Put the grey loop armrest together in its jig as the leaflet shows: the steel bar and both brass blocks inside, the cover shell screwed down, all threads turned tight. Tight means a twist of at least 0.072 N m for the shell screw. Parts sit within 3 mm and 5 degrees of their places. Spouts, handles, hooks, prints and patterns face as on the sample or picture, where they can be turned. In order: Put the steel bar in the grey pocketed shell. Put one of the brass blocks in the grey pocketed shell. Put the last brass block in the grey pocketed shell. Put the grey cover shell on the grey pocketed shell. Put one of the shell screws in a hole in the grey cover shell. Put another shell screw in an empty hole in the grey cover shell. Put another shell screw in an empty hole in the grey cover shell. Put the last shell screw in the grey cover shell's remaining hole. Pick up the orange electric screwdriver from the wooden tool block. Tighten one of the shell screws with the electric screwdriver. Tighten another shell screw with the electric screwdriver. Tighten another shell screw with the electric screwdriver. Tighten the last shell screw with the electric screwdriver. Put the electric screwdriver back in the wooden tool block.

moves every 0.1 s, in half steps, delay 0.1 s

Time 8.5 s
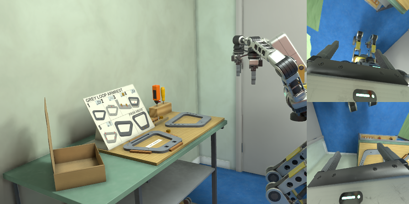C514 R629594772500600500469500405110e692556802 L630593695500600500531500595110e648565631

hold
R500496500 L500496500
R500488500e500488500 L500488500e500488500
R500478500e500476500 L500478500e500476500
R500470500e501466502 L500468500e500466500
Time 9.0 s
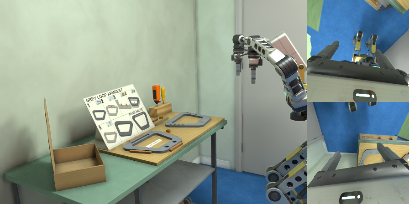C514 R629591772500600500469500405110e692554802 L630590695500600500531500595110e648562631

R500460500e500462500 L500460500e500462500
R500450500e499458498 L500452500e500458503
R500448500e499458498 L500450500e500456503
R500456500e500458500 L500454500e501456502
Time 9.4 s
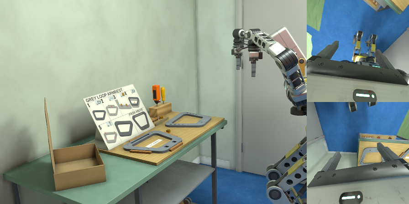C514 R629581772500600500469500405110e692545802 L630580695500600500531500595110e648553631

R500460500e500458500 L500460500e500458500
R500460500e500458500 L500460500e500460500
R500458500e500458500 L500458500e500460500
R500458500e500458500 L500458500e500458500
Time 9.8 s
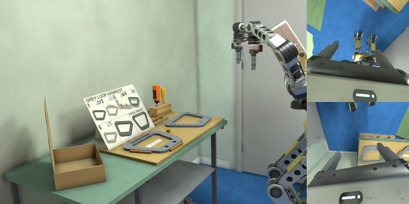C514 R629572772500600500469500405110e692536802 L630571695500600500531500595110e648544631

R500458500e500458500 L500458500e500458500
R500462500e500458500 L500462500e500460500
R500462500e500460500 L500460500e500460500
R500460500e500460500 L500460500e500460500
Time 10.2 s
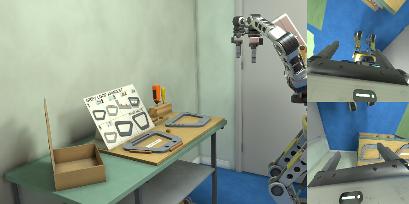C514 R629563772500600500469500405110e692526802 L630561695500600500531500595110e648535631

R500458500e500460500 L500460500e500460500
R500460500e500460500 L500462500e500460500
R500462500e500460500 L500460500e500460500
R500460500e500460500 L500458500e500460500
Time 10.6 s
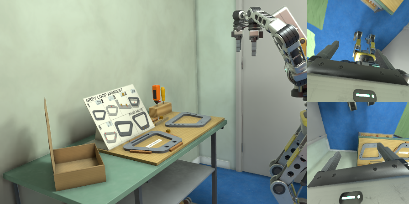C514 R629554772500600500469500405110e692518802 L630553695500600500531500595110e648526631

R500460500e500460500 L500460500e500460500
R500460500e500460500 L500462500e500460500
R500466500e500460503 L500466500e500462497
R500476500e501464504 L500476500e499466496
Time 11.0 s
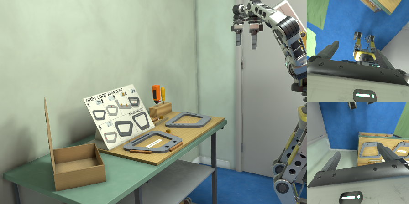C514 R629545772500600500469500405110e692509802 L630544695500600500531500595110e648517631

R500488500e501478504 L500488500e499480496
L500496500
hold
hold
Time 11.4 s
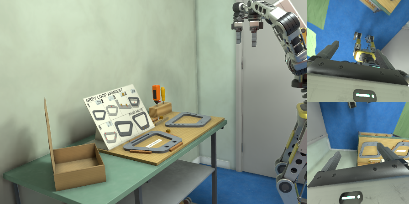C514 R629544772500600500469500405110e692506803 L630543695500600500531500595110e648514630

hold
R500498500
B500500505
B501500514
B503500524
R499500498 B504500534
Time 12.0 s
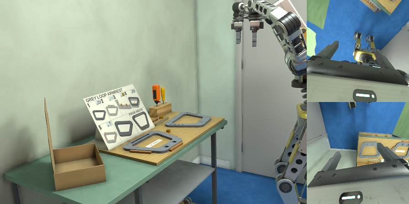C514 R627544770500600500472500404110e688506802 L630543693500600500528500596110e651514628

R499500498 L499500498 B505500544
B505500552
B506501560
R499500498 B507501566
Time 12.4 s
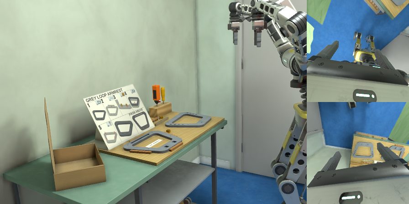C514 R618544758500600500485500401110e673506797 L632543682500600500514500599110e663515620

B508500571
R499500498 B508500575
B508501578
L502500499 B508501579
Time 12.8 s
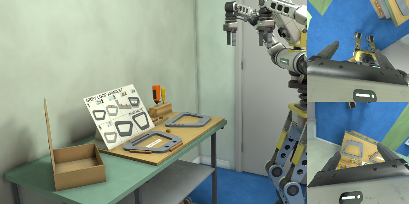C514 R608544736500600500508500400110e652506787 L638543666500600500492500600110e683515612

B508501578
B507500576
B507500572
B507500568
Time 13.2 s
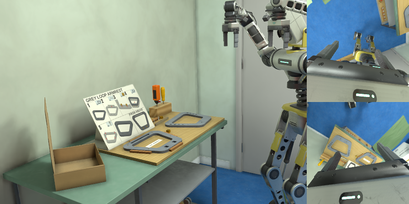C514 R603544711500600500531500405110e634506771 L649543650500600500469500595110e705515609

B507501562
B506501555
B505500547
B503500538
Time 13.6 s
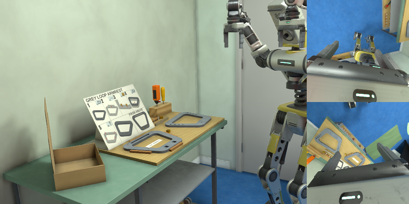C514 R603544692500600500548500412110e623506757 L660543640500600500452500588110e721515609

R500500503 B502500528
R500500503 B502500518
L498498501
B505500501
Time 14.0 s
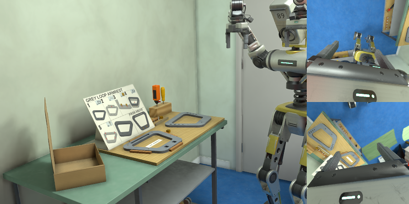C514 R604544684500600500554500416110e620506752 L665543637500600500445500584110e726514610

L498500501 B514500499
R497500500 B525500500
R495502497 B536500500
B545500500
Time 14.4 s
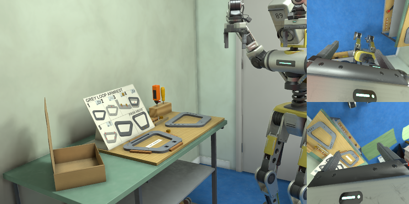C514 R598544681500600500554500416110e611506747 L658542633500600500445500584110e717514605

B552500500
B558500500
B563500500
B565500500
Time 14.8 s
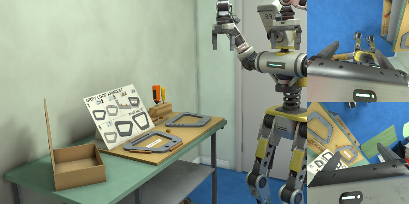C514 R578544668500600500554500416110e590506734 L638542620500600500446500584110e696514591

B566500500
B565500500
B562500499
B557500499
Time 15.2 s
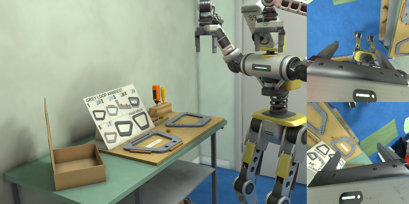C514 R553544652500600500554500416110e566506718 L613543604500600500446500584110e672514576

B551500500
B543500500
B534500500
B524500500
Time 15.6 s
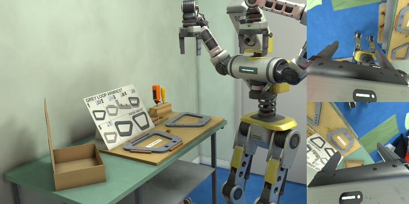C514 R535544640500600500554500416110e550506708 L595543592500600500446500584110e656514565

B514500500
B506500497
B506500487
B514500472
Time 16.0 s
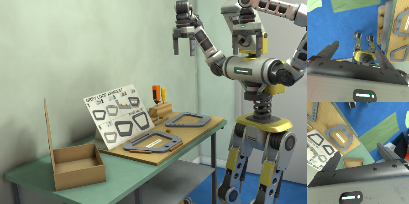C514 R530544638500600500553500415110e547506706 L590543590500600500446500584110e650514562

B524499456
R492504499 B531498444
L494500500 B536498436
B537498432
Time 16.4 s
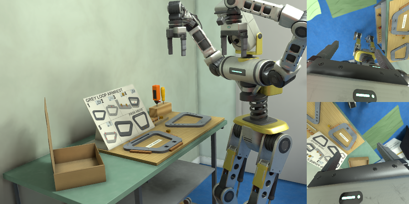C514 R517544647500600500541500409110e543506713 L570543590500600500459500591110e622514554

L498500501 B536498434
B532498440
R501498502 L501500502 B527499450
B519499463
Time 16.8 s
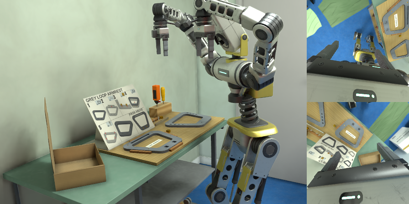C514 R501544662500600500522500403110e540506721 L542543596500600500477500597110e588514551

R504498499 B511499479
hold
R503500497 L506500498
hold
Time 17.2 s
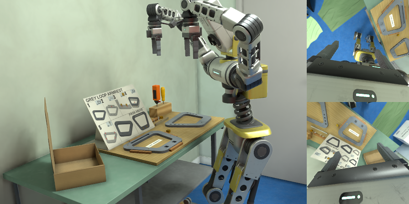C514 R498544667500600500517500401110e540506723 L535543599500600500483500598110e582514551

hold
R498500501
hold
hold
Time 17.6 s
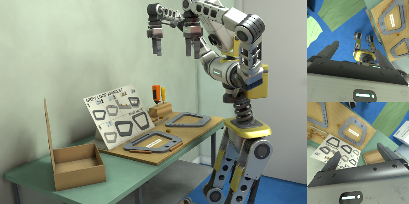C514 R498544666500600500517500402110e540506723 L536543599500600500482500598110e582515550

R505510509500506500500e496506517
R511522522500514500460e496512535
R518536540500524500460e501516554
R522546552500532500460e501524570
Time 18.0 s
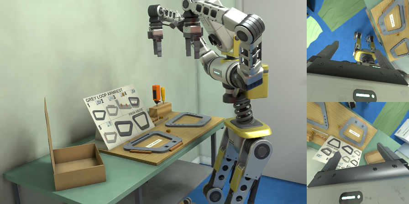C514 R500547670500600500510500400092e539508730 L535543599500600500482500598110e582515550

R522552557500536500460e498536575
R519554557500536500463e499538571
R516556557500536500500e500542568
R512556558500536500500e501544564
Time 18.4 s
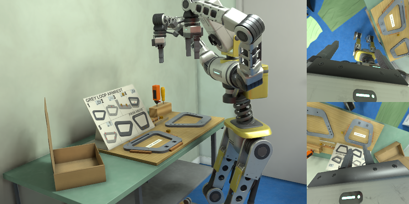C514 R505559682500600500483500401031e540517746 L535543599500600500482500598110e582515550

R509558558500536500500e502550561
R506558557500536500500e506550557
R504558557502538499500e509552555
R504558557502538499500e507558552
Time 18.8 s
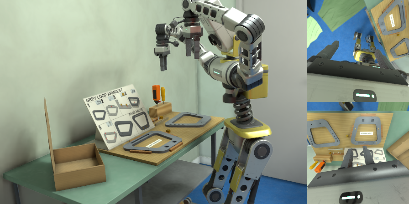C514 R507572695499600500456500410031e541528759 L535543599500600500482500598110e582515550

R501560557500536500500
R499560558500536500500
R499560558500536500500e519566544
R498560557500536500500e519570541
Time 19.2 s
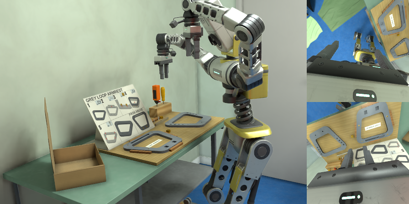C514 R507585708500600500433500426031e544542770 L536543599500600500482500598110e582515550

R495560556500536500500
R494560558500536500500
R494562558502536499500
R494562558502536499500
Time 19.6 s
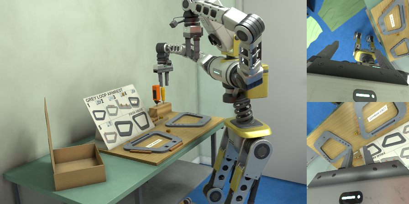C514 R506599720500600499415500447031e551556777 L536543599500600500482500598110e582514550

R491562557500536500500
R491562557501536502500
R491560557501536502500
R489560556500536500500
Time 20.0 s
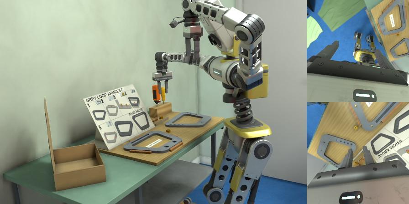C514 R504612733500600500404500473031e559568781 L535543599500600500482500598110e582514550

R489562556500538500500
R491562557501538502500
R491562557501536502500e526514507
R491562557500536500500e519502505
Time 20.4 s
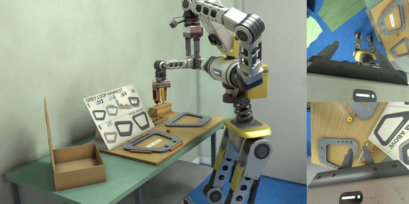C514 R502626745500600500400500501031e565573782 L535543599500600500482500598110e582514550

R489562559500536500500
R488562557501536502500
R491562555500534500500
R491560552500534500500
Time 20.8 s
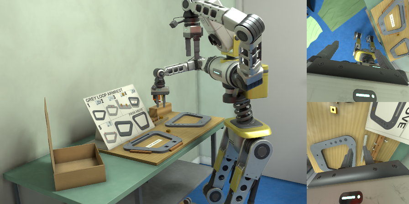C514 R500640758500600500404500528031e567574782 L535543599500600500482500598110e582514550

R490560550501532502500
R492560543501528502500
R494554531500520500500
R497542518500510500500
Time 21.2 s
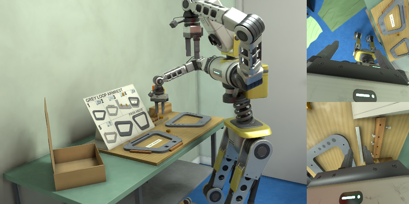C514 R498653768500600500413500549031e564572782 L535543599500600500482500598110e582514550

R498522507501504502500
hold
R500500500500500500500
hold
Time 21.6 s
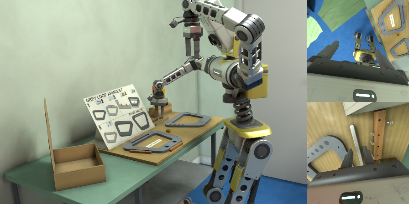C514 R498658770500600500415500552031e562572782 L536543599500600500482500598110e582514550

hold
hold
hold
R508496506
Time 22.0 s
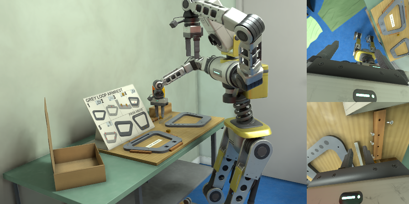C514 R498658770500600500415500552031e562572782 L536543599500600500482500598110e582514550

R514496514
R514500517
R510504515
hold
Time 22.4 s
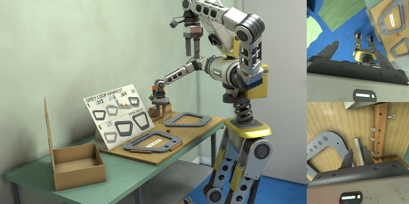C514 R501658773500600500415500552031e566573782 L536543599500600500482500598110e582514550

R503500503
hold
R500500500
hold
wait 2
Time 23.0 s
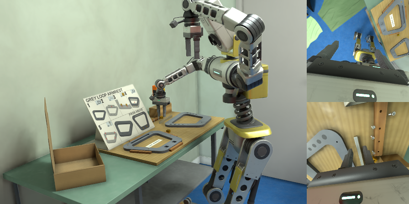C514 R501658774500600500415500552031e566573782 L535543599500600500482500598110e582514550

R510496515e511496504
R519492529e522496505
R521498535
R516506528
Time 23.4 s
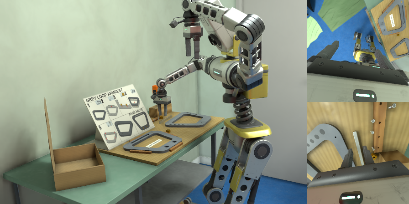C514 R504657778500600500415500552031e570573783 L536543599500600500482500598110e582515550

R509508516
R504504505
hold
hold
hold
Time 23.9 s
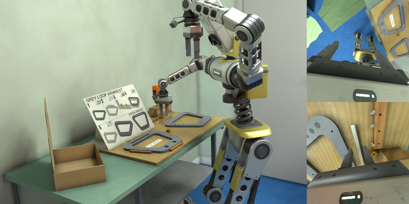C514 R506658781500600500415500552031e571573783 L535543599500600500482500598110e582515550

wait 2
R500510500
R501520502
R501528502
R500528500
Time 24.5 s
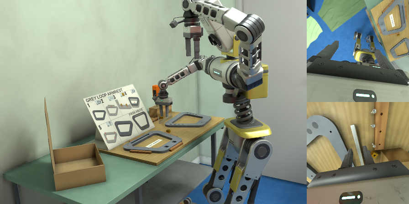C514 R506662781500600500415500552031e569573783 L535543599500600500482500598110e582515550

R500524500
R500518500
R500510500
R500504500
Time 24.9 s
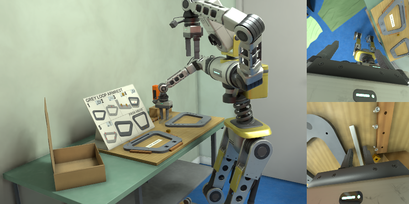C514 R506666781500600500415500552031e567572783 L535543599500600500482500598110e582515550

hold
hold
R500500500500500500469
hold
hold
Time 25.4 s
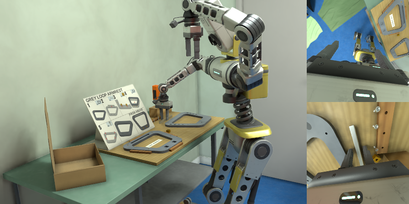C514 R506666781500600500415500552012e567572783 L535543599500600500482500598110e582515550

hold
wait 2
R500482500
R499462498
R494448487
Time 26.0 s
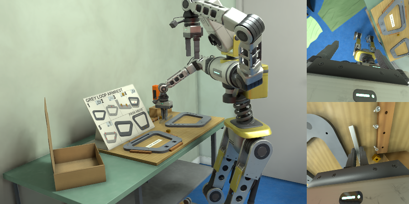C514 R506663781500600500415500552011e569572783 L535543599500600500482500598110e582515550

R487444472
R478452448
R468466428
R463476416500502500500
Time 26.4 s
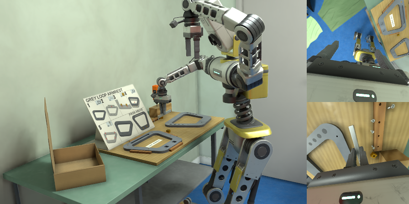C514 R502653772500600500415500552011e567572783 L536543599500600500482500598110e582515550

R462482412
R460486408500502500500
R458488407
R460490406499502498500
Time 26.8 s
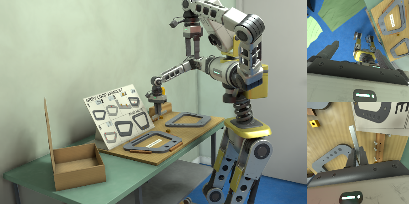C514 R493649753500600501415500553011e553570779 L535543599500600500482500598110e582515550

R460494406
R460498406498502501500e421490462
R460500406e423490452
R458504407500502500500e421496446
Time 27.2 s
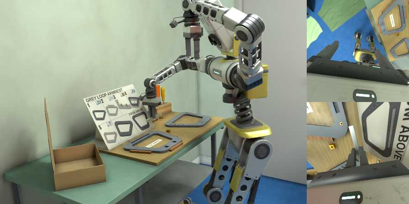C514 R484648732500600500416500555011e536568771 L535542599500600500482500598110e582514550

R458506407e424500441
R458508407500502500500e429504437
R460512408e435506432
R462516412500502503500e442510428
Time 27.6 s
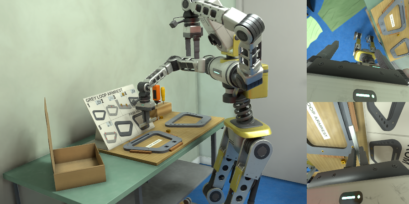C514 R475650711501600500417501556011e520569757 L535543599500600500482500598110e582515550

R465518417e448510429
R468524425500502500500
R472528435
R481530456
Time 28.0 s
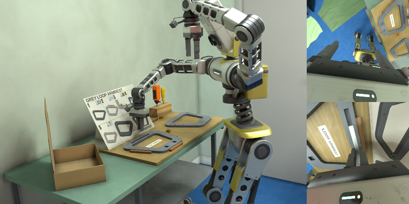C514 R467656694501600500418500557011e510573742 L535543599500600500482500598110e582515551

R489528478
R495518491
hold
hold
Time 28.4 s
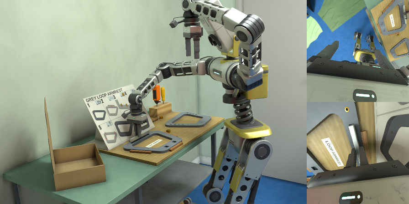C514 R465661689500600500418500557011e508575738 L535543599500600500482500598110e582515551

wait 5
R502500499
R503504497
R502508499
R500510500
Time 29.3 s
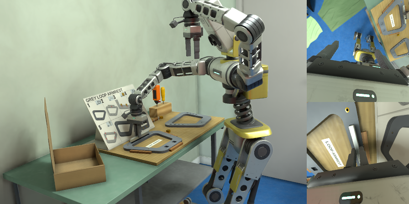C514 R465661689500600500418500557011e508576738 L535543599500600500482500598110e582515551

R500510500
R500510500
R500510500
hold
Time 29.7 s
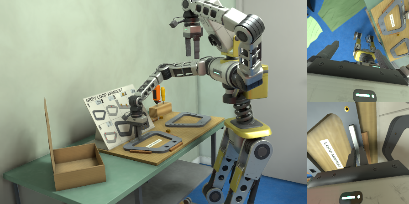C514 R465664689500600500418500557011e508577737 L535543599500600500482500598110e582515551

hold
hold
R500500500500500500511
hold
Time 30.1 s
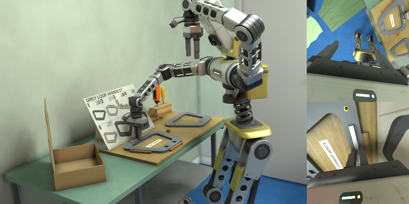C514 R465665689500600500418500557014e508577737 L535543599500600500482500598110e582515551

hold
hold
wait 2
R503480500
R505460503500500500512
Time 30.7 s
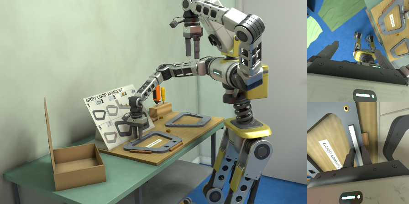C514 R465663689500600500418500557022e508577737 L535543599500600500482500598110e582515551

R521446516
R543444532
R561454548
R576470559
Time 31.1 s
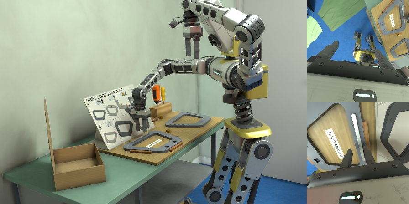C514 R474652695500600500418500557034e514570749 L535543599500600500482500598110e582515551

R584484563500498500500
R588494565e567492577
R587502566e573496569
R585510564e577504564
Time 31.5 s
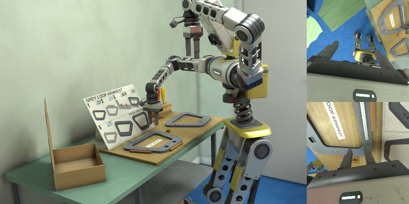C514 R493650709499600500417499556034e529568766 L536543599500600500482500598110e582514550

R581520560e575510555
R571524553502498499500
R549530537
R527532519
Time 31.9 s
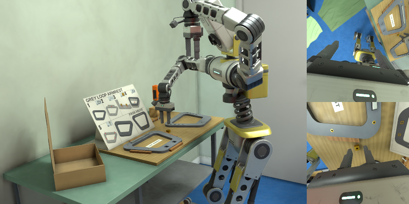C514 R508655720499600500417499556034e544570775 L536543599500600500482500598110e582514550

R512522508
hold
hold
hold
hold
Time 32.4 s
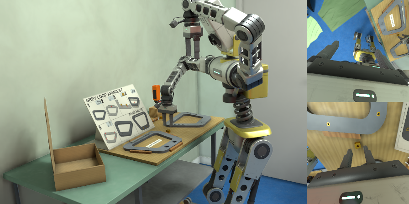C514 R509658721500600500417500556034e544571776 L535543599500600500482500598110e582514550

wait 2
R499510498500502500500
R499522498500504500500
R499526498
R502526499
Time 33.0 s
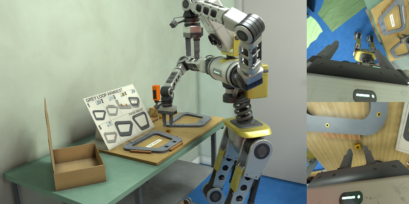C514 R509661721500600500418500557034e542572775 L535543599500600500482500598110e582514550

R502524499
R500520500
R500512500
hold
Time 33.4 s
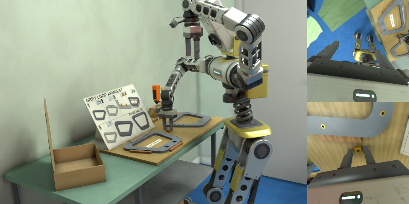C514 R509665721500600500418500557034e540573774 L535543599500600500482500598110e582514550

R500500500
R500500500500502500466
hold
hold
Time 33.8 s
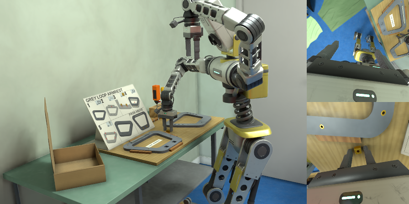C514 R509666721500600500418500558019e540573774 L535543599500600500482500598110e582514550

hold
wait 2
R500482500
R499464498
R498450488
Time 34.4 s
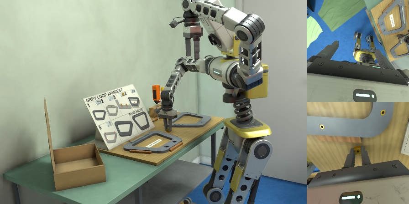C514 R509663721500600500418500558019e542572775 L535543599500600500482500598110e582514550

R498444473
R496452446
R494466421e435486460 Le500502500
R493478407e420486445
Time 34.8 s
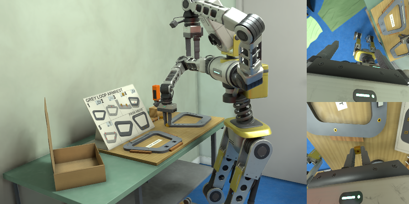C514 R508652712500600500418500558019e535570770 L536543599500600500482500598110e582514550

R491484403e418490433
R493492401e421498425
R495496400e428504420
R493502399e434504412
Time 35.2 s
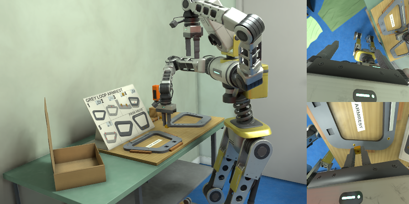C514 R507650691500600501418500558019e518569754 L536543599500600500482500598110e582514550

R492508400497498500500
R493514401
R494518406
R493524414
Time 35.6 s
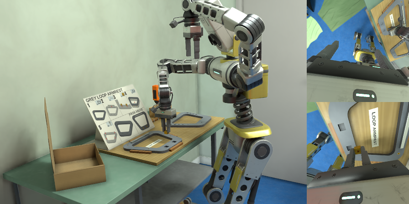C514 R505652669500600500418500557019e507572734 L535543599500600500482500598110e582514550

R495530429
R495534454
R496532477
R499520493
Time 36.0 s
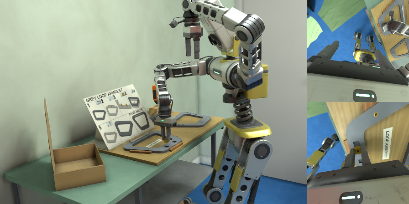C514 R504659655500600500418500557019e504578722 L535543599500600500482500598110e582514550

hold
R500500500
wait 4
R500500500
R500504500
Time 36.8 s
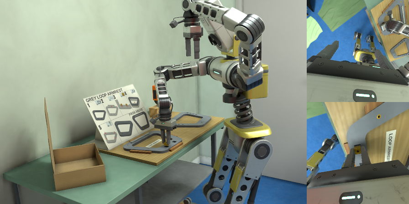C514 R504660655500600500418500557019e504578722 L535543599500600500482500598110e582515550

R500508500
R500510500
R500510500
R500512500
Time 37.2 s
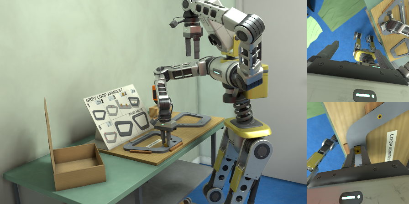C514 R504662655500600500418500557019e504579722 L535543599500600500482500598110e582515550

R500512500
R500510500
hold
R500502500
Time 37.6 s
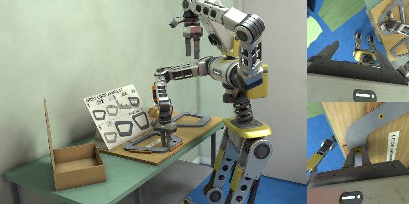C514 R504664655500600500418500557019e504581721 L536543599500600500482500598110e582515550

hold
hold
R500500500500500500511
hold
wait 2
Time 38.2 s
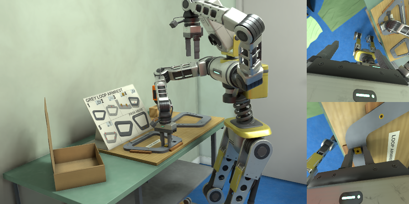C514 R504664655500600500418500557030e504581721 L535543599500600500482500598110e582515550

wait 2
R501480502e497480500
R499460508500498500500e498468510
R499452533502494499500e504466539
R499452561502490499500
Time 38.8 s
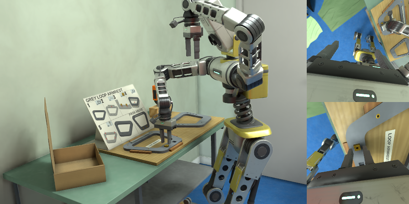C514 R503657658500600500417500555030e504575725 L536543599500600500482500598110e582514550

R498460582503486497500
R499472595504482499500
R498482603504480499500
R496486608503480497500
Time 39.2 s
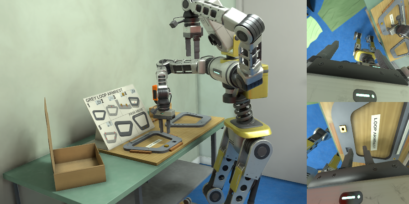C514 R503650678501600502410500544030e511570744 L535543599500600500482500598110e582515550

R496488610505480496500
R497490612506482498500e562486581
R497490612504482499500e571486579
R496490610504480499500
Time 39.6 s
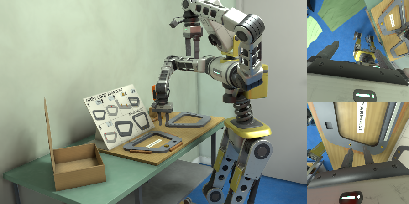C514 R503648703502600505405500531030e525567763 L535543599500600500482500598110e582514550

R496494610504478499500
R496496610504480499500
R497498612507480499500
R497500612506480500500
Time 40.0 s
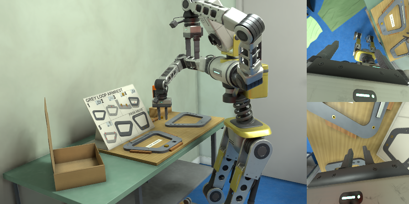C514 R502647727501600508401500516030e544568776 L535543599500600500482500598110e582514550

R496502610504480499500
R496504610504480499500
R494506612506478500500
R494508612506478500500
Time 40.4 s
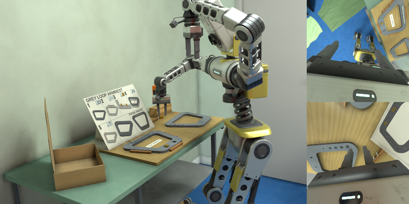C514 R501648752500599511400500501030e560571781 L535543599500600500482500598110e582514550

R496510610506480500500e546512508
R498510609506480500500e539514503
R496510608506480500500e531510503
R495512603504480502500e521502503
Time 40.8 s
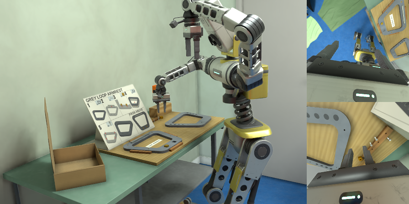C514 R501650776498599515401500486030e569573783 L536542599500600500483500598110e582514550

R494518596503482500500e507504499
R495522585503484500500
R496524561504488502500
R500526537503494500500
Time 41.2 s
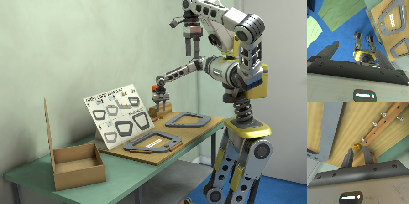C514 R500655794496599516403500474030e570573783 L535543599500600500482500598110e582515550

R499516517
hold
R500502500501498502500
hold
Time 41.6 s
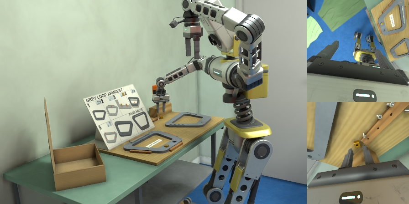C514 R500657796495598517404500473030e568573783 L535543599500600500482500598110e582515550

R502500499500500500500
hold
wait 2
R500510500500496500500
R503520500500494500500
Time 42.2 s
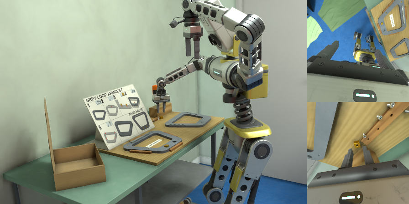C514 R500657796495598517404500473030e568573783 L536543599500600500482500598110e582515550

R503526500
R503526500
R500524500
R500522500
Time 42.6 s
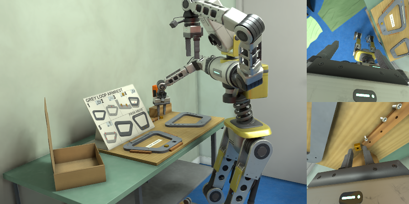C514 R501662796495598517404500470030e566572782 L535543599500600500482500598110e582515550

R500512500
R500504500
hold
R500500500500498500470
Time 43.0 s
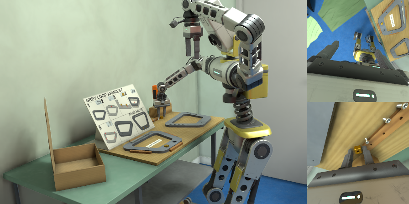C514 R501665796495598517404500470030e565572782 L536543599500600500482500598110e582515550

hold
R500500500500500500500
hold
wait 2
R500482500
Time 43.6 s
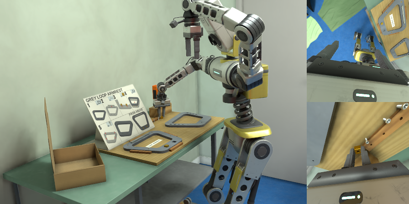C514 R501665796494598517405500470019e565572782 L535543599500600500482500598110e582515550

R500462497
R501450483500504500500
R503446466500508500500
R506456442500512500500
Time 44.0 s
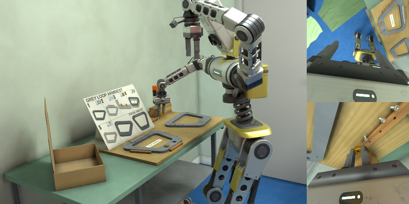C514 R501656794495598517404500472019e570573783 L536543599500600500482500598110e582515550

R510470421500516500500
R512480409499520498500
R514486402499522498500
R512488399500522500500
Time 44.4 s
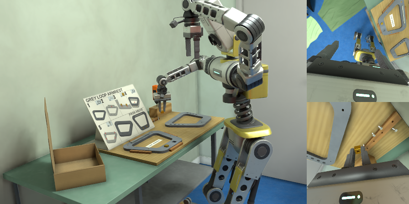C514 R503650776497598517401500485019e570572783 L535543599500600500482500598110e582515550

R512490396500520500500
R512492396499522498500
R512492396499522498500
R513494398500522500500
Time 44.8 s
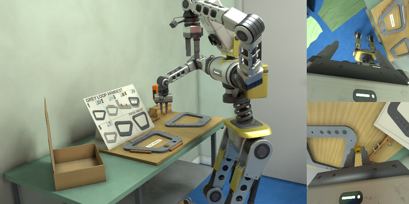C514 R505648753500598518400500501019e561571781 L536543599500600500482500598110e582514550

R513496398500522500500
R512500396498522501500
R512502396497524500500e415494464
R512504396499524498500e410492455
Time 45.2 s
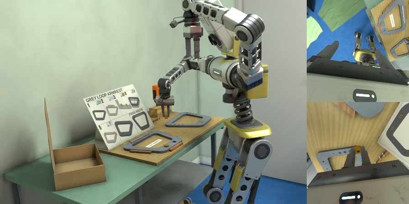C514 R508647730503598518401500517019e544570775 L535543599500600500482500598110e582514550

R512504396500522500500e411498444
R513508398500522500500e415506436
R512510399498522501500e421508431
R510512397498522501500e426512424
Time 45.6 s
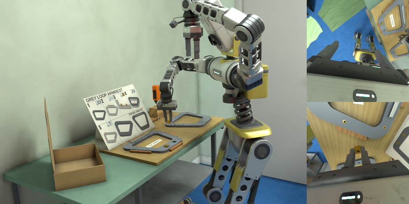C514 R511649708506598517406500533019e524570762 L535543599500600500482500598110e582515550

R512512396500522500500e431516417
R511514402500522500500e441518414
R511516407498520501500e453522416
R510522416497518500500e464522423
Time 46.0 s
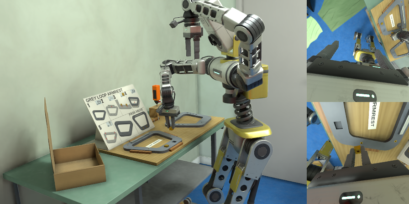C514 R513652686508598516412500548019e511575743 L535542599500600500482500598110e582514550

R509528427499516498500
R506530448500510500500
R502530472498506501500
R502520490
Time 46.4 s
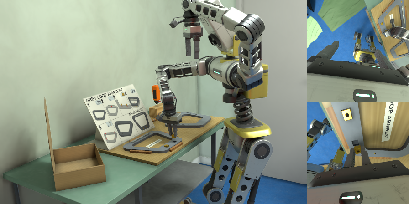C514 R515658671510598515417500556019e507580731 L535543599500600500482500598110e582514550

hold
R500500500
hold
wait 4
R500504500
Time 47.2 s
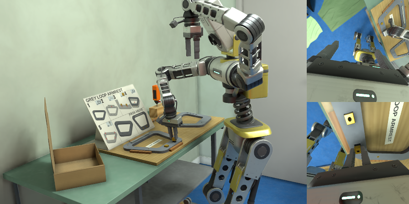C514 R515660671510599514418500557019e507580731 L535543599500600500482500598110e582514550

R500508500
R500510500
R500510500
R500510500
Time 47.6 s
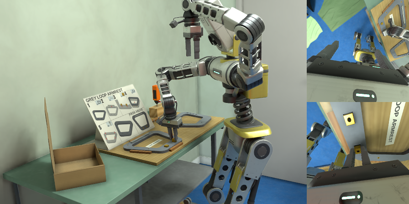C514 R515662671510599514418500557019e507581731 L535543599500600500482500598110e582514550

R500512500
R500510500
R500506500
hold
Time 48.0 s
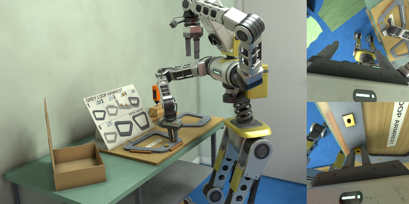C514 R515664671510599514418500557019e507583730 L536543599500600500482500598110e582514550

hold
R500500500500500500511
hold
hold
hold
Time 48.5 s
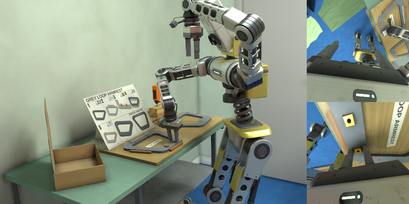C514 R515664671510599514418500557030e507583730 L535543599500600500482500598110e582514550

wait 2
R500482503
R499464508500502500500
R500454528500510500500
R501454554498520501528
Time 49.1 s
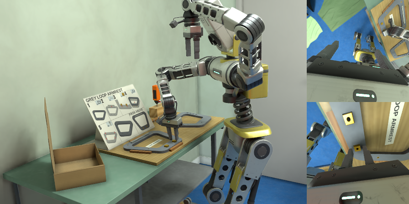C514 R515658672510599514419500558030e508579734 L535543599500600500482500598110e582514550

R499466577497528503500
R501480591498532501500
R499488598498534501500
R498494601498534501500
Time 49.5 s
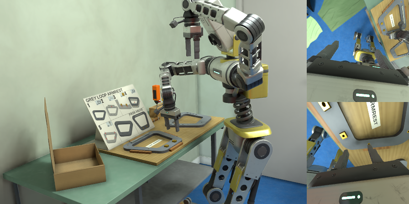C514 R515652690511599510433500574058e519575755 L535543599500600500482500598110e582514550

R500496602500536503500
R502496602500536503500
R505496600498536504500
R510498599498536504500
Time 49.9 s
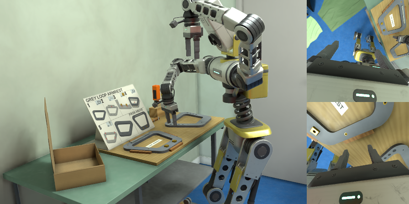C514 R515651712511599505456500590058e540573774 L535543599500600500482500598110e582514550

R514498598500536503500
R520500595500536503500
R526500593500536503500
R532500591500536503500e609496518
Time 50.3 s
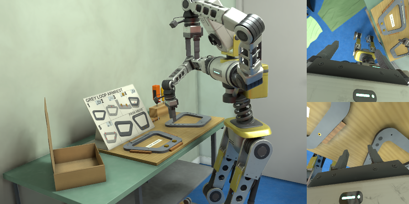C514 R519650733509600501482501598058e564570782 L535543599500600500482500598110e582514550

R538500586501536504500e607500509 Le500502503
R544502583503536503500e604500499
R548502582503536503500
R555504582500536503500
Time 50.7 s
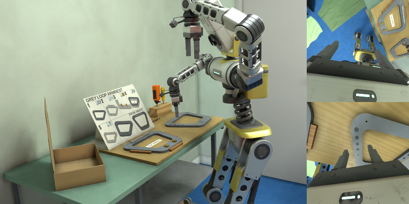C514 R528650752507600499510500599058e588570782 L536542599500600500482500598110e582514550

R561504579500536503500
R567504577503536503500e596492472
R569504576503536503500e590494467
R570504574503536503500e577492464
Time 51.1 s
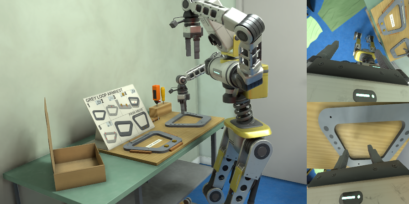C514 R542651770504600498537500593058e608568776 L535543599500600500482500598110e582515550

R569506573503534503500e567490465
R568508568501534502500e548486470
R562512565501532502500e526468481
R554516559503528503500e509458489
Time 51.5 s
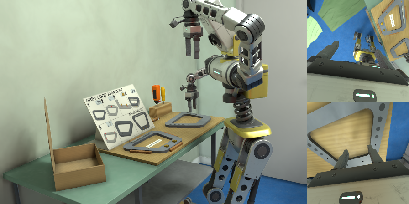C514 R557653785501600499560500580058e619564770 L536543599500600500482500598110e582515550

R540522542504520502500e494464500
R525526526503512500500e485478507
R510516512e485490507
hold
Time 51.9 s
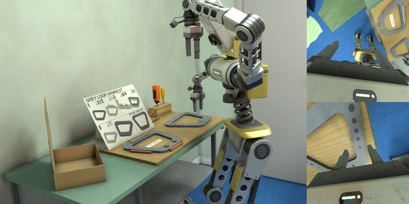C514 R565658793500600500570500571058e617558770 L536543599500600500482500598110e582515550

hold
hold
hold
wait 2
R502514499e490494506
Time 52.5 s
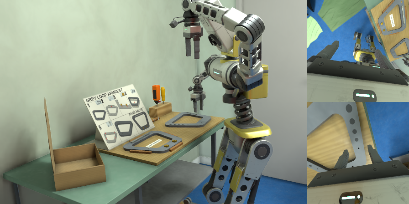C514 R565658793500600500570500571058e617558770 L535543599500600500482500598110e582515551

R503528497e479494512
R503532497e478500514
R503532500
R501528502
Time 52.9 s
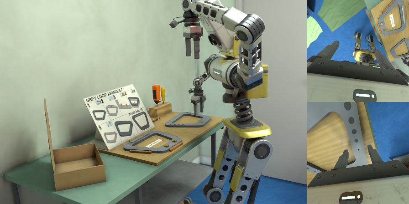C514 R566663793500600500570500571058e613558773 L535543599500600500482500598110e582514550

R500522500
R500512500
hold
hold
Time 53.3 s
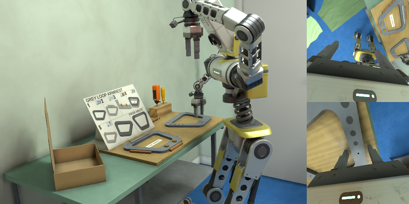C514 R566667793500600501570500571058e612560774 L535543599500600500482500598110e582514550

R499500498500500500460
R499500498500500500460
R500500500500500500460
R500500500500500500490
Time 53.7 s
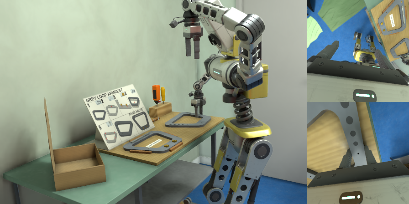C514 R566667793500600501570500571038e612560774 L535543599500600500482500598110e582514550

R500500500500500500490
R500500500500500500490
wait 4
R500480500
R500458500
R500440500
R499426498e529472476
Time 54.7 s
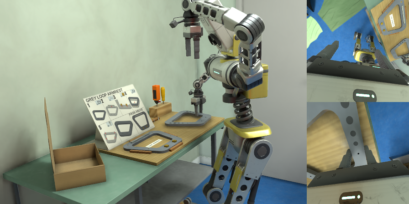C514 R566661793501600501570499571038e614555772 L535543599500600500482500598110e582514550

R489422493498502501500e525472477
R477426485e514474483
R454438473498502501500
R432452463
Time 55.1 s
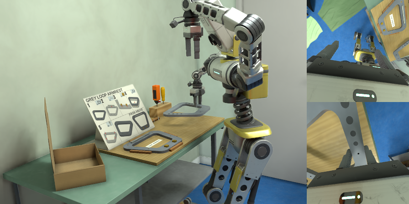C514 R562645791501600501571499571038e617549769 L536543599500600500482500598110e582514550

R416470453498502501500
R411484444497502503500e446516532
R415492433497502503500e443522532
R419494425497502503500e439522530
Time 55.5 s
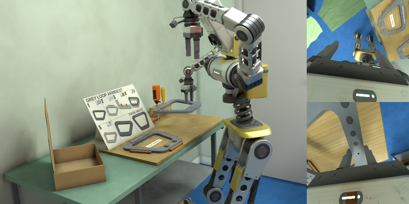C514 R544640780501600501572499569038e605551775 L535543599500600500482500598110e582514550

R426496418498502501500e435524528
R432496413497502503500e431528524
R437498409497502503500e427532522
R442500405497504503500
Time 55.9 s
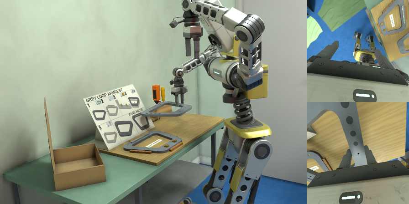C514 R528639762501600501574498568038e589557781 L535543599500600500482500598110e582515550

R445500403
R450502403497502503500
R453502401497502503500
R459502398497502503500
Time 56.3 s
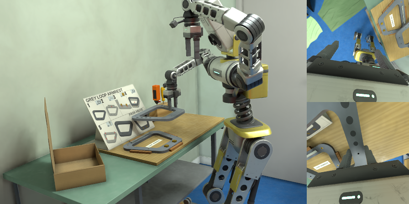C514 R516640741501600501576499566038e568566783 L535543599500600500482500598110e582514550

R467504395498502501500
R475506393498502501500
R485510392497502503500
R496516396497502503500
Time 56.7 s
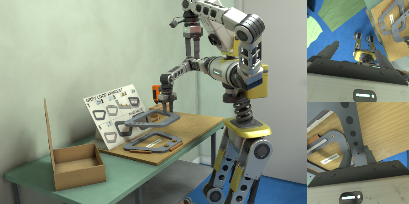C514 R510641718501600502577498564038e546577776 L535543599500600500482500598110e582514550

R503528407497502503500e426536452
R503542422
R501552445
R503560466497500500500
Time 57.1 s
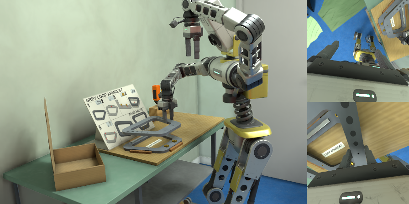C514 R510649699500600501578499563038e532586766 L535543599500600500482500598110e582514550

R501554486
R499542496
R499522498
hold
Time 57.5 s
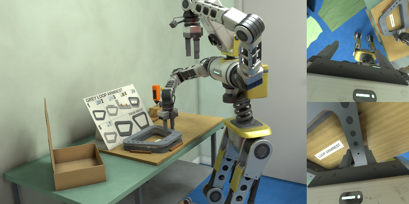C514 R510660696501600501578498563038e531590763 L535543599500600500482500598110e582514550

hold
hold
R500498500497500503500
hold
hold
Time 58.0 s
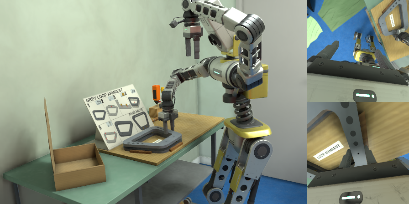C514 R510660696501600500578499563038e531590763 L535543599500600500482500598110e582514550

hold
hold
R500502500
R500506500
R500508500
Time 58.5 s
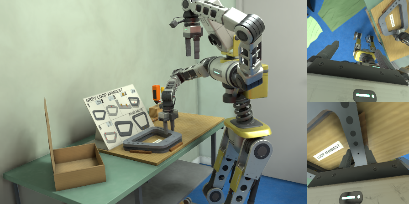C514 R510661696501600500578499563038e531591763 L535543599500600500482500598110e582514550

R499510498
R500510500
R500510500
R500506500498500504500
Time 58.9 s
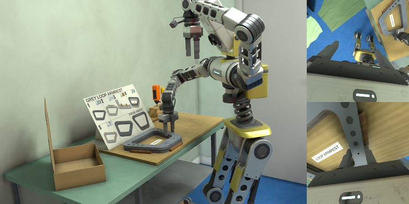C514 R510664696501600500578499563038e531592763 L535543599500600500482500598110e582514550

hold
R500500500498500501500
hold
hold
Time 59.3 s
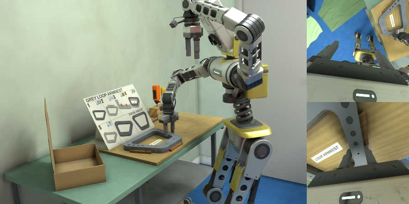C514 R510664696500600500578500563038e531592763 L535543599500600500482500598110e582514550

R499502498500500500511
hold
hold
hold
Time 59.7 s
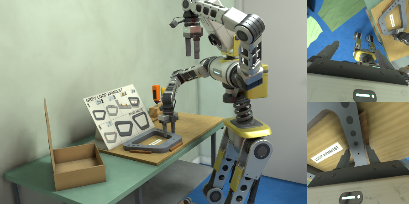C514 R510664696500600500578500563049e531592763 L535543599500600500482500598110e582514550

hold
hold
R501482502
R501464507499498498500
R502454527499490498500
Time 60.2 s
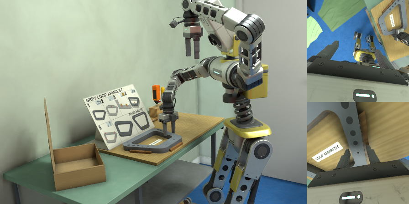C514 R510660697500600500578500563049e532590764 L535543599500600500482500598110e582514550

R506454550497482497472
R506464573495478497500
R507476586493474495500
R509486594495470494500
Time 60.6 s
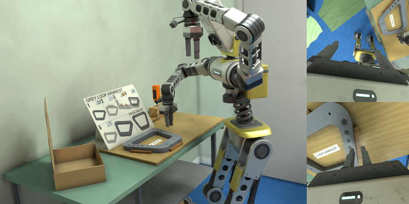C514 R511652712503600497566501575021e544580775 L536543599500600500482500598110e582514550

R509490597496466493500
R504494601496466493500
R500496602496466493500
R494498602496466493500
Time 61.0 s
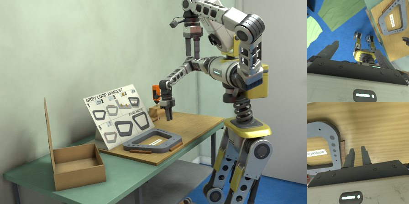C514 R512651734509599495546500589021e558572781 L536543599500600500482500598110e582514550

R487498600498464494500
R480500600499464493500
R474502600498466491500
R467504598498466491500
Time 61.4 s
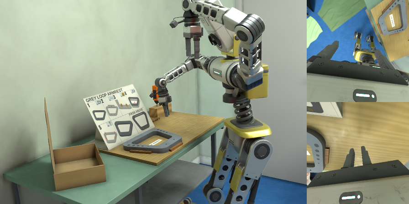C514 R508651756516599496522500598021e562569782 L536543599500600500482500598110e582514550

R463506593501466492500
R461508590502466493500
R461508587500468494500
R463512581500470494500
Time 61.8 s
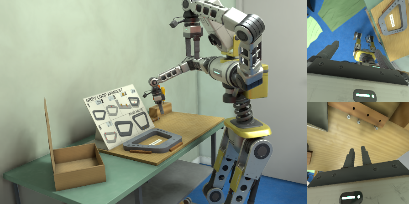C514 R500652776522597500497501600021e556573780 L535543599500600500482500598110e582514550

R467518570502474493500
R476524549502480496500e462516485
R485526528502488499500
R492516515
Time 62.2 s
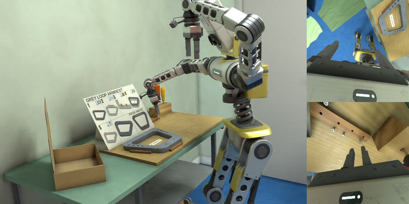C514 R495657787526597504483501598021e548577777 L535543599500600500482500598110e582515550

hold
hold
hold
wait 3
R501514502
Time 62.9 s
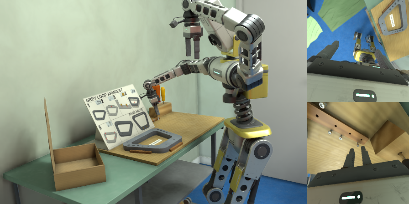C514 R495657788525597504482500598021e547578777 L535543599500600500482500598110e582514550

R501526502
R501530502
R503526500
R502516499
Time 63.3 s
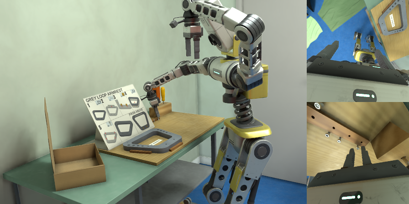C514 R495663788526597504482500598021e546580776 L535543599500600500482500598110e582514550

hold
hold
R500500500500500500479
hold
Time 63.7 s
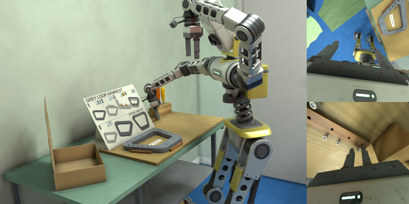C514 R495664788525597504482500598021e546580776 L535543599500600500482500598110e582514550

hold
hold
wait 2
R500480500
R500460497
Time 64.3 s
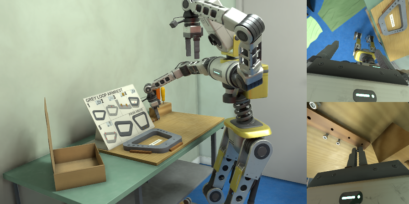C514 R496664788526597504482500598008e546579776 L535543599500600500482500598110e582515550

R510448484500502500500
R521446466500504500500
R535456445500508500500
R546470427499512498500
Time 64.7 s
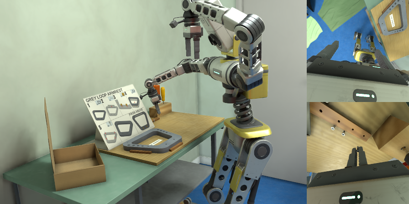C514 R498653783525597504484500599008e554574779 L535543599500600500482500598110e582514550

R551482415499514498500
R551488408499514498500
R539492400499516498500
R523494394499518498500
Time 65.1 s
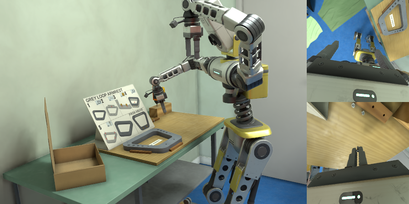C514 R509648764526597502494500600008e560570781 L536543599500600500482500598110e582514550

R510496390499518498500
R500498391499518498500
R488498392498518501500
R480498392498518501500
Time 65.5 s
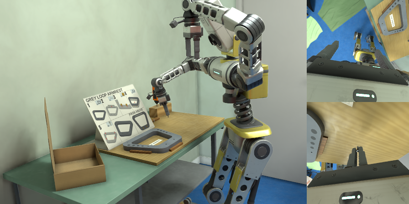C514 R510648740526597498508500600008e552575779 L535543599500600500482500598110e582514550

R475500393500518500500e430528467
R471500394500518500500e427526460
R467500395498518501500e429530453
R465502396497518500500e429526447
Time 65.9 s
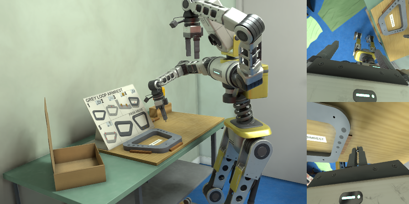C514 R504647717525597494521500598008e537581770 L535543599500600500482500598110e582514550

R464502397499518498500e431528440
R459500398500518500500e435526435
R459502398498518501500e439520431
R459502398498518501500
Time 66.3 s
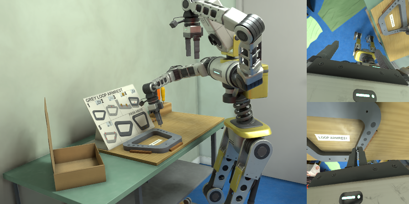C514 R496648694525596491534500594008e522586756 L535543599500600500482500598110e582515550

R462502399500518500500
R460502400501516502500
R460504400500516503500
R462506404498516501500
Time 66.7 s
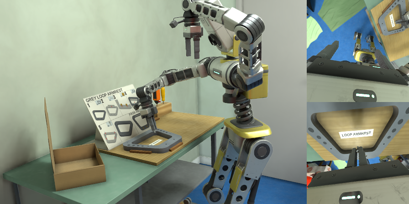C514 R487648672523597488546500589008e511590737 L535543599500600500482500598110e582514550

R466512413498516501500
R471518425498514501500
R479526447498508501500
R488530471498504501500
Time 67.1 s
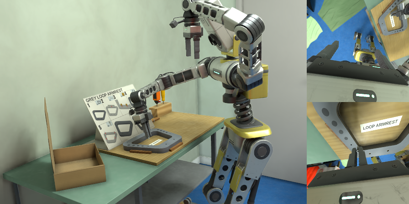C514 R480651654521596485556501583008e507592721 L535543599500600500482500598110e582514550

R495520488
R497506497501502502500
hold
R500498500500500500500
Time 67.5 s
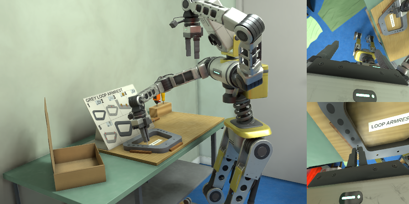C514 R479655651520597485557501582008e507593719 L535543599500600500482500598110e582514550

hold
hold
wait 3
R500504500
R502508499
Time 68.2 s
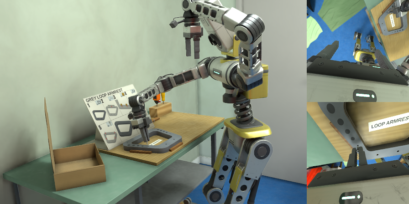C514 R479655651520597484557501582008e507593719 L535543599500600500482500598110e582515550

R505510496
R503510497
R502510499
R500512500
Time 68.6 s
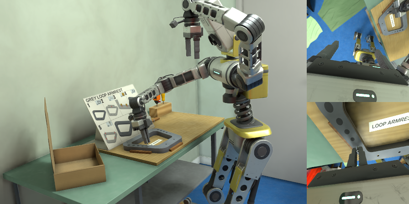C514 R479657651520597484557501582008e507594719 L536543599500600500482500598110e582515550

R500512500
R500500500
hold
hold
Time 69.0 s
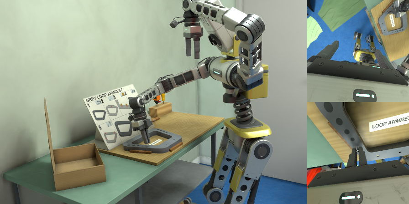C514 R479657650520597484557501582008e507594719 L535543599500600500482500598110e582515550

hold
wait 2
R501492502
R501486502
hold
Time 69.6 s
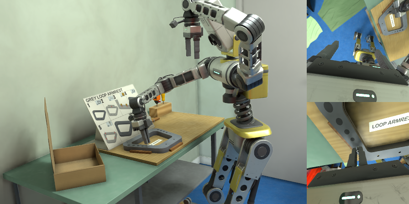C514 R479656651520597484557501582008e507594719 L535543599500600500482500598110e582515550

hold
hold
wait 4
R499500498
R499504498
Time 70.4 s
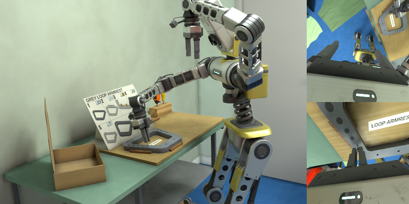C514 R479655651520597484557501582008e507593719 L535543599500600500482500598110e582514550

R499508498
R500510500
R500510500
R500512500
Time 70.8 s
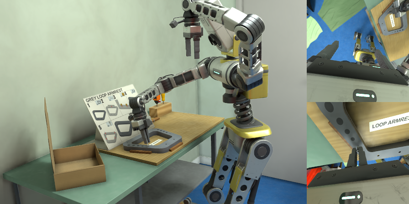C514 R479657650520597484557501582008e507594719 L535543599500600500482500598110e582514550

R500500500
hold
hold
hold
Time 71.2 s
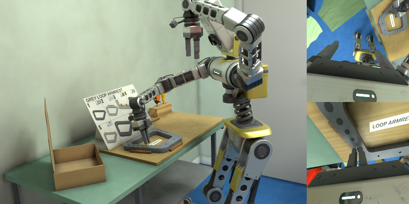C514 R479657650520597484557501582008e507594719 L535543599500600500482500598110e582515550

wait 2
R500498500
R500492500
R500486500
R500490500
hold
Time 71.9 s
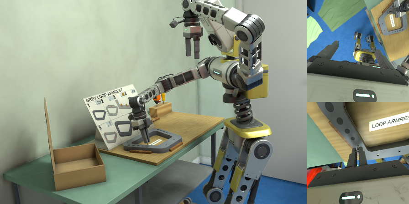C514 R479655650520597484557501582008e507593719 L535543599500600500482500598110e582515550

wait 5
R500502500
R502504499
R502508499
R502512499
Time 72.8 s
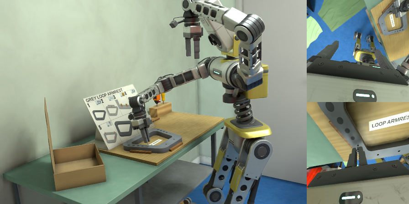C514 R479656650520597484557501582008e507594719 L535543599500600500482500598110e582514550

R500512500
R500512500
R500512500
R500512500
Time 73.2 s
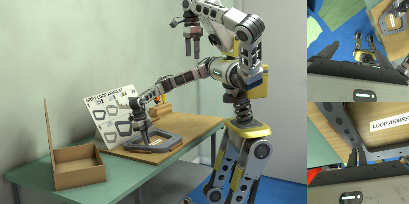C514 R480658650521597484557501582008e508595718 L535543599500600500482500598110e582515550

R498512501
R500510500
R500506500
hold
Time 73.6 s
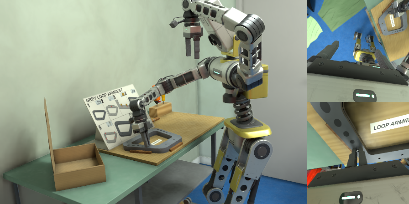C514 R479661650520597484557501582008e508596718 L535543599500600500482500598110e582514550

hold
R500500500500500500511
hold
hold
hold
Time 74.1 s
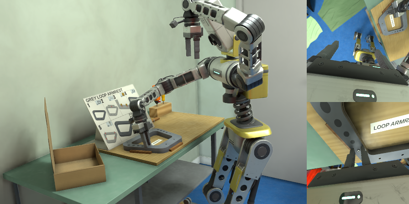C514 R479660650520597484557501582018e508596718 L535543599500600500482500598110e582515550

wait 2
R501482504
R500462513500500500503
R501454541
R505460569
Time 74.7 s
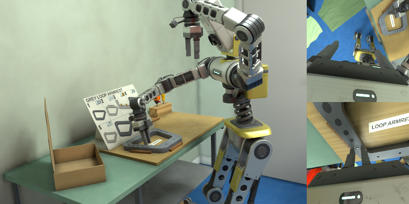C514 R480655652520597484557501582021e508593723 L535543599500600500482500598110e582515550

R506472591
R512484602
R523492606
R533494605
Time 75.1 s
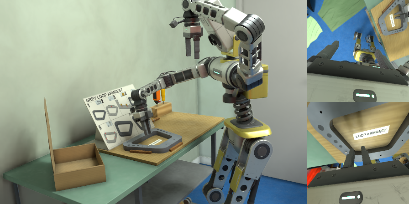C514 R482650673520597484557502582021e514590743 L535543599500600500482500598110e582515550

R541496602
R548498598
R553500597
R556500594
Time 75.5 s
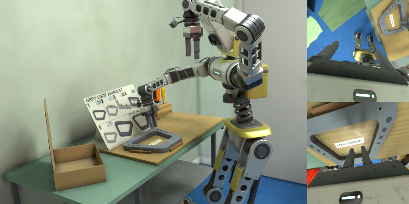C514 R492649695520597484557502582021e527586762 L535543599500600500482500598110e582515550

R557500593502500499500
R559500592
R556500594
R551502598
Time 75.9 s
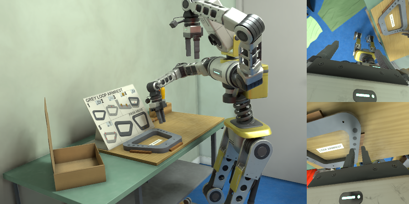C514 R505649716520597485557501582021e545579776 L535543599500600500482500598110e582515550

R542502600
R529502603
R511504606
R491506607502500499500
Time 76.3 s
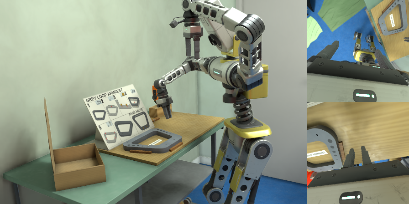C514 R513649738520597485557501582021e561570781 L536543599500600500482500598110e582515550

R467506601
R447508592
R430510582
R425510573
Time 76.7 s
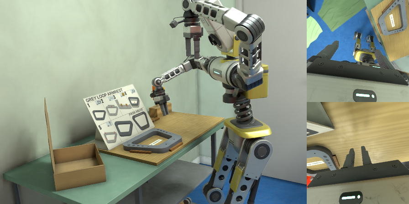C514 R504651760521597485557501582021e557572781 L536543599500600500482500598110e582515550

R429514565
R435518557
R452524540e448524476
R470528523e461516481
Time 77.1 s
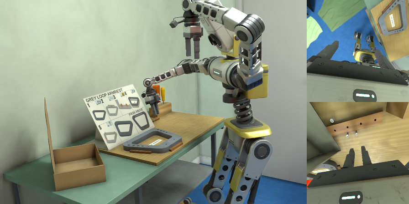C514 R490654774521597484557501582021e546579776 L535543599500600500482500598110e582514550

R485518510
hold
R500500500
hold
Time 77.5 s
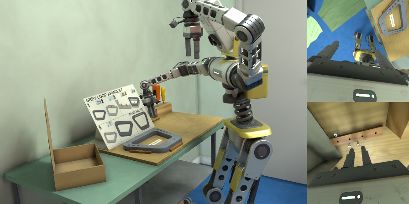C514 R487657776521597485557500582021e543580774 L535543599500600500482500598110e582515550

hold
hold
hold
R501514502
R501528502
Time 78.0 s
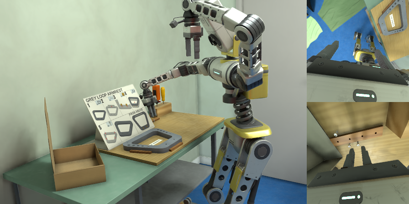C514 R488658776521597485557500582021e543580774 L536543599500600500482500598110e582515550

R500532500
R500526500
R502516499
R500504500
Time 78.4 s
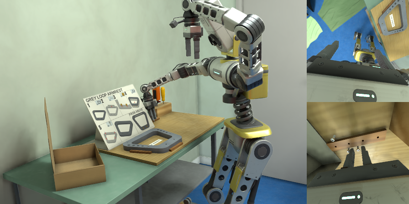C514 R488664776521597485557500582021e542583773 L535543599500600500482500598110e582515550

hold
R500500500500500500479
R500500500
hold
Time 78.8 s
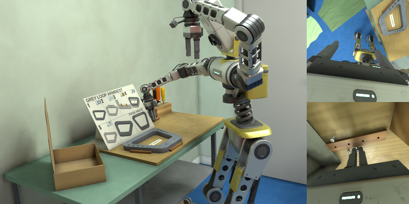C514 R488664776521597485557500582008e542583773 L535543599500600500482500598110e582515550

hold
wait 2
R500480500
R502460499
R513446484500502500500
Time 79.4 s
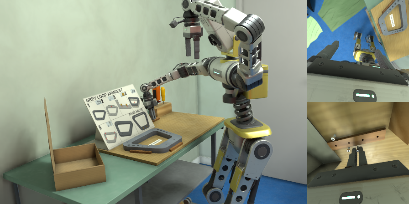C514 R488660776521597485557500582008e543581774 L535543599500600500482500598110e582515550

R527446467500504500500
R544458447499508498500
R557474431499510498500
R565484422499510498500
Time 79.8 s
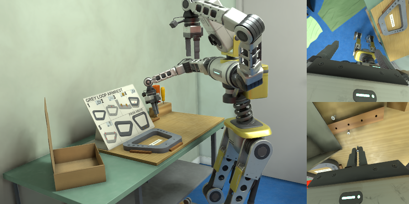C514 R497651765520597485561500579008e554574779 L535543599500600500482500598110e582515550

R567488415499512498500
R558492407499514498500
R544494400499516498500
R518494394497518500500
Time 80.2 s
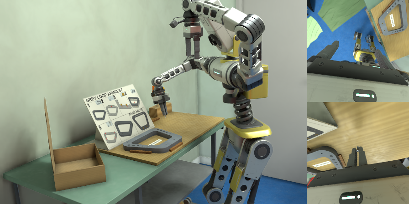C514 R509648745519597483569500572008e561570781 L536543599500600500482500598110e582515551

R492494391498520501500
R471498394500522500500
R454500398500524500500
R440498404498522501500e422534463
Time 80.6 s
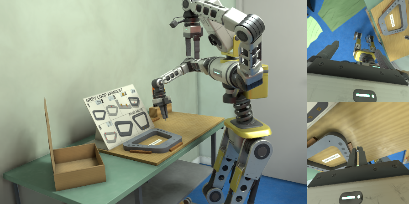C514 R503648722515597479580500560008e549577777 L535543599500600500482500598110e582515551

R434500409498522501500
R428500414498522501500
R425502420500520500500
R420502421498520501500
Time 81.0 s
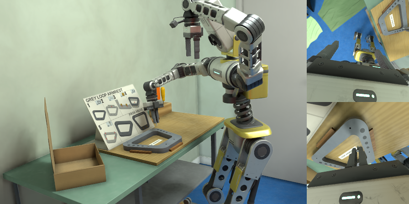C514 R488648703512597477588501547008e532584766 L535543599500600500482500598110e582515550

R419502422498520501500
R420502423500520503500
R420502423501520502500
R421504425501518502500
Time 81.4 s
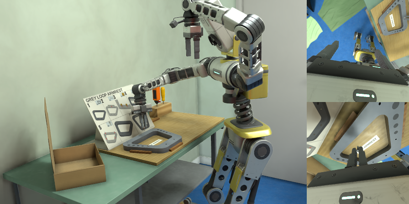C514 R470648686508597475594501533008e517588749 L536543599500600500482500598110e582515550

R424506428500518503500
R429512434500518503500
R437518443498516501500
R457526461498510501500
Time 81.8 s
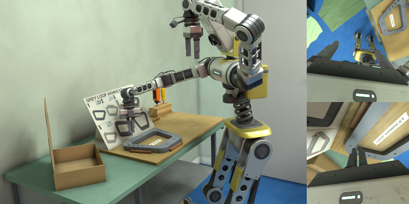C514 R455651671504597474598501520008e508590730 L535543599500600500482500598110e582515550

R474530478500506503500
R488522492
hold
hold
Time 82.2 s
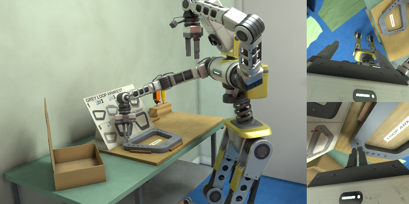C514 R451655668503597474598502518008e507592724 L535543599500600500482500598110e582515550

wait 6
R501502502
R500508503
R500510503
R498510501
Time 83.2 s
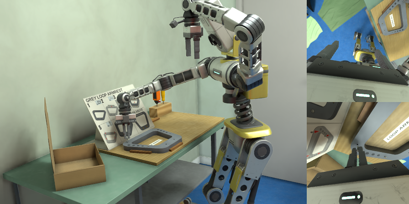C514 R451656668503597474598502518008e508592724 L536543599500600500482500598110e582515550

R500510500
R500512500
R500512500
R500512500
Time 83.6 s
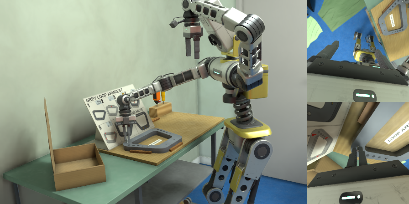C514 R451658668503597474598502518008e508593724 L535543599500600500482500598110e582515550

R500512500
R500510500
R500506500
hold
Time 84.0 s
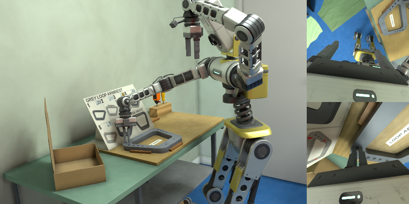C514 R451660668502597474598502518008e508594723 L536543599500600500482500598110e582515550

hold
R498502501500500500511
hold
R501502502
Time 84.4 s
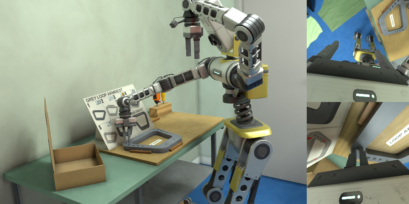C514 R451660668503596474598502518019e508594723 L536543599500600500482500598110e582515550

hold
hold
hold
R503482503
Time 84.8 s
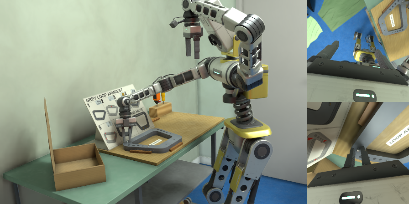C514 R451660668503597474598502518019e508594723 L536543599500600500482500598110e582515550

R511464509
R529458528500500500500
R552466550502500499503
R567476564
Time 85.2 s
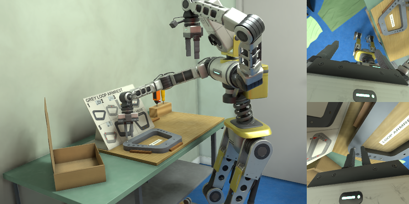C514 R458653675503597475598502518019e511591735 L535543599500600500482500598110e582515550

R575486570
R579494575e554484596
R580498577e560480590
R580498577
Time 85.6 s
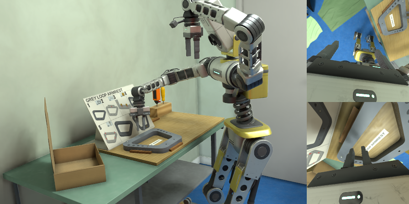C514 R474651691502597475598502518022e522588756 L535543599500600500482500598110e582514550

R580498577
R578496578
R578496581
R572498583500500497500
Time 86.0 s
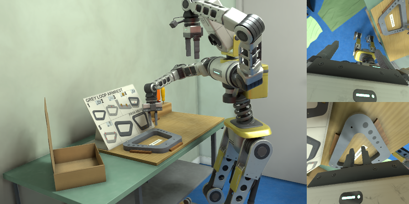C514 R492650708503597475598502518022e540582772 L535543599500600500482500598110e582515550

R566500588
R556500594
R544500599
R525502604
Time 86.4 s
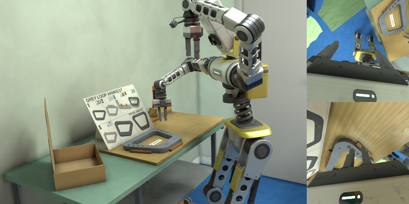C514 R505650728503597475598501518022e558572781 L536543599500600500482500598110e582514550

R502502608500500497500
R473504601
R451506594
R437508584
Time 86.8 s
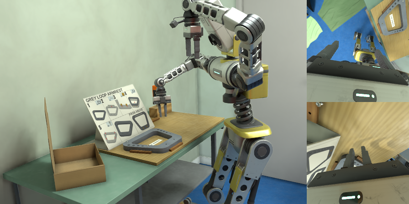C514 R500651751505597474598500518022e562569782 L536543599500600500482500598110e582514550

R432510578
R433514572
R441518563
R456524544
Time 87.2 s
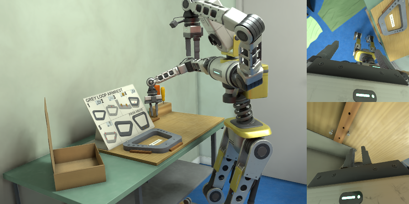C514 R486654767505596474598500518022e552576779 L535543599500600500482500598110e582514550

R473528527
R487518513
R495506504
hold
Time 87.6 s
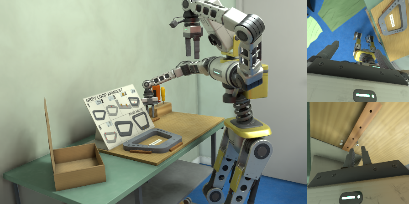C514 R483657770505597475598500518022e548579776 L535543599500600500482500598110e582514550

hold
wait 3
R502514499
R502528499
R500532500e492506494
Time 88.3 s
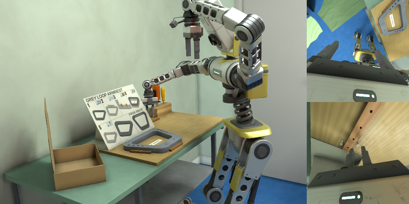C514 R483659770505597475598500518022e547580776 L536543599500600500482500598110e582514550

R500526500e491502495
R500514500
hold
hold
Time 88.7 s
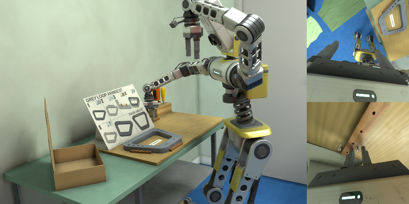C514 R483664770505597475598500518022e546581775 L535543599500600500482500598110e582515550

R500500500500500500478
hold
hold
hold
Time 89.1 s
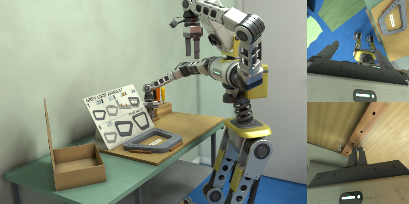C514 R483664770505597475598500518008e546581775 L535543599500600500482500598110e582515550

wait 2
R500482500
R502462499
R512444493
R525440479
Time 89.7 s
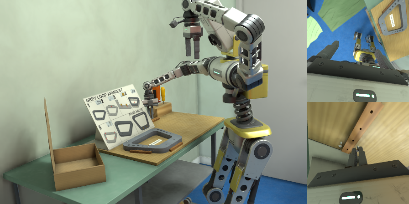C514 R484657770504597475598500518008e549578777 L535543599500600500482500598110e582515550

R547450463
R566466445
R566480426498500501500
R557488413
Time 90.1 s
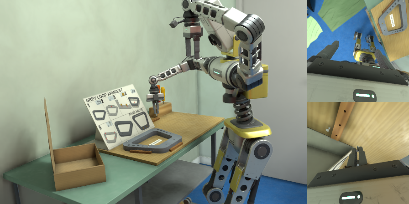C514 R496648758504597475598501518008e561570782 L536543599500600500482500598110e582514550

R545494405
R536498400
R528500396
R522500395498500501500
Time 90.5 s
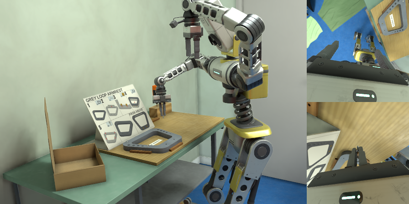C514 R504647736503597475598501518008e562569782 L536543599500600500482500598110e582514550

R519502395
R518504394498500501500
R516506398
R516506403
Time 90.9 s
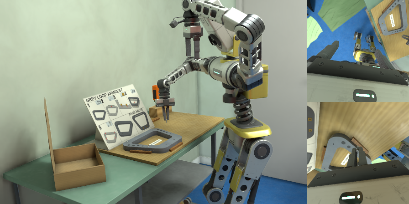C514 R508648713502597475598502518008e553575779 L535543599500600500482500598110e582514550

R514512410498500501500e443532472
R513520422e446530470
R508526447e463532474
R506530469e476524481
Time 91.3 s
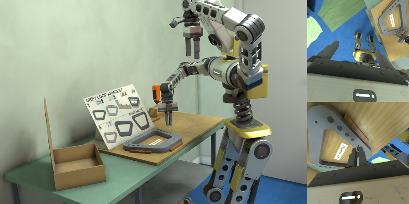C514 R511652696502597474598503518008e542583773 L535543599500600500482500598110e582515550

R503518487e489512491
R500506497
hold
hold
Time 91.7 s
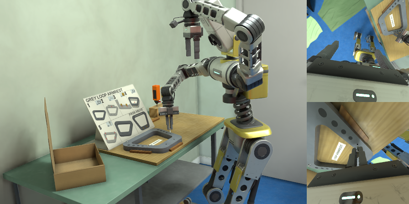C514 R511655695502597474598503518008e541585772 L535543599500600500482500598110e582515550

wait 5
R500502500
R500506500
R500510500
R500512500
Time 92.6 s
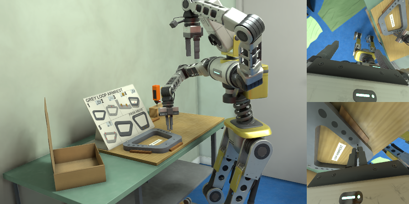C514 R511656695502597474598503518008e541585772 L535543599500600500482500598110e582515550

R500512500
R500510500
R500510500
R500512500
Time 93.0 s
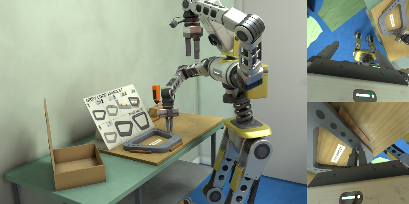C514 R511658695502596474598503518008e540586772 L535543599500600500482500598110e582515550

R500512500
R500510500
R500506500
hold
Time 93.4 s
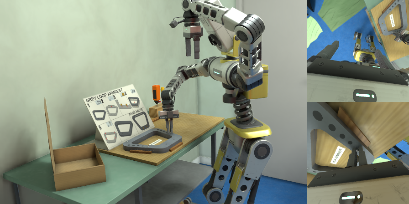C514 R511660695502597474598503518008e540587771 L536543599500600500482500598110e582515550

hold
R500500500500500500511
hold
hold
hold
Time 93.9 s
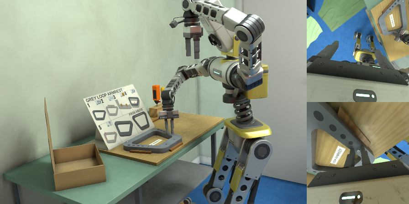C514 R511660695502597474598503518019e540587771 L535543599500600500482500598110e582515550

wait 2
R498482501
R496462508500500500503
R483454533500504500500
R468456558500506500500
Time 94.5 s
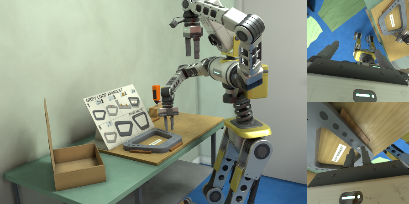C514 R509654698501597474599503517022e543583773 L535543599500600500482500598110e582515550

R462470582502508499500
R460484596502508499500
R467492601499508498500
R475496604499510498500
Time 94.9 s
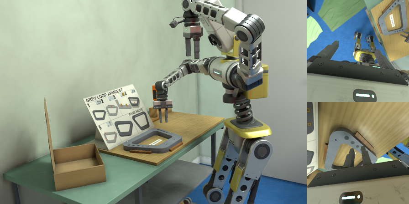C514 R501649718501596474599502511022e552576779 L535543599500600500482500598110e582515550

R479498606502510499500
R482498606502508499500
R482500606500508500500
R479504606500510500500
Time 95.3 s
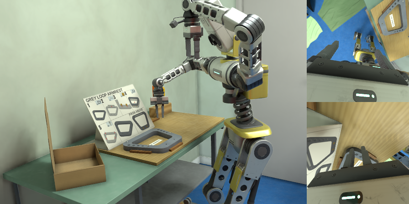C514 R497649741500596474600501504022e560571781 L535543599500600500482500598110e582515550

R468504602502510499500
R455506595502508499500
R438510581502508499500
R422512566502508499500
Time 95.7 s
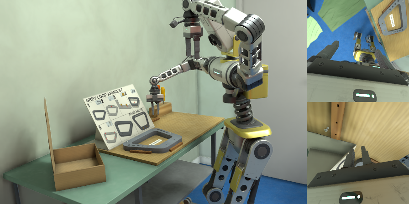C514 R488650762499597474600500497022e556573780 L536543599500600500482500598110e582515550

R415516551500508500500e422536469
R419522537500506500500e417536460
R440528525503504500500
R468534511
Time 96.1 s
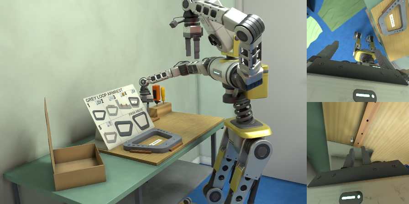C514 R472655771499596473600499493022e540581773 L535543599500600500482500598110e582515550

R485520504
hold
hold
hold
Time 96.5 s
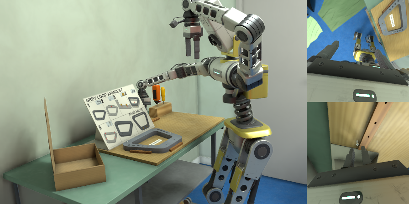C514 R470657772498597474600500492022e538583771 L536543599500600500482500598110e582515550

hold
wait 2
R500514503
R500528506
R501532504
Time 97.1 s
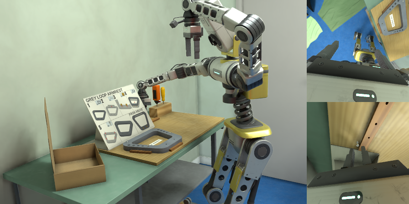C514 R470660773498597474600500492022e537584770 L536543599500600500482500598110e582515551

R501526502
R500514500
hold
hold
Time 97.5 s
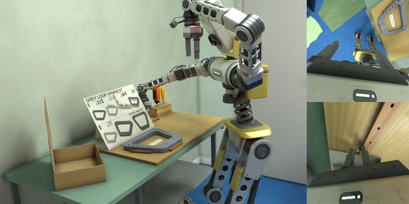C514 R470664773498597474600500492022e536586769 L535543599500600500482500598110e582515551

R500500500500500500479
hold
hold
hold
hold
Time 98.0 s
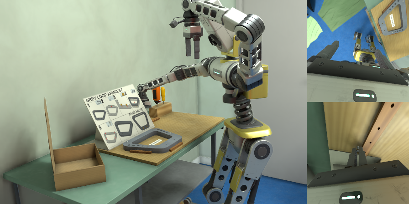C514 R470664773498597474600500492008e536586769 L535543599500600500482500598110e582515551

hold
R500482500
R502462499
R513444494
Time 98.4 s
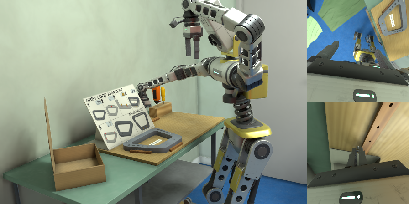C514 R470660773498597475600500492008e538584770 L535543599500600500482500598110e582515550

R528438487
R553450473498500501500
R575466458
R579476442498500501500
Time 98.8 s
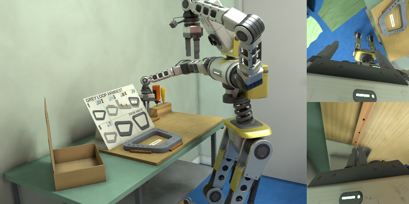C514 R481649767497597475600501492008e552575779 L535543599500600500482500598110e582515551

R573482426
R557488413500500500500
R541494403
R523498397498500501500
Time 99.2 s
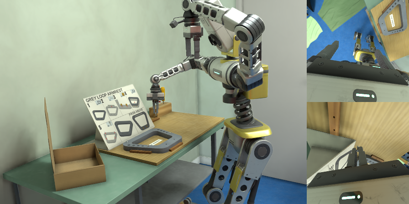C514 R493646749496597475600502492008e561570782 L536543599500600500482500598110e582515551

R508500394
R486504397498500501500
R467508402
R456518414500500503500
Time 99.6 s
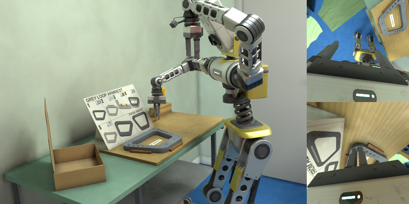C514 R491647726495597474600503492008e552575779 L536543599500600500482500598110e582515551

R456528429e436536467
R468534456e454526473
R484534477e472516482
R495524494
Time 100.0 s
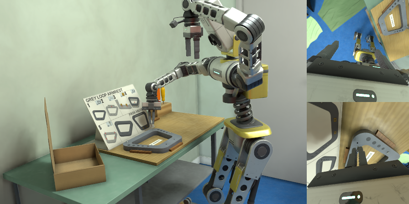C514 R484654715494597475600504492008e541582773 L535543599500600500482500598110e582515550

hold
R501500502
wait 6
R500502500
R501506502
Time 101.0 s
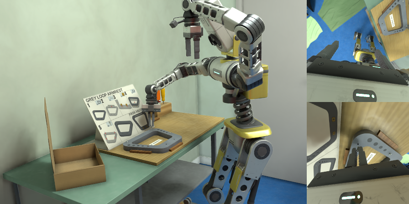C514 R484655715494596474600504492008e541582773 L535543599500600500482500598110e582515550

R501510502
R501512502
R500512500
R500512500
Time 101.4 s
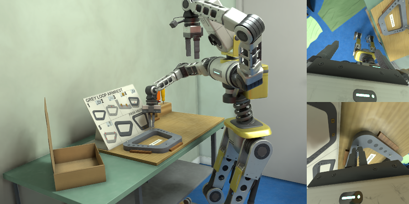C514 R484657716494596474600504492008e541583773 L535543599500600500482500598110e582515550

R500512500
R500512500
R500510500
R500510500
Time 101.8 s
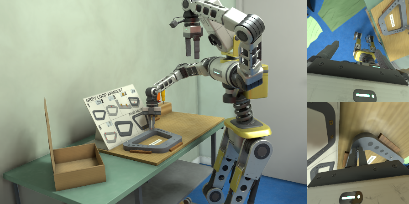C514 R484660716494597474600504492008e541583772 L535543599500600500482500598110e582515550

hold
hold
R500500500500500500511
hold
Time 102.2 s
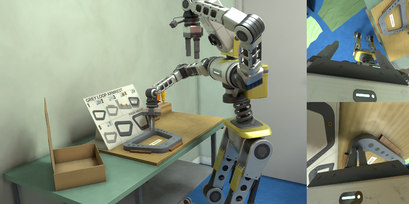C514 R484660716494597475600504492011e541584772 L535543599500600500482500598110e582515550

hold
hold
R501482502
R501464507
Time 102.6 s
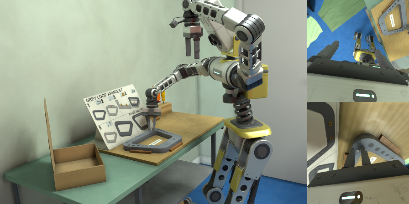C514 R484659716494597475600504492019e541583773 L535543599500600500482500598110e582515550

R499448524500504500500
R503440544503508500540
R506438560504510499540
R505440571506510498534
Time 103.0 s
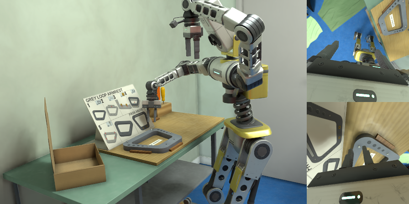C514 R485647725493597477599504487058e547577777 L536543599500600500482500598110e582515550

R506442579506512498500
R508444584506512498500
R508444587507514496500
R506446589507514496500
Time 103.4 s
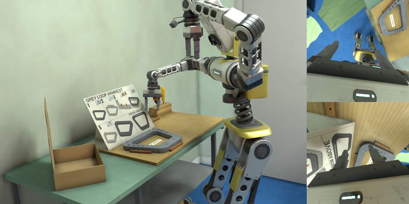C514 R487634743493598482597503478062e557571780 L536543599500600500482500598110e582515550

R508448590507514496500
R508450590506514498500
R509452592506514498500
R509454592507514496500
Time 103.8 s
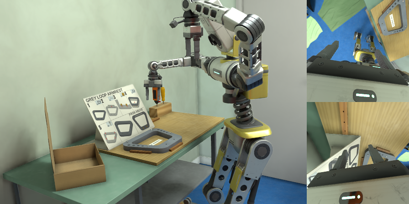C514 R489623763493599487594502467062e564567782 L536543599500600500482500598110e582515550

R507456593507514496500
R507458596506514495500
R509462597506516495500
R510464596507516496500
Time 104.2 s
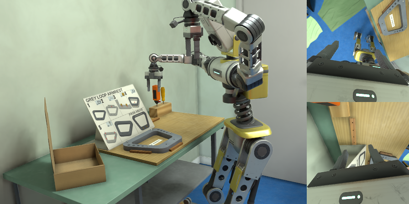C514 R491613784495600493590501457062e565566782 L536543599500600500482500598110e582515550

R510468596509514495500
R509470594509514495500
R506476589506514495500
R507486580505512496500
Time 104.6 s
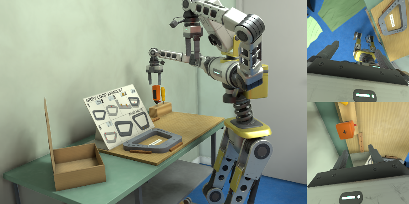C514 R493606804498600498585500447062e560568781 L535543599500600500482500598110e582515550

R506502560505510496500
R502512537
R499512517504502499500
hold
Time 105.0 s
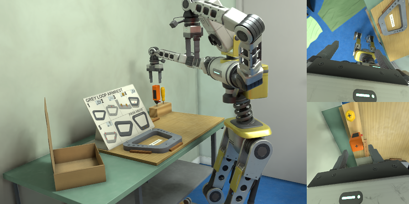C514 R494608814500600500582500443062e556569780 L535543599500600500482500598110e582515550

R500500500
hold
hold
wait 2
R500512503500498500500
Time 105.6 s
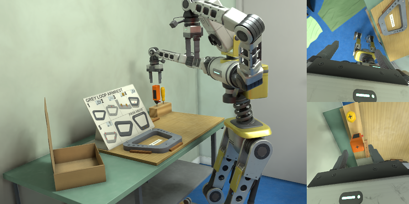C514 R494608814500600500582500443062e556569780 L535543599500600500482500598110e582515550

R501526507
R500538506498498501500
R500546503
R500550500
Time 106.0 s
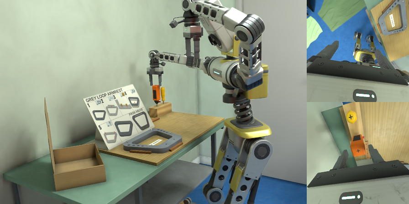C514 R494616815500600500583500444062e557569781 L535543599500600500482500598110e582515550

R500550500
R500542500
R500530500
R500516500
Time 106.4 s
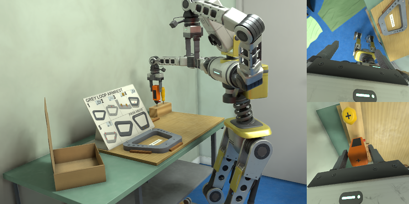C514 R494625814500600500583500444062e558570781 L535543599500600500482500598110e582515550

R500504500
hold
R500498500500500500460
R500500500500500500460
R500500500500500500460
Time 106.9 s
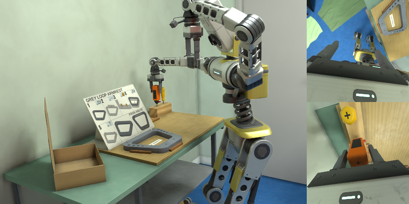C514 R494625815500600500583500444042e558570781 L535543599500600500482500598110e582515550

R500500500500500500490
R500500500500500500490
R500500500500500500490
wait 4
R500482500
R500464500
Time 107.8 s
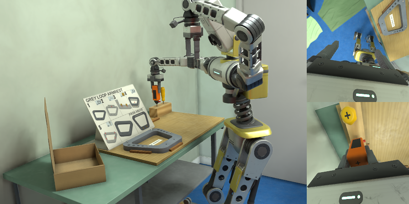C514 R494624815500600500583500445042e558570781 L535543599500600500482500598110e582515550

R500446500
R502434499
R502430499
R499434493
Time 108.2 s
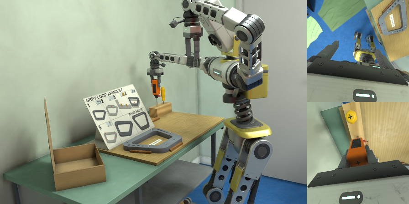C514 R494611815500600500583500444042e557569780 L535543599500600500482500598110e582515550

R497446469500494500500
R494460440500490500500
R493476420500488500500
R491486406500486500500
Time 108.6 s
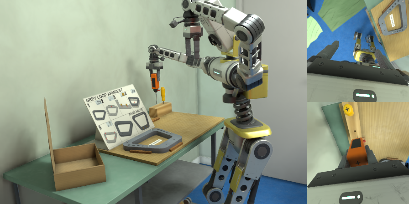C514 R493602803500600500586500450042e559568781 L535543599500600500482500598110e582515550

R490492398500486500500
R489494394497486500500
R491498393497484500500
R491502393499484498500
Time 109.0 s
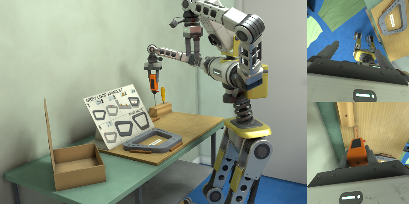C514 R491601781500600500592500460042e560567781 L535543599500600500482500598110e582515550

R489506394500486500500
R488508392498484501500
R489510394497484500500e468504490 Le502500499
R491514396497486500500e463502487
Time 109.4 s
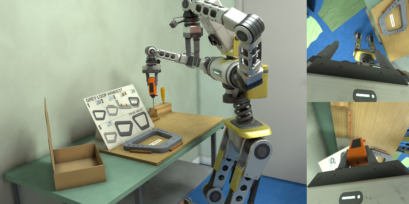C514 R488603757500600500596500471042e554569780 L535543599500600500482500598110e582515550

R491516396498486501500e456508482
R491524396500484500500
R490524398500484500500
R491524403499486498500
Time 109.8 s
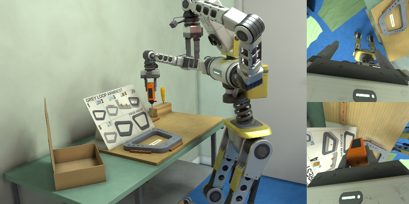C514 R486608735500600500598500482042e543572775 L535543599500600500482500598110e582515550

R492526413498488501500
R493528423498488501500
R495526441500492500500
R496524464500496500500
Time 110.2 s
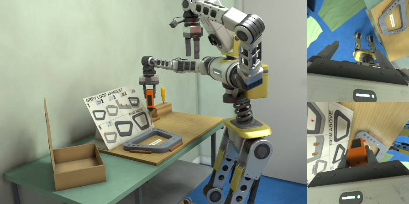C514 R484614718500600500600500490042e533576769 L535543599500600500482500598110e582515550

R499514483
hold
R500498500500498500500
hold
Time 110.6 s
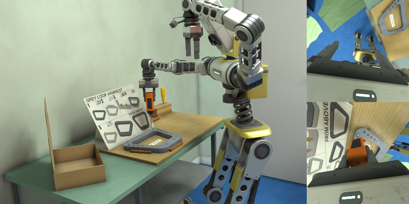C514 R484616716500600499600500491042e532577768 L535543599500600500482500598110e582515550

R501498502500500500500
hold
R500496500
hold
hold
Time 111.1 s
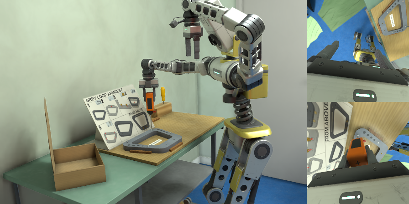C514 R484616716500600499600500491042e532577768 L535543599500600500482500598110e582515550

hold
R500504500
R500512500
R500518500
R500516500
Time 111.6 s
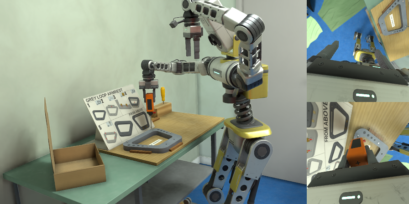C514 R484618716500600499600500491042e532577768 L536543599500600500482500598110e582514550

R500516500
hold
R500512500
hold
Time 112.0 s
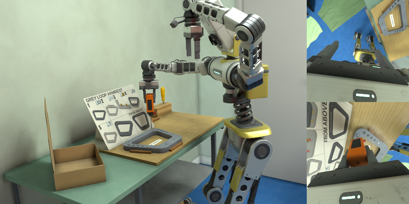C514 R484619716500600499600500491042e532577768 L536543599500600500482500598110e582515550

R500510500
hold
hold
hold
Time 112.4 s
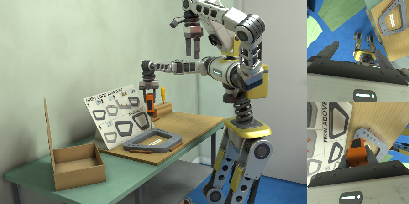C514 R484619716500600499600500491042e532577768 L536543599500600500482500598110e582515550

hold
hold
R500510500
hold
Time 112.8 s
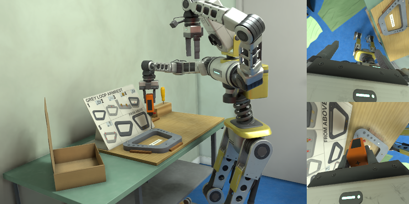C514 R484619716500600499600500491042e532578768 L536543599500600500482500598110e582515550

hold
hold
R500510500
hold
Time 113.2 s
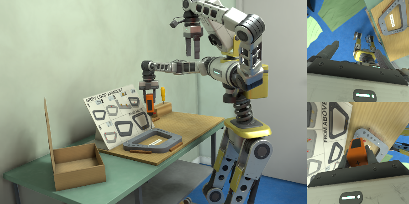C514 R484619716500600499600500491042e532578768 L536543599500600500482500598110e582515550

hold
R500510500
hold
hold
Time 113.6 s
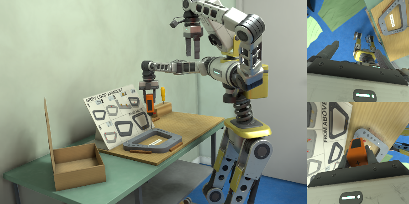C514 R484619716500600499600500491042e532578768 L536543599500600500482500598110e582515550

R498510501
hold
R500510500
hold
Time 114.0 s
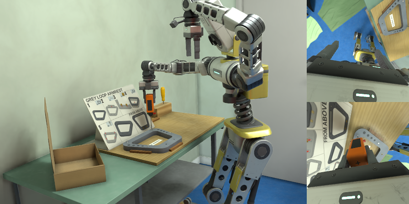C514 R484619716500600499600500491042e532578768 L536543599500600500482500598110e582515550

R500512500
hold
R500510500
hold
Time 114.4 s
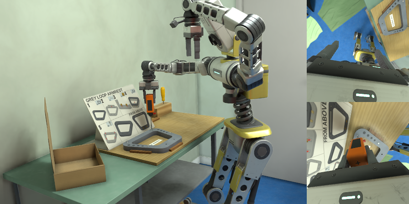C514 R484619716500600499600500491042e532578768 L536543599500600500482500598110e582515550

hold
hold
R500510500
hold
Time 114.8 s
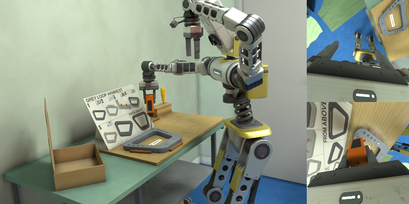C514 R484619716500600499600500492042e532578768 L536543599500600500482500598110e582515550

R500510500
hold
hold
hold
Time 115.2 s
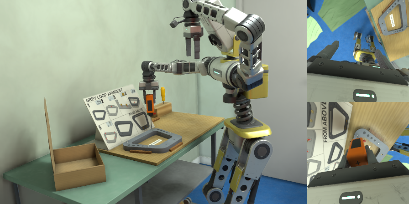C514 R484619716500600500600500492042e532578768 L536543599500600500482500598110e582515550

hold
hold
hold
hold
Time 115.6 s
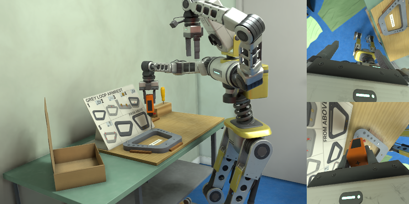C514 R484619715500600500600500494042e532578768 L536543599500600500482500598110e582515550

hold
hold
R498508501498502501500
R498506501498498501500
R498502501500496500500
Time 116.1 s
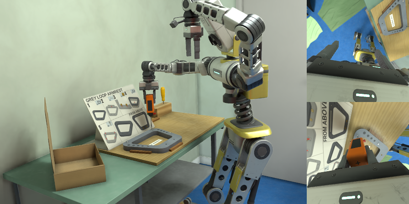C514 R484619716500600499600500494042e532578768 L536543599500600500482500598110e582515550

R500498500500494500500
R496484495
R491468486498496501500
R475460464500488500500
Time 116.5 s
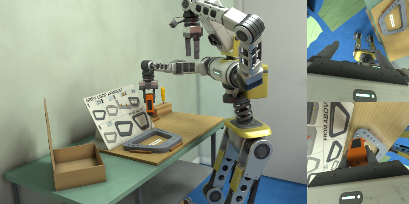C514 R483616714500600499600500497042e531577767 L535543599500600500482500598110e582515551

R460464440500482500500
R449472423500478500500e433482433
R443480417500476500500e437472428
R442486415501476502500e440470420
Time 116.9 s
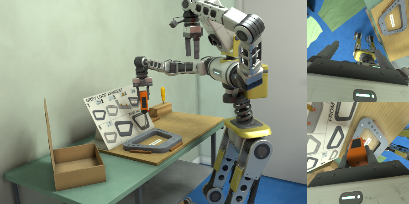C514 R473610699501600499599499513042e517574753 L535543599500600500482500598110e582514551

R441494414500476503500e446478414
R439502415498476501500e453488409
R441510417500474500500e460492406
R443514420498476501500
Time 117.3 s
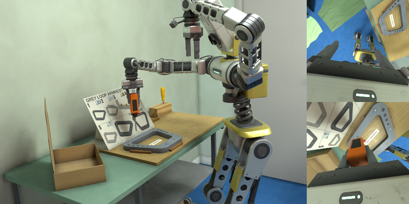C514 R459611681501600500595499532042e506571733 L535543599500600500482500598110e582515550

R451518429500480503500
R465522449500486503500
R479524468500490500500
R490516488
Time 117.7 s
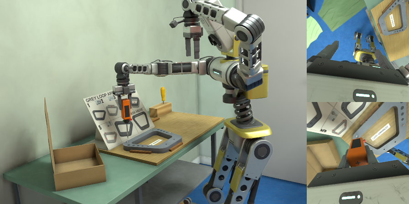C514 R451615669501600500590499543042e503571718 L535543599500600500482500598110e582515551

R497506497
hold
hold
hold
R500504500
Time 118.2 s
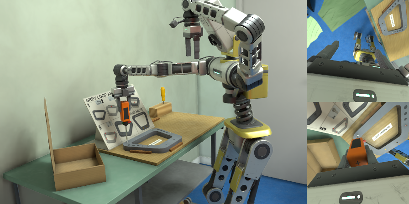C514 R451616668501600500590499543042e503571717 L535543599500600500482500598110e582515551

R501512502
R501520502
R500522500
R498524501
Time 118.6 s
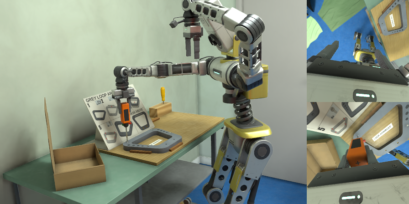C514 R451619669501600499590500543042e503572718 L536542599500600500482500598110e582515551

R498522501
R498518501
R498516501
hold
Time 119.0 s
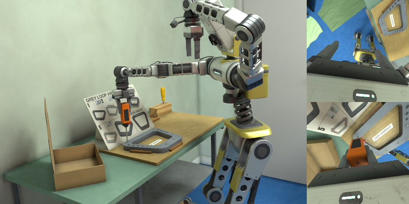C514 R451619669501600500590499543042e503572717 L536543599500600500482500598110e582515550

R498514501
hold
R498512501
hold
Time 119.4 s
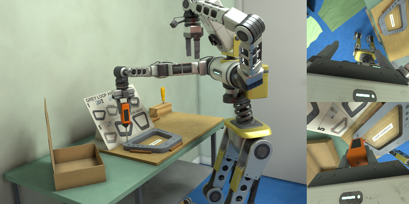C514 R451619669501600499590499543042e503572717 L536543599500600500482500598110e582515550

hold
R500512500
hold
hold
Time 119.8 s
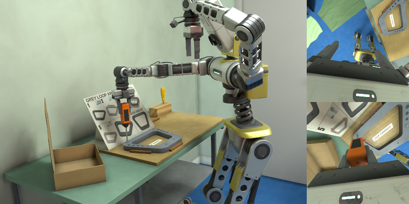C514 R451619668501600500590499543042e503572717 L536543599500600500482500598110e582515551

R498514501
hold
hold
R498512501
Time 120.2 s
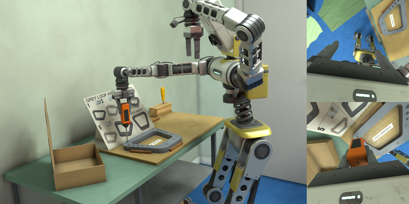C514 R451619669501600499590499543042e503572717 L536543599500600500482500598110e582515551

hold
hold
R500512500
hold
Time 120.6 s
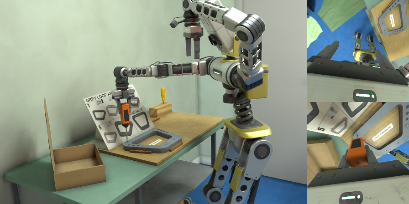C514 R451619669501600500590499543042e503573717 L536543599500600500482500598110e582515551

hold
R498512501
hold
hold
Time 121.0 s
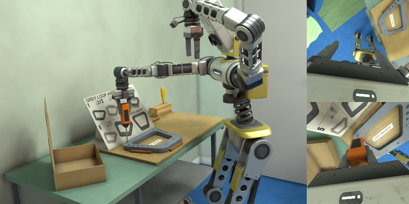C514 R451619669501600500590499543042e503573717 L536543599500600500482500598110e582515551

hold
R500512500
hold
R498512501
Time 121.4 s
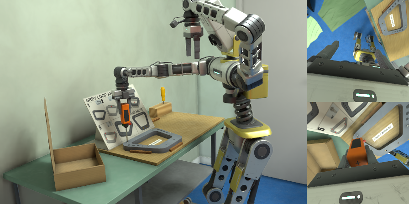C514 R451619668501600500590499543042e503573717 L536543599500600500482500598110e582515551

hold
hold
R500514500
hold
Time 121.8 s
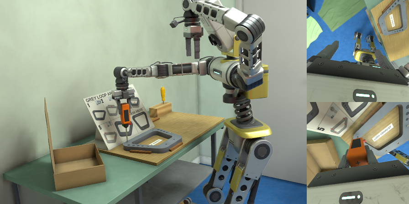C514 R451619669501600500590499544042e503573717 L536543599500600500482500598110e582515551

hold
hold
hold
hold
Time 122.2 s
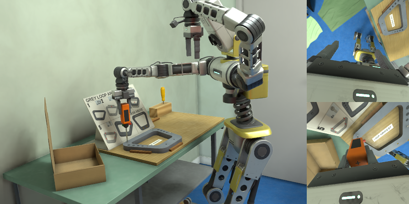C514 R451619669501600500589499545042e503573717 L536543599500600500482500598110e582515551

hold
hold
R498512501
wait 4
R498510501500500500500
R498508501500496500500
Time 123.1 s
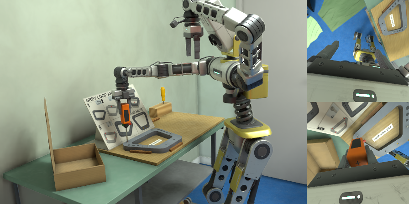C514 R451619669501600500590499545042e503573717 L536543599500600500482500598110e582515551

R498504501498496501500
R500500500498496501500
R503486497501496502500
R509470492501498502500
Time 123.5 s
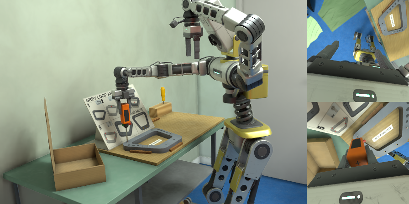C514 R451619669501600499588500547042e503572718 L535543599500600500482500598110e582515551

R535460479500502500500
R560462463
R577476451500504500500
R583490449500506500500
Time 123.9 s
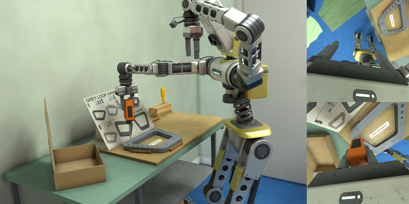C514 R460612663500600500589500546042e503570719 L535543599500600500482500598110e582515551

R583504449499504498500
R575512453499504498500
R554520465
R531524481
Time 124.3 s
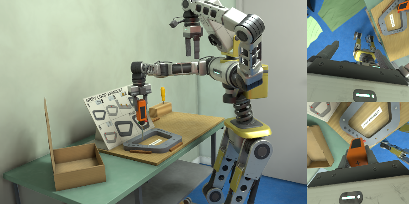C514 R477614652500600499590500543042e503573718 L535543599500600500482500598110e582515551

R512516493
R502504499
hold
hold
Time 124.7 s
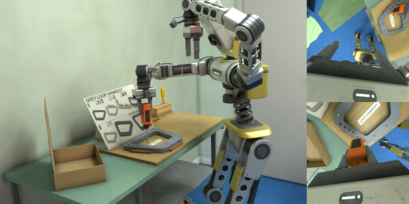C514 R479617650500600499590500543042e503574718 L535543599500600500482500598110e582515551

hold
R500504500
R502514499
R502522499
R500524500
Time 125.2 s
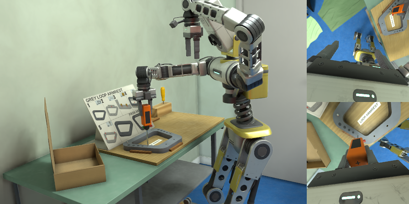C514 R480619650501600499590500543042e503575718 L536543599500600500482500598110e582515551

R500522500
R500520500
R500516500
R500514500
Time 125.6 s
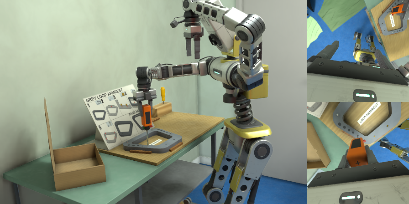C514 R480619650500600500590500543042e503575718 L536543599500600500482500598110e582515550

hold
R498512501
hold
R500510500
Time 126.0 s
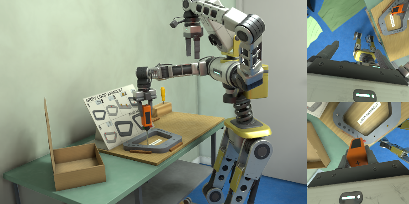C514 R480619650500600499590500543042e503576718 L536543599500600500482500598110e582515550

R500510500
hold
R500512500
hold
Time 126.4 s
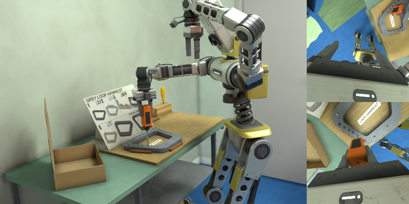C514 R480619650500600500590500543042e503576718 L536543599500600500482500598110e582515551

hold
hold
hold
hold
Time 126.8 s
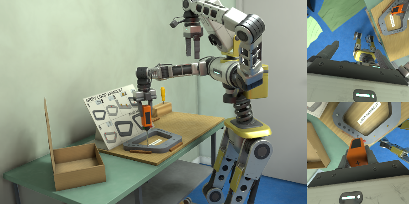C514 R480619650500600500590500543042e503576718 L536543599500600500482500598110e582515551

hold
hold
hold
hold
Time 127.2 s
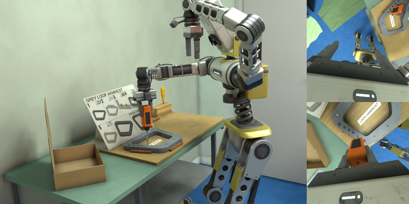C514 R480619650500600500590500543042e503576718 L536543599500600500482500598110e582515551

hold
R500512500
hold
hold
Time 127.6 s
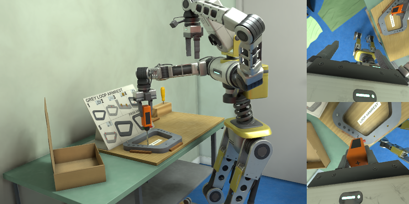C514 R480619650500600500590500543042e503576718 L536543599500600500482500598110e582515551

hold
hold
hold
hold
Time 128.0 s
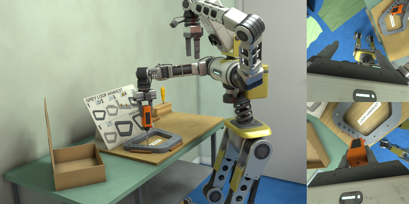C514 R480619650500600500590500543042e503576718 L536543599500600500482500598110e582515551

hold
hold
hold
hold
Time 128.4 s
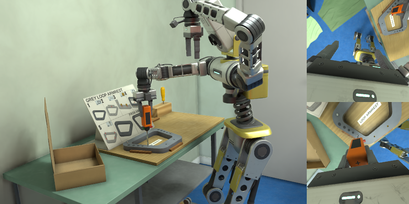C514 R480619650500600500590500544042e503576718 L536543599500600500482500598110e582515551

R500512500
hold
hold
hold
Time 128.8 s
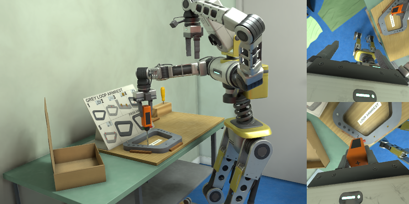C514 R480619650500600500589500545042e503576718 L536543599500600500482500598110e582515551

hold
hold
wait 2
R500508500499502498500
R498506501499498498500
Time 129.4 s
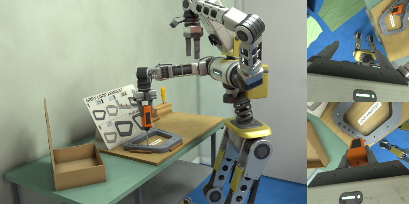C514 R480619650500600500589500545042e503576718 L536543599500600500482500598110e582515551

R500504500499496498500
R500498500500496500500
R503484503500496500500
R507470512
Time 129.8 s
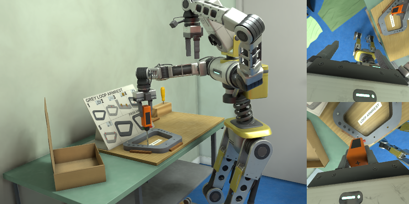C514 R480619650500600500588500547042e503575718 L535543599500600500482500598110e582515551

R523462533
R539464556500502500500e510472562
R549472571500504500500e517468580
R554480577
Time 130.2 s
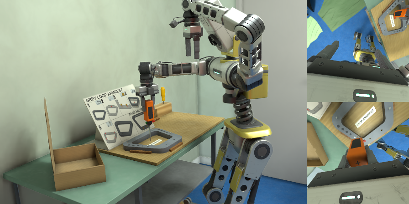C514 R486612659500600499588500547042e505570730 L535542599500600500482500598110e582514550

R557488580502502499500
R558494582
R558502585499504498500
R557508583499504498500
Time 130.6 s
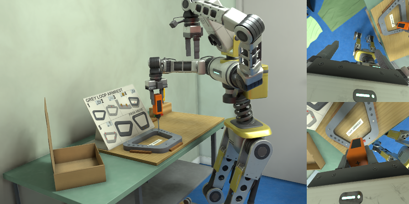C514 R498610677500600499589500545042e514570749 L535543599500600500482500598110e582515551

R553514576
R548520567502502499500
R534524547
R520522527
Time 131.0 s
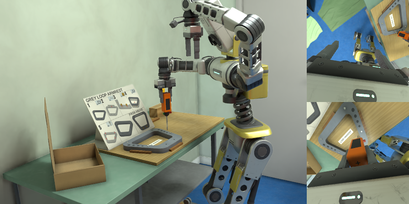C514 R509614692500600499590500543042e526572763 L535543599500600500482500598110e582515551

R507514512
hold
R500498500
hold
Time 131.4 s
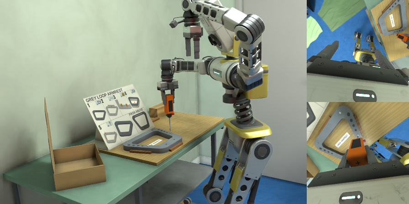C514 R511617695501600499590500543042e527573764 L535543599500600500482500598110e582515551

hold
R500504500
R502514499
R504520499
R502520499
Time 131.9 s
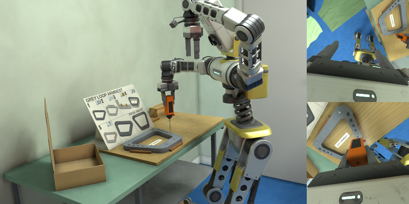C514 R511618695501600499590500543042e527574764 L536542599500600500482500598110e582515551

R500522500
R500518500
R500514500
R500510500
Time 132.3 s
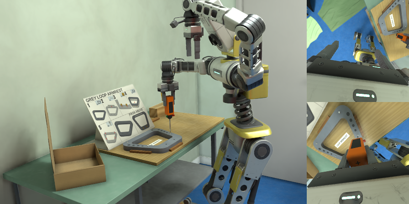C514 R511619694500600500590500543042e527574764 L536543599500600500482500598110e582515550

hold
R500508500
hold
hold
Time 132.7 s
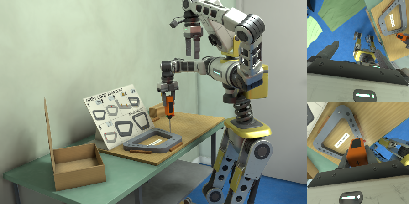C514 R511619694501600500590500543042e527574764 L536543599500600500482500598110e582515551

R500508500
R500510500
hold
hold
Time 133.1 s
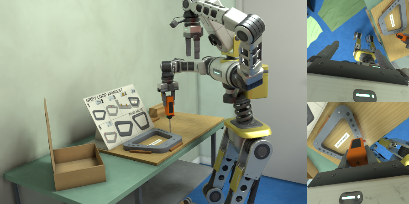C514 R511619694501600500590500543042e527574764 L536543599500600500482500598110e582515551

hold
hold
hold
hold
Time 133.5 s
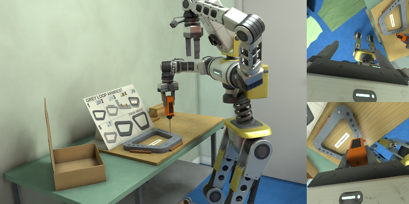C514 R511619694501600500590500543042e527574764 L536543599500600500482500598110e582515551

hold
hold
hold
hold
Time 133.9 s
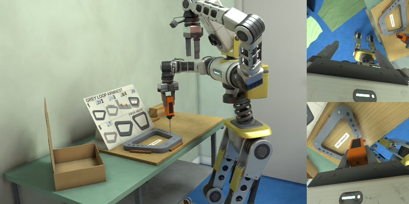C514 R511619694501600500590500543042e527574764 L536543599500600500482500598110e582515551

R500510500
hold
hold
hold
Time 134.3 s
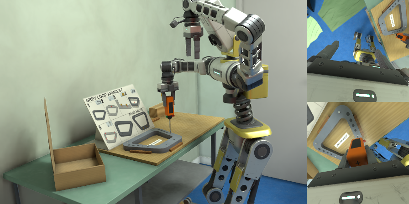C514 R511619694501600500590500543042e527574764 L536543599500600500482500598110e582515551

hold
hold
hold
R500508500
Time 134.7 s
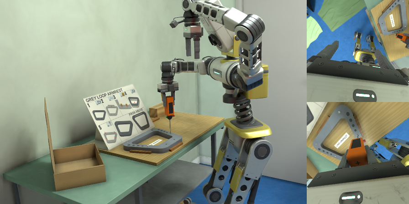C514 R511619694501600500590500543042e527574764 L536543599500600500482500598110e582515551

R500510500
hold
hold
hold
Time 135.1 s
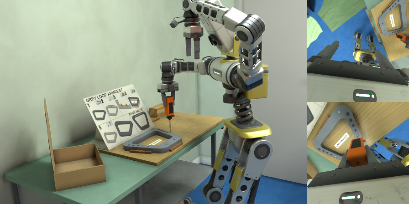C514 R511619694501600500590500543042e527574764 L536543599500600500482500598110e582515551

hold
hold
hold
hold
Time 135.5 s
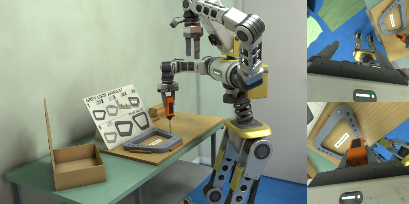C514 R511619694501600500590500544042e527574764 L536543599500600500482500598110e582515551

hold
hold
hold
hold
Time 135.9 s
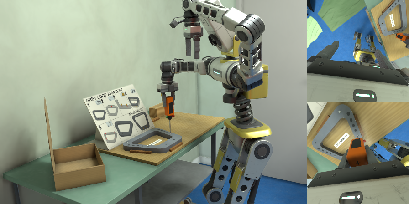C514 R511619694501600500589499546042e527574764 L536543599500600500482500598110e582515551

hold
R501510502
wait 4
R500506500500502500500
R500504500500498500500
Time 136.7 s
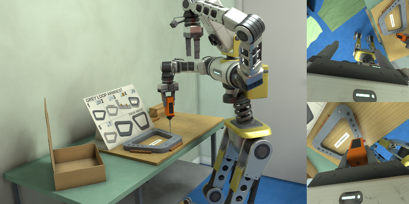C514 R511619694501600499589500545042e527574764 L536543599500600500482500598110e582515551

R500502500500496500500
R500496503500496500500
R500482506
R499468517500502500500
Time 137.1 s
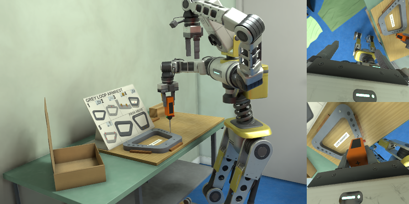C514 R511619695501600499588500547042e528574765 L535543599500600500482500598110e582515551

R493462542500510500500
R488462567500518500500
R488466583500522500500
R488470591500524500500
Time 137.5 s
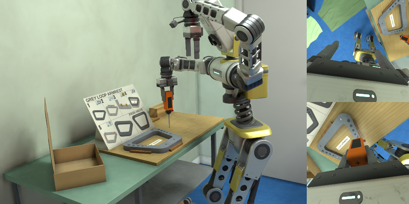C514 R510611706501600499592500538042e539570773 L535543599500600500482500598110e582515551

R486474595500524500500
R484476597501524502500
R486478598501526502500
R487478600500526500500
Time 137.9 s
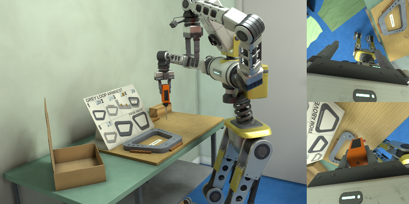C514 R507606727500600499598500521042e555568780 L535543599500600500482500598110e582515551

R485480601502526499500
R484482599502526499500
R484484599501526502500
R484486599501526502500
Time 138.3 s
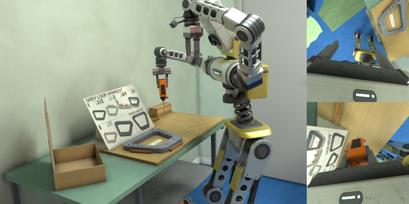C514 R503602749501600499600499501042e565567782 L535543599500600500482500598110e582515551

R485488601500526500500
R485492601500526500500
R484494599503526500500
R483496601503526500500
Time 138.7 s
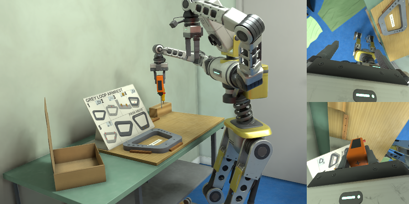C514 R501600772500600498598500481042e569566783 L535543599500600500482500598110e582515551

R483498601500526500500
R484500599500526500500
R484502597501526502500
R483504592503524500500
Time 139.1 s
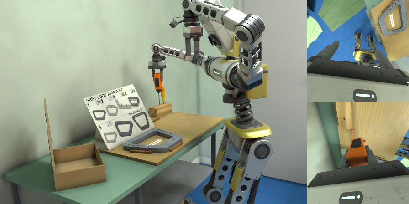C514 R497600794500600498592499462042e564567782 L535543599500600500482500598110e582515551

R484508587503522500500
R485512575501520502500
R490518553501514502500
R493522532502508499500
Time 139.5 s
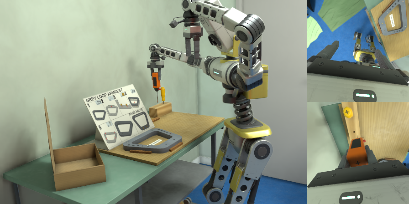C514 R495602812499600498585500447042e556568780 L535543599500600500482500598110e582515551

R495514512502504499500
R496504501
hold
hold
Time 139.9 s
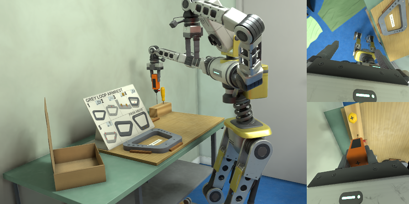C514 R494605815500600499583500445042e555568780 L535543599500600500482500598110e582515551

hold
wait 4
R499506498
R499514498
R500518500
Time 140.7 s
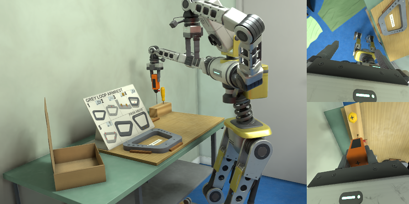C514 R494607815500600499583500445042e555569780 L535543599500600500482500598110e582515551

R502520499
R502524499
R500526500
R500536500
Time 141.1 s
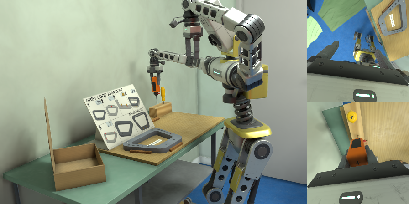C514 R494612815500600499583500445042e557569780 L535543599500600500482500598110e582515551

R500546500
R500544500
R499536498
R500526497
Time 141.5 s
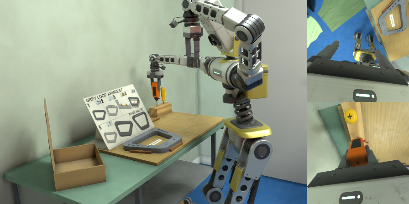C514 R494622815500600499583500445042e558570781 L535543599500600500482500598110e582515551

R502518499
hold
R500500500
hold
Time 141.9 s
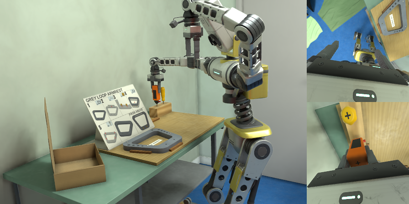C514 R494625815500600499583500445042e558570781 L535543599500600500482500598110e582515551

hold
R500500500500500500520
hold
hold
hold
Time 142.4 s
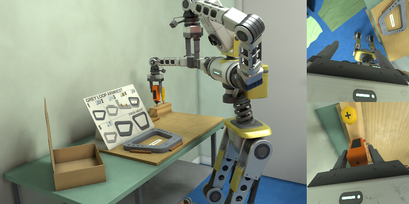C514 R494625815500600499583500445062e558570781 L536543599500600500482500598110e582515551

R500490500
R500474500
R500452500
R502432499
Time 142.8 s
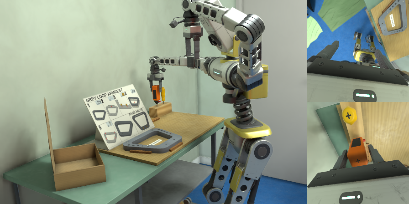C514 R494621815500600499583500445062e557569781 L535543599500600500482500598110e582515551

R506424495
R518428487
R536448478
R554474465
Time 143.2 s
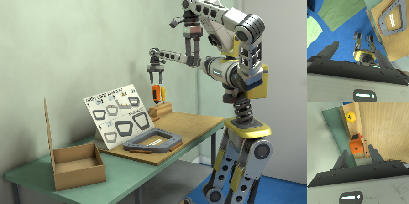C514 R497606813500600500584500445062e561567782 L535543599500600500482500598110e582515551

R559494461500500500500
R549502465
R530502477
hold
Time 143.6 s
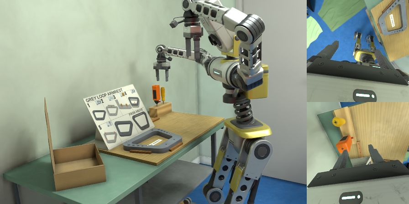C514 R508604805499600500584501445062e576563783 L536543599500600500482500598110e582515551

R502502499
hold
hold
hold
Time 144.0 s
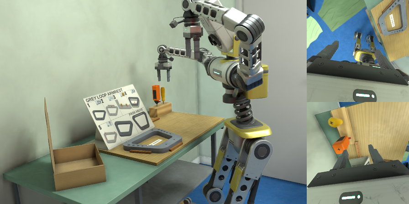C514 R508604804500600500583500445062e576563783 L535543599500600500482500598110e582515551

hold
R500500503
hold
hold
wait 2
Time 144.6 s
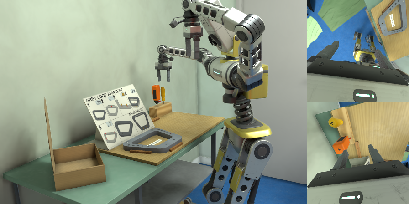C514 R508604805500600500584500445062e576563783 L535543599500600500482500598110e582515551

hold
hold
hold
hold
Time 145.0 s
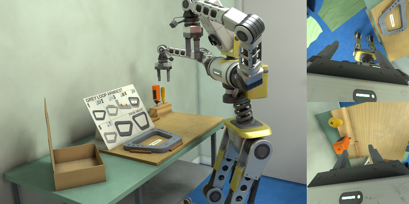C514 R508604805500600500583500445062e576563783 L535543599500600500482500598110e582515551

hold
hold
hold
hold
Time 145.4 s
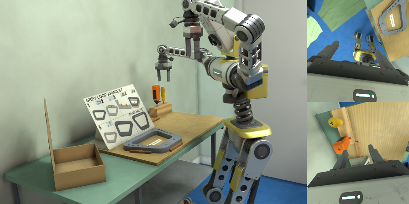C514 R508604805500600500583500445062e576563783 L535543599500600500482500598110e582515551

done
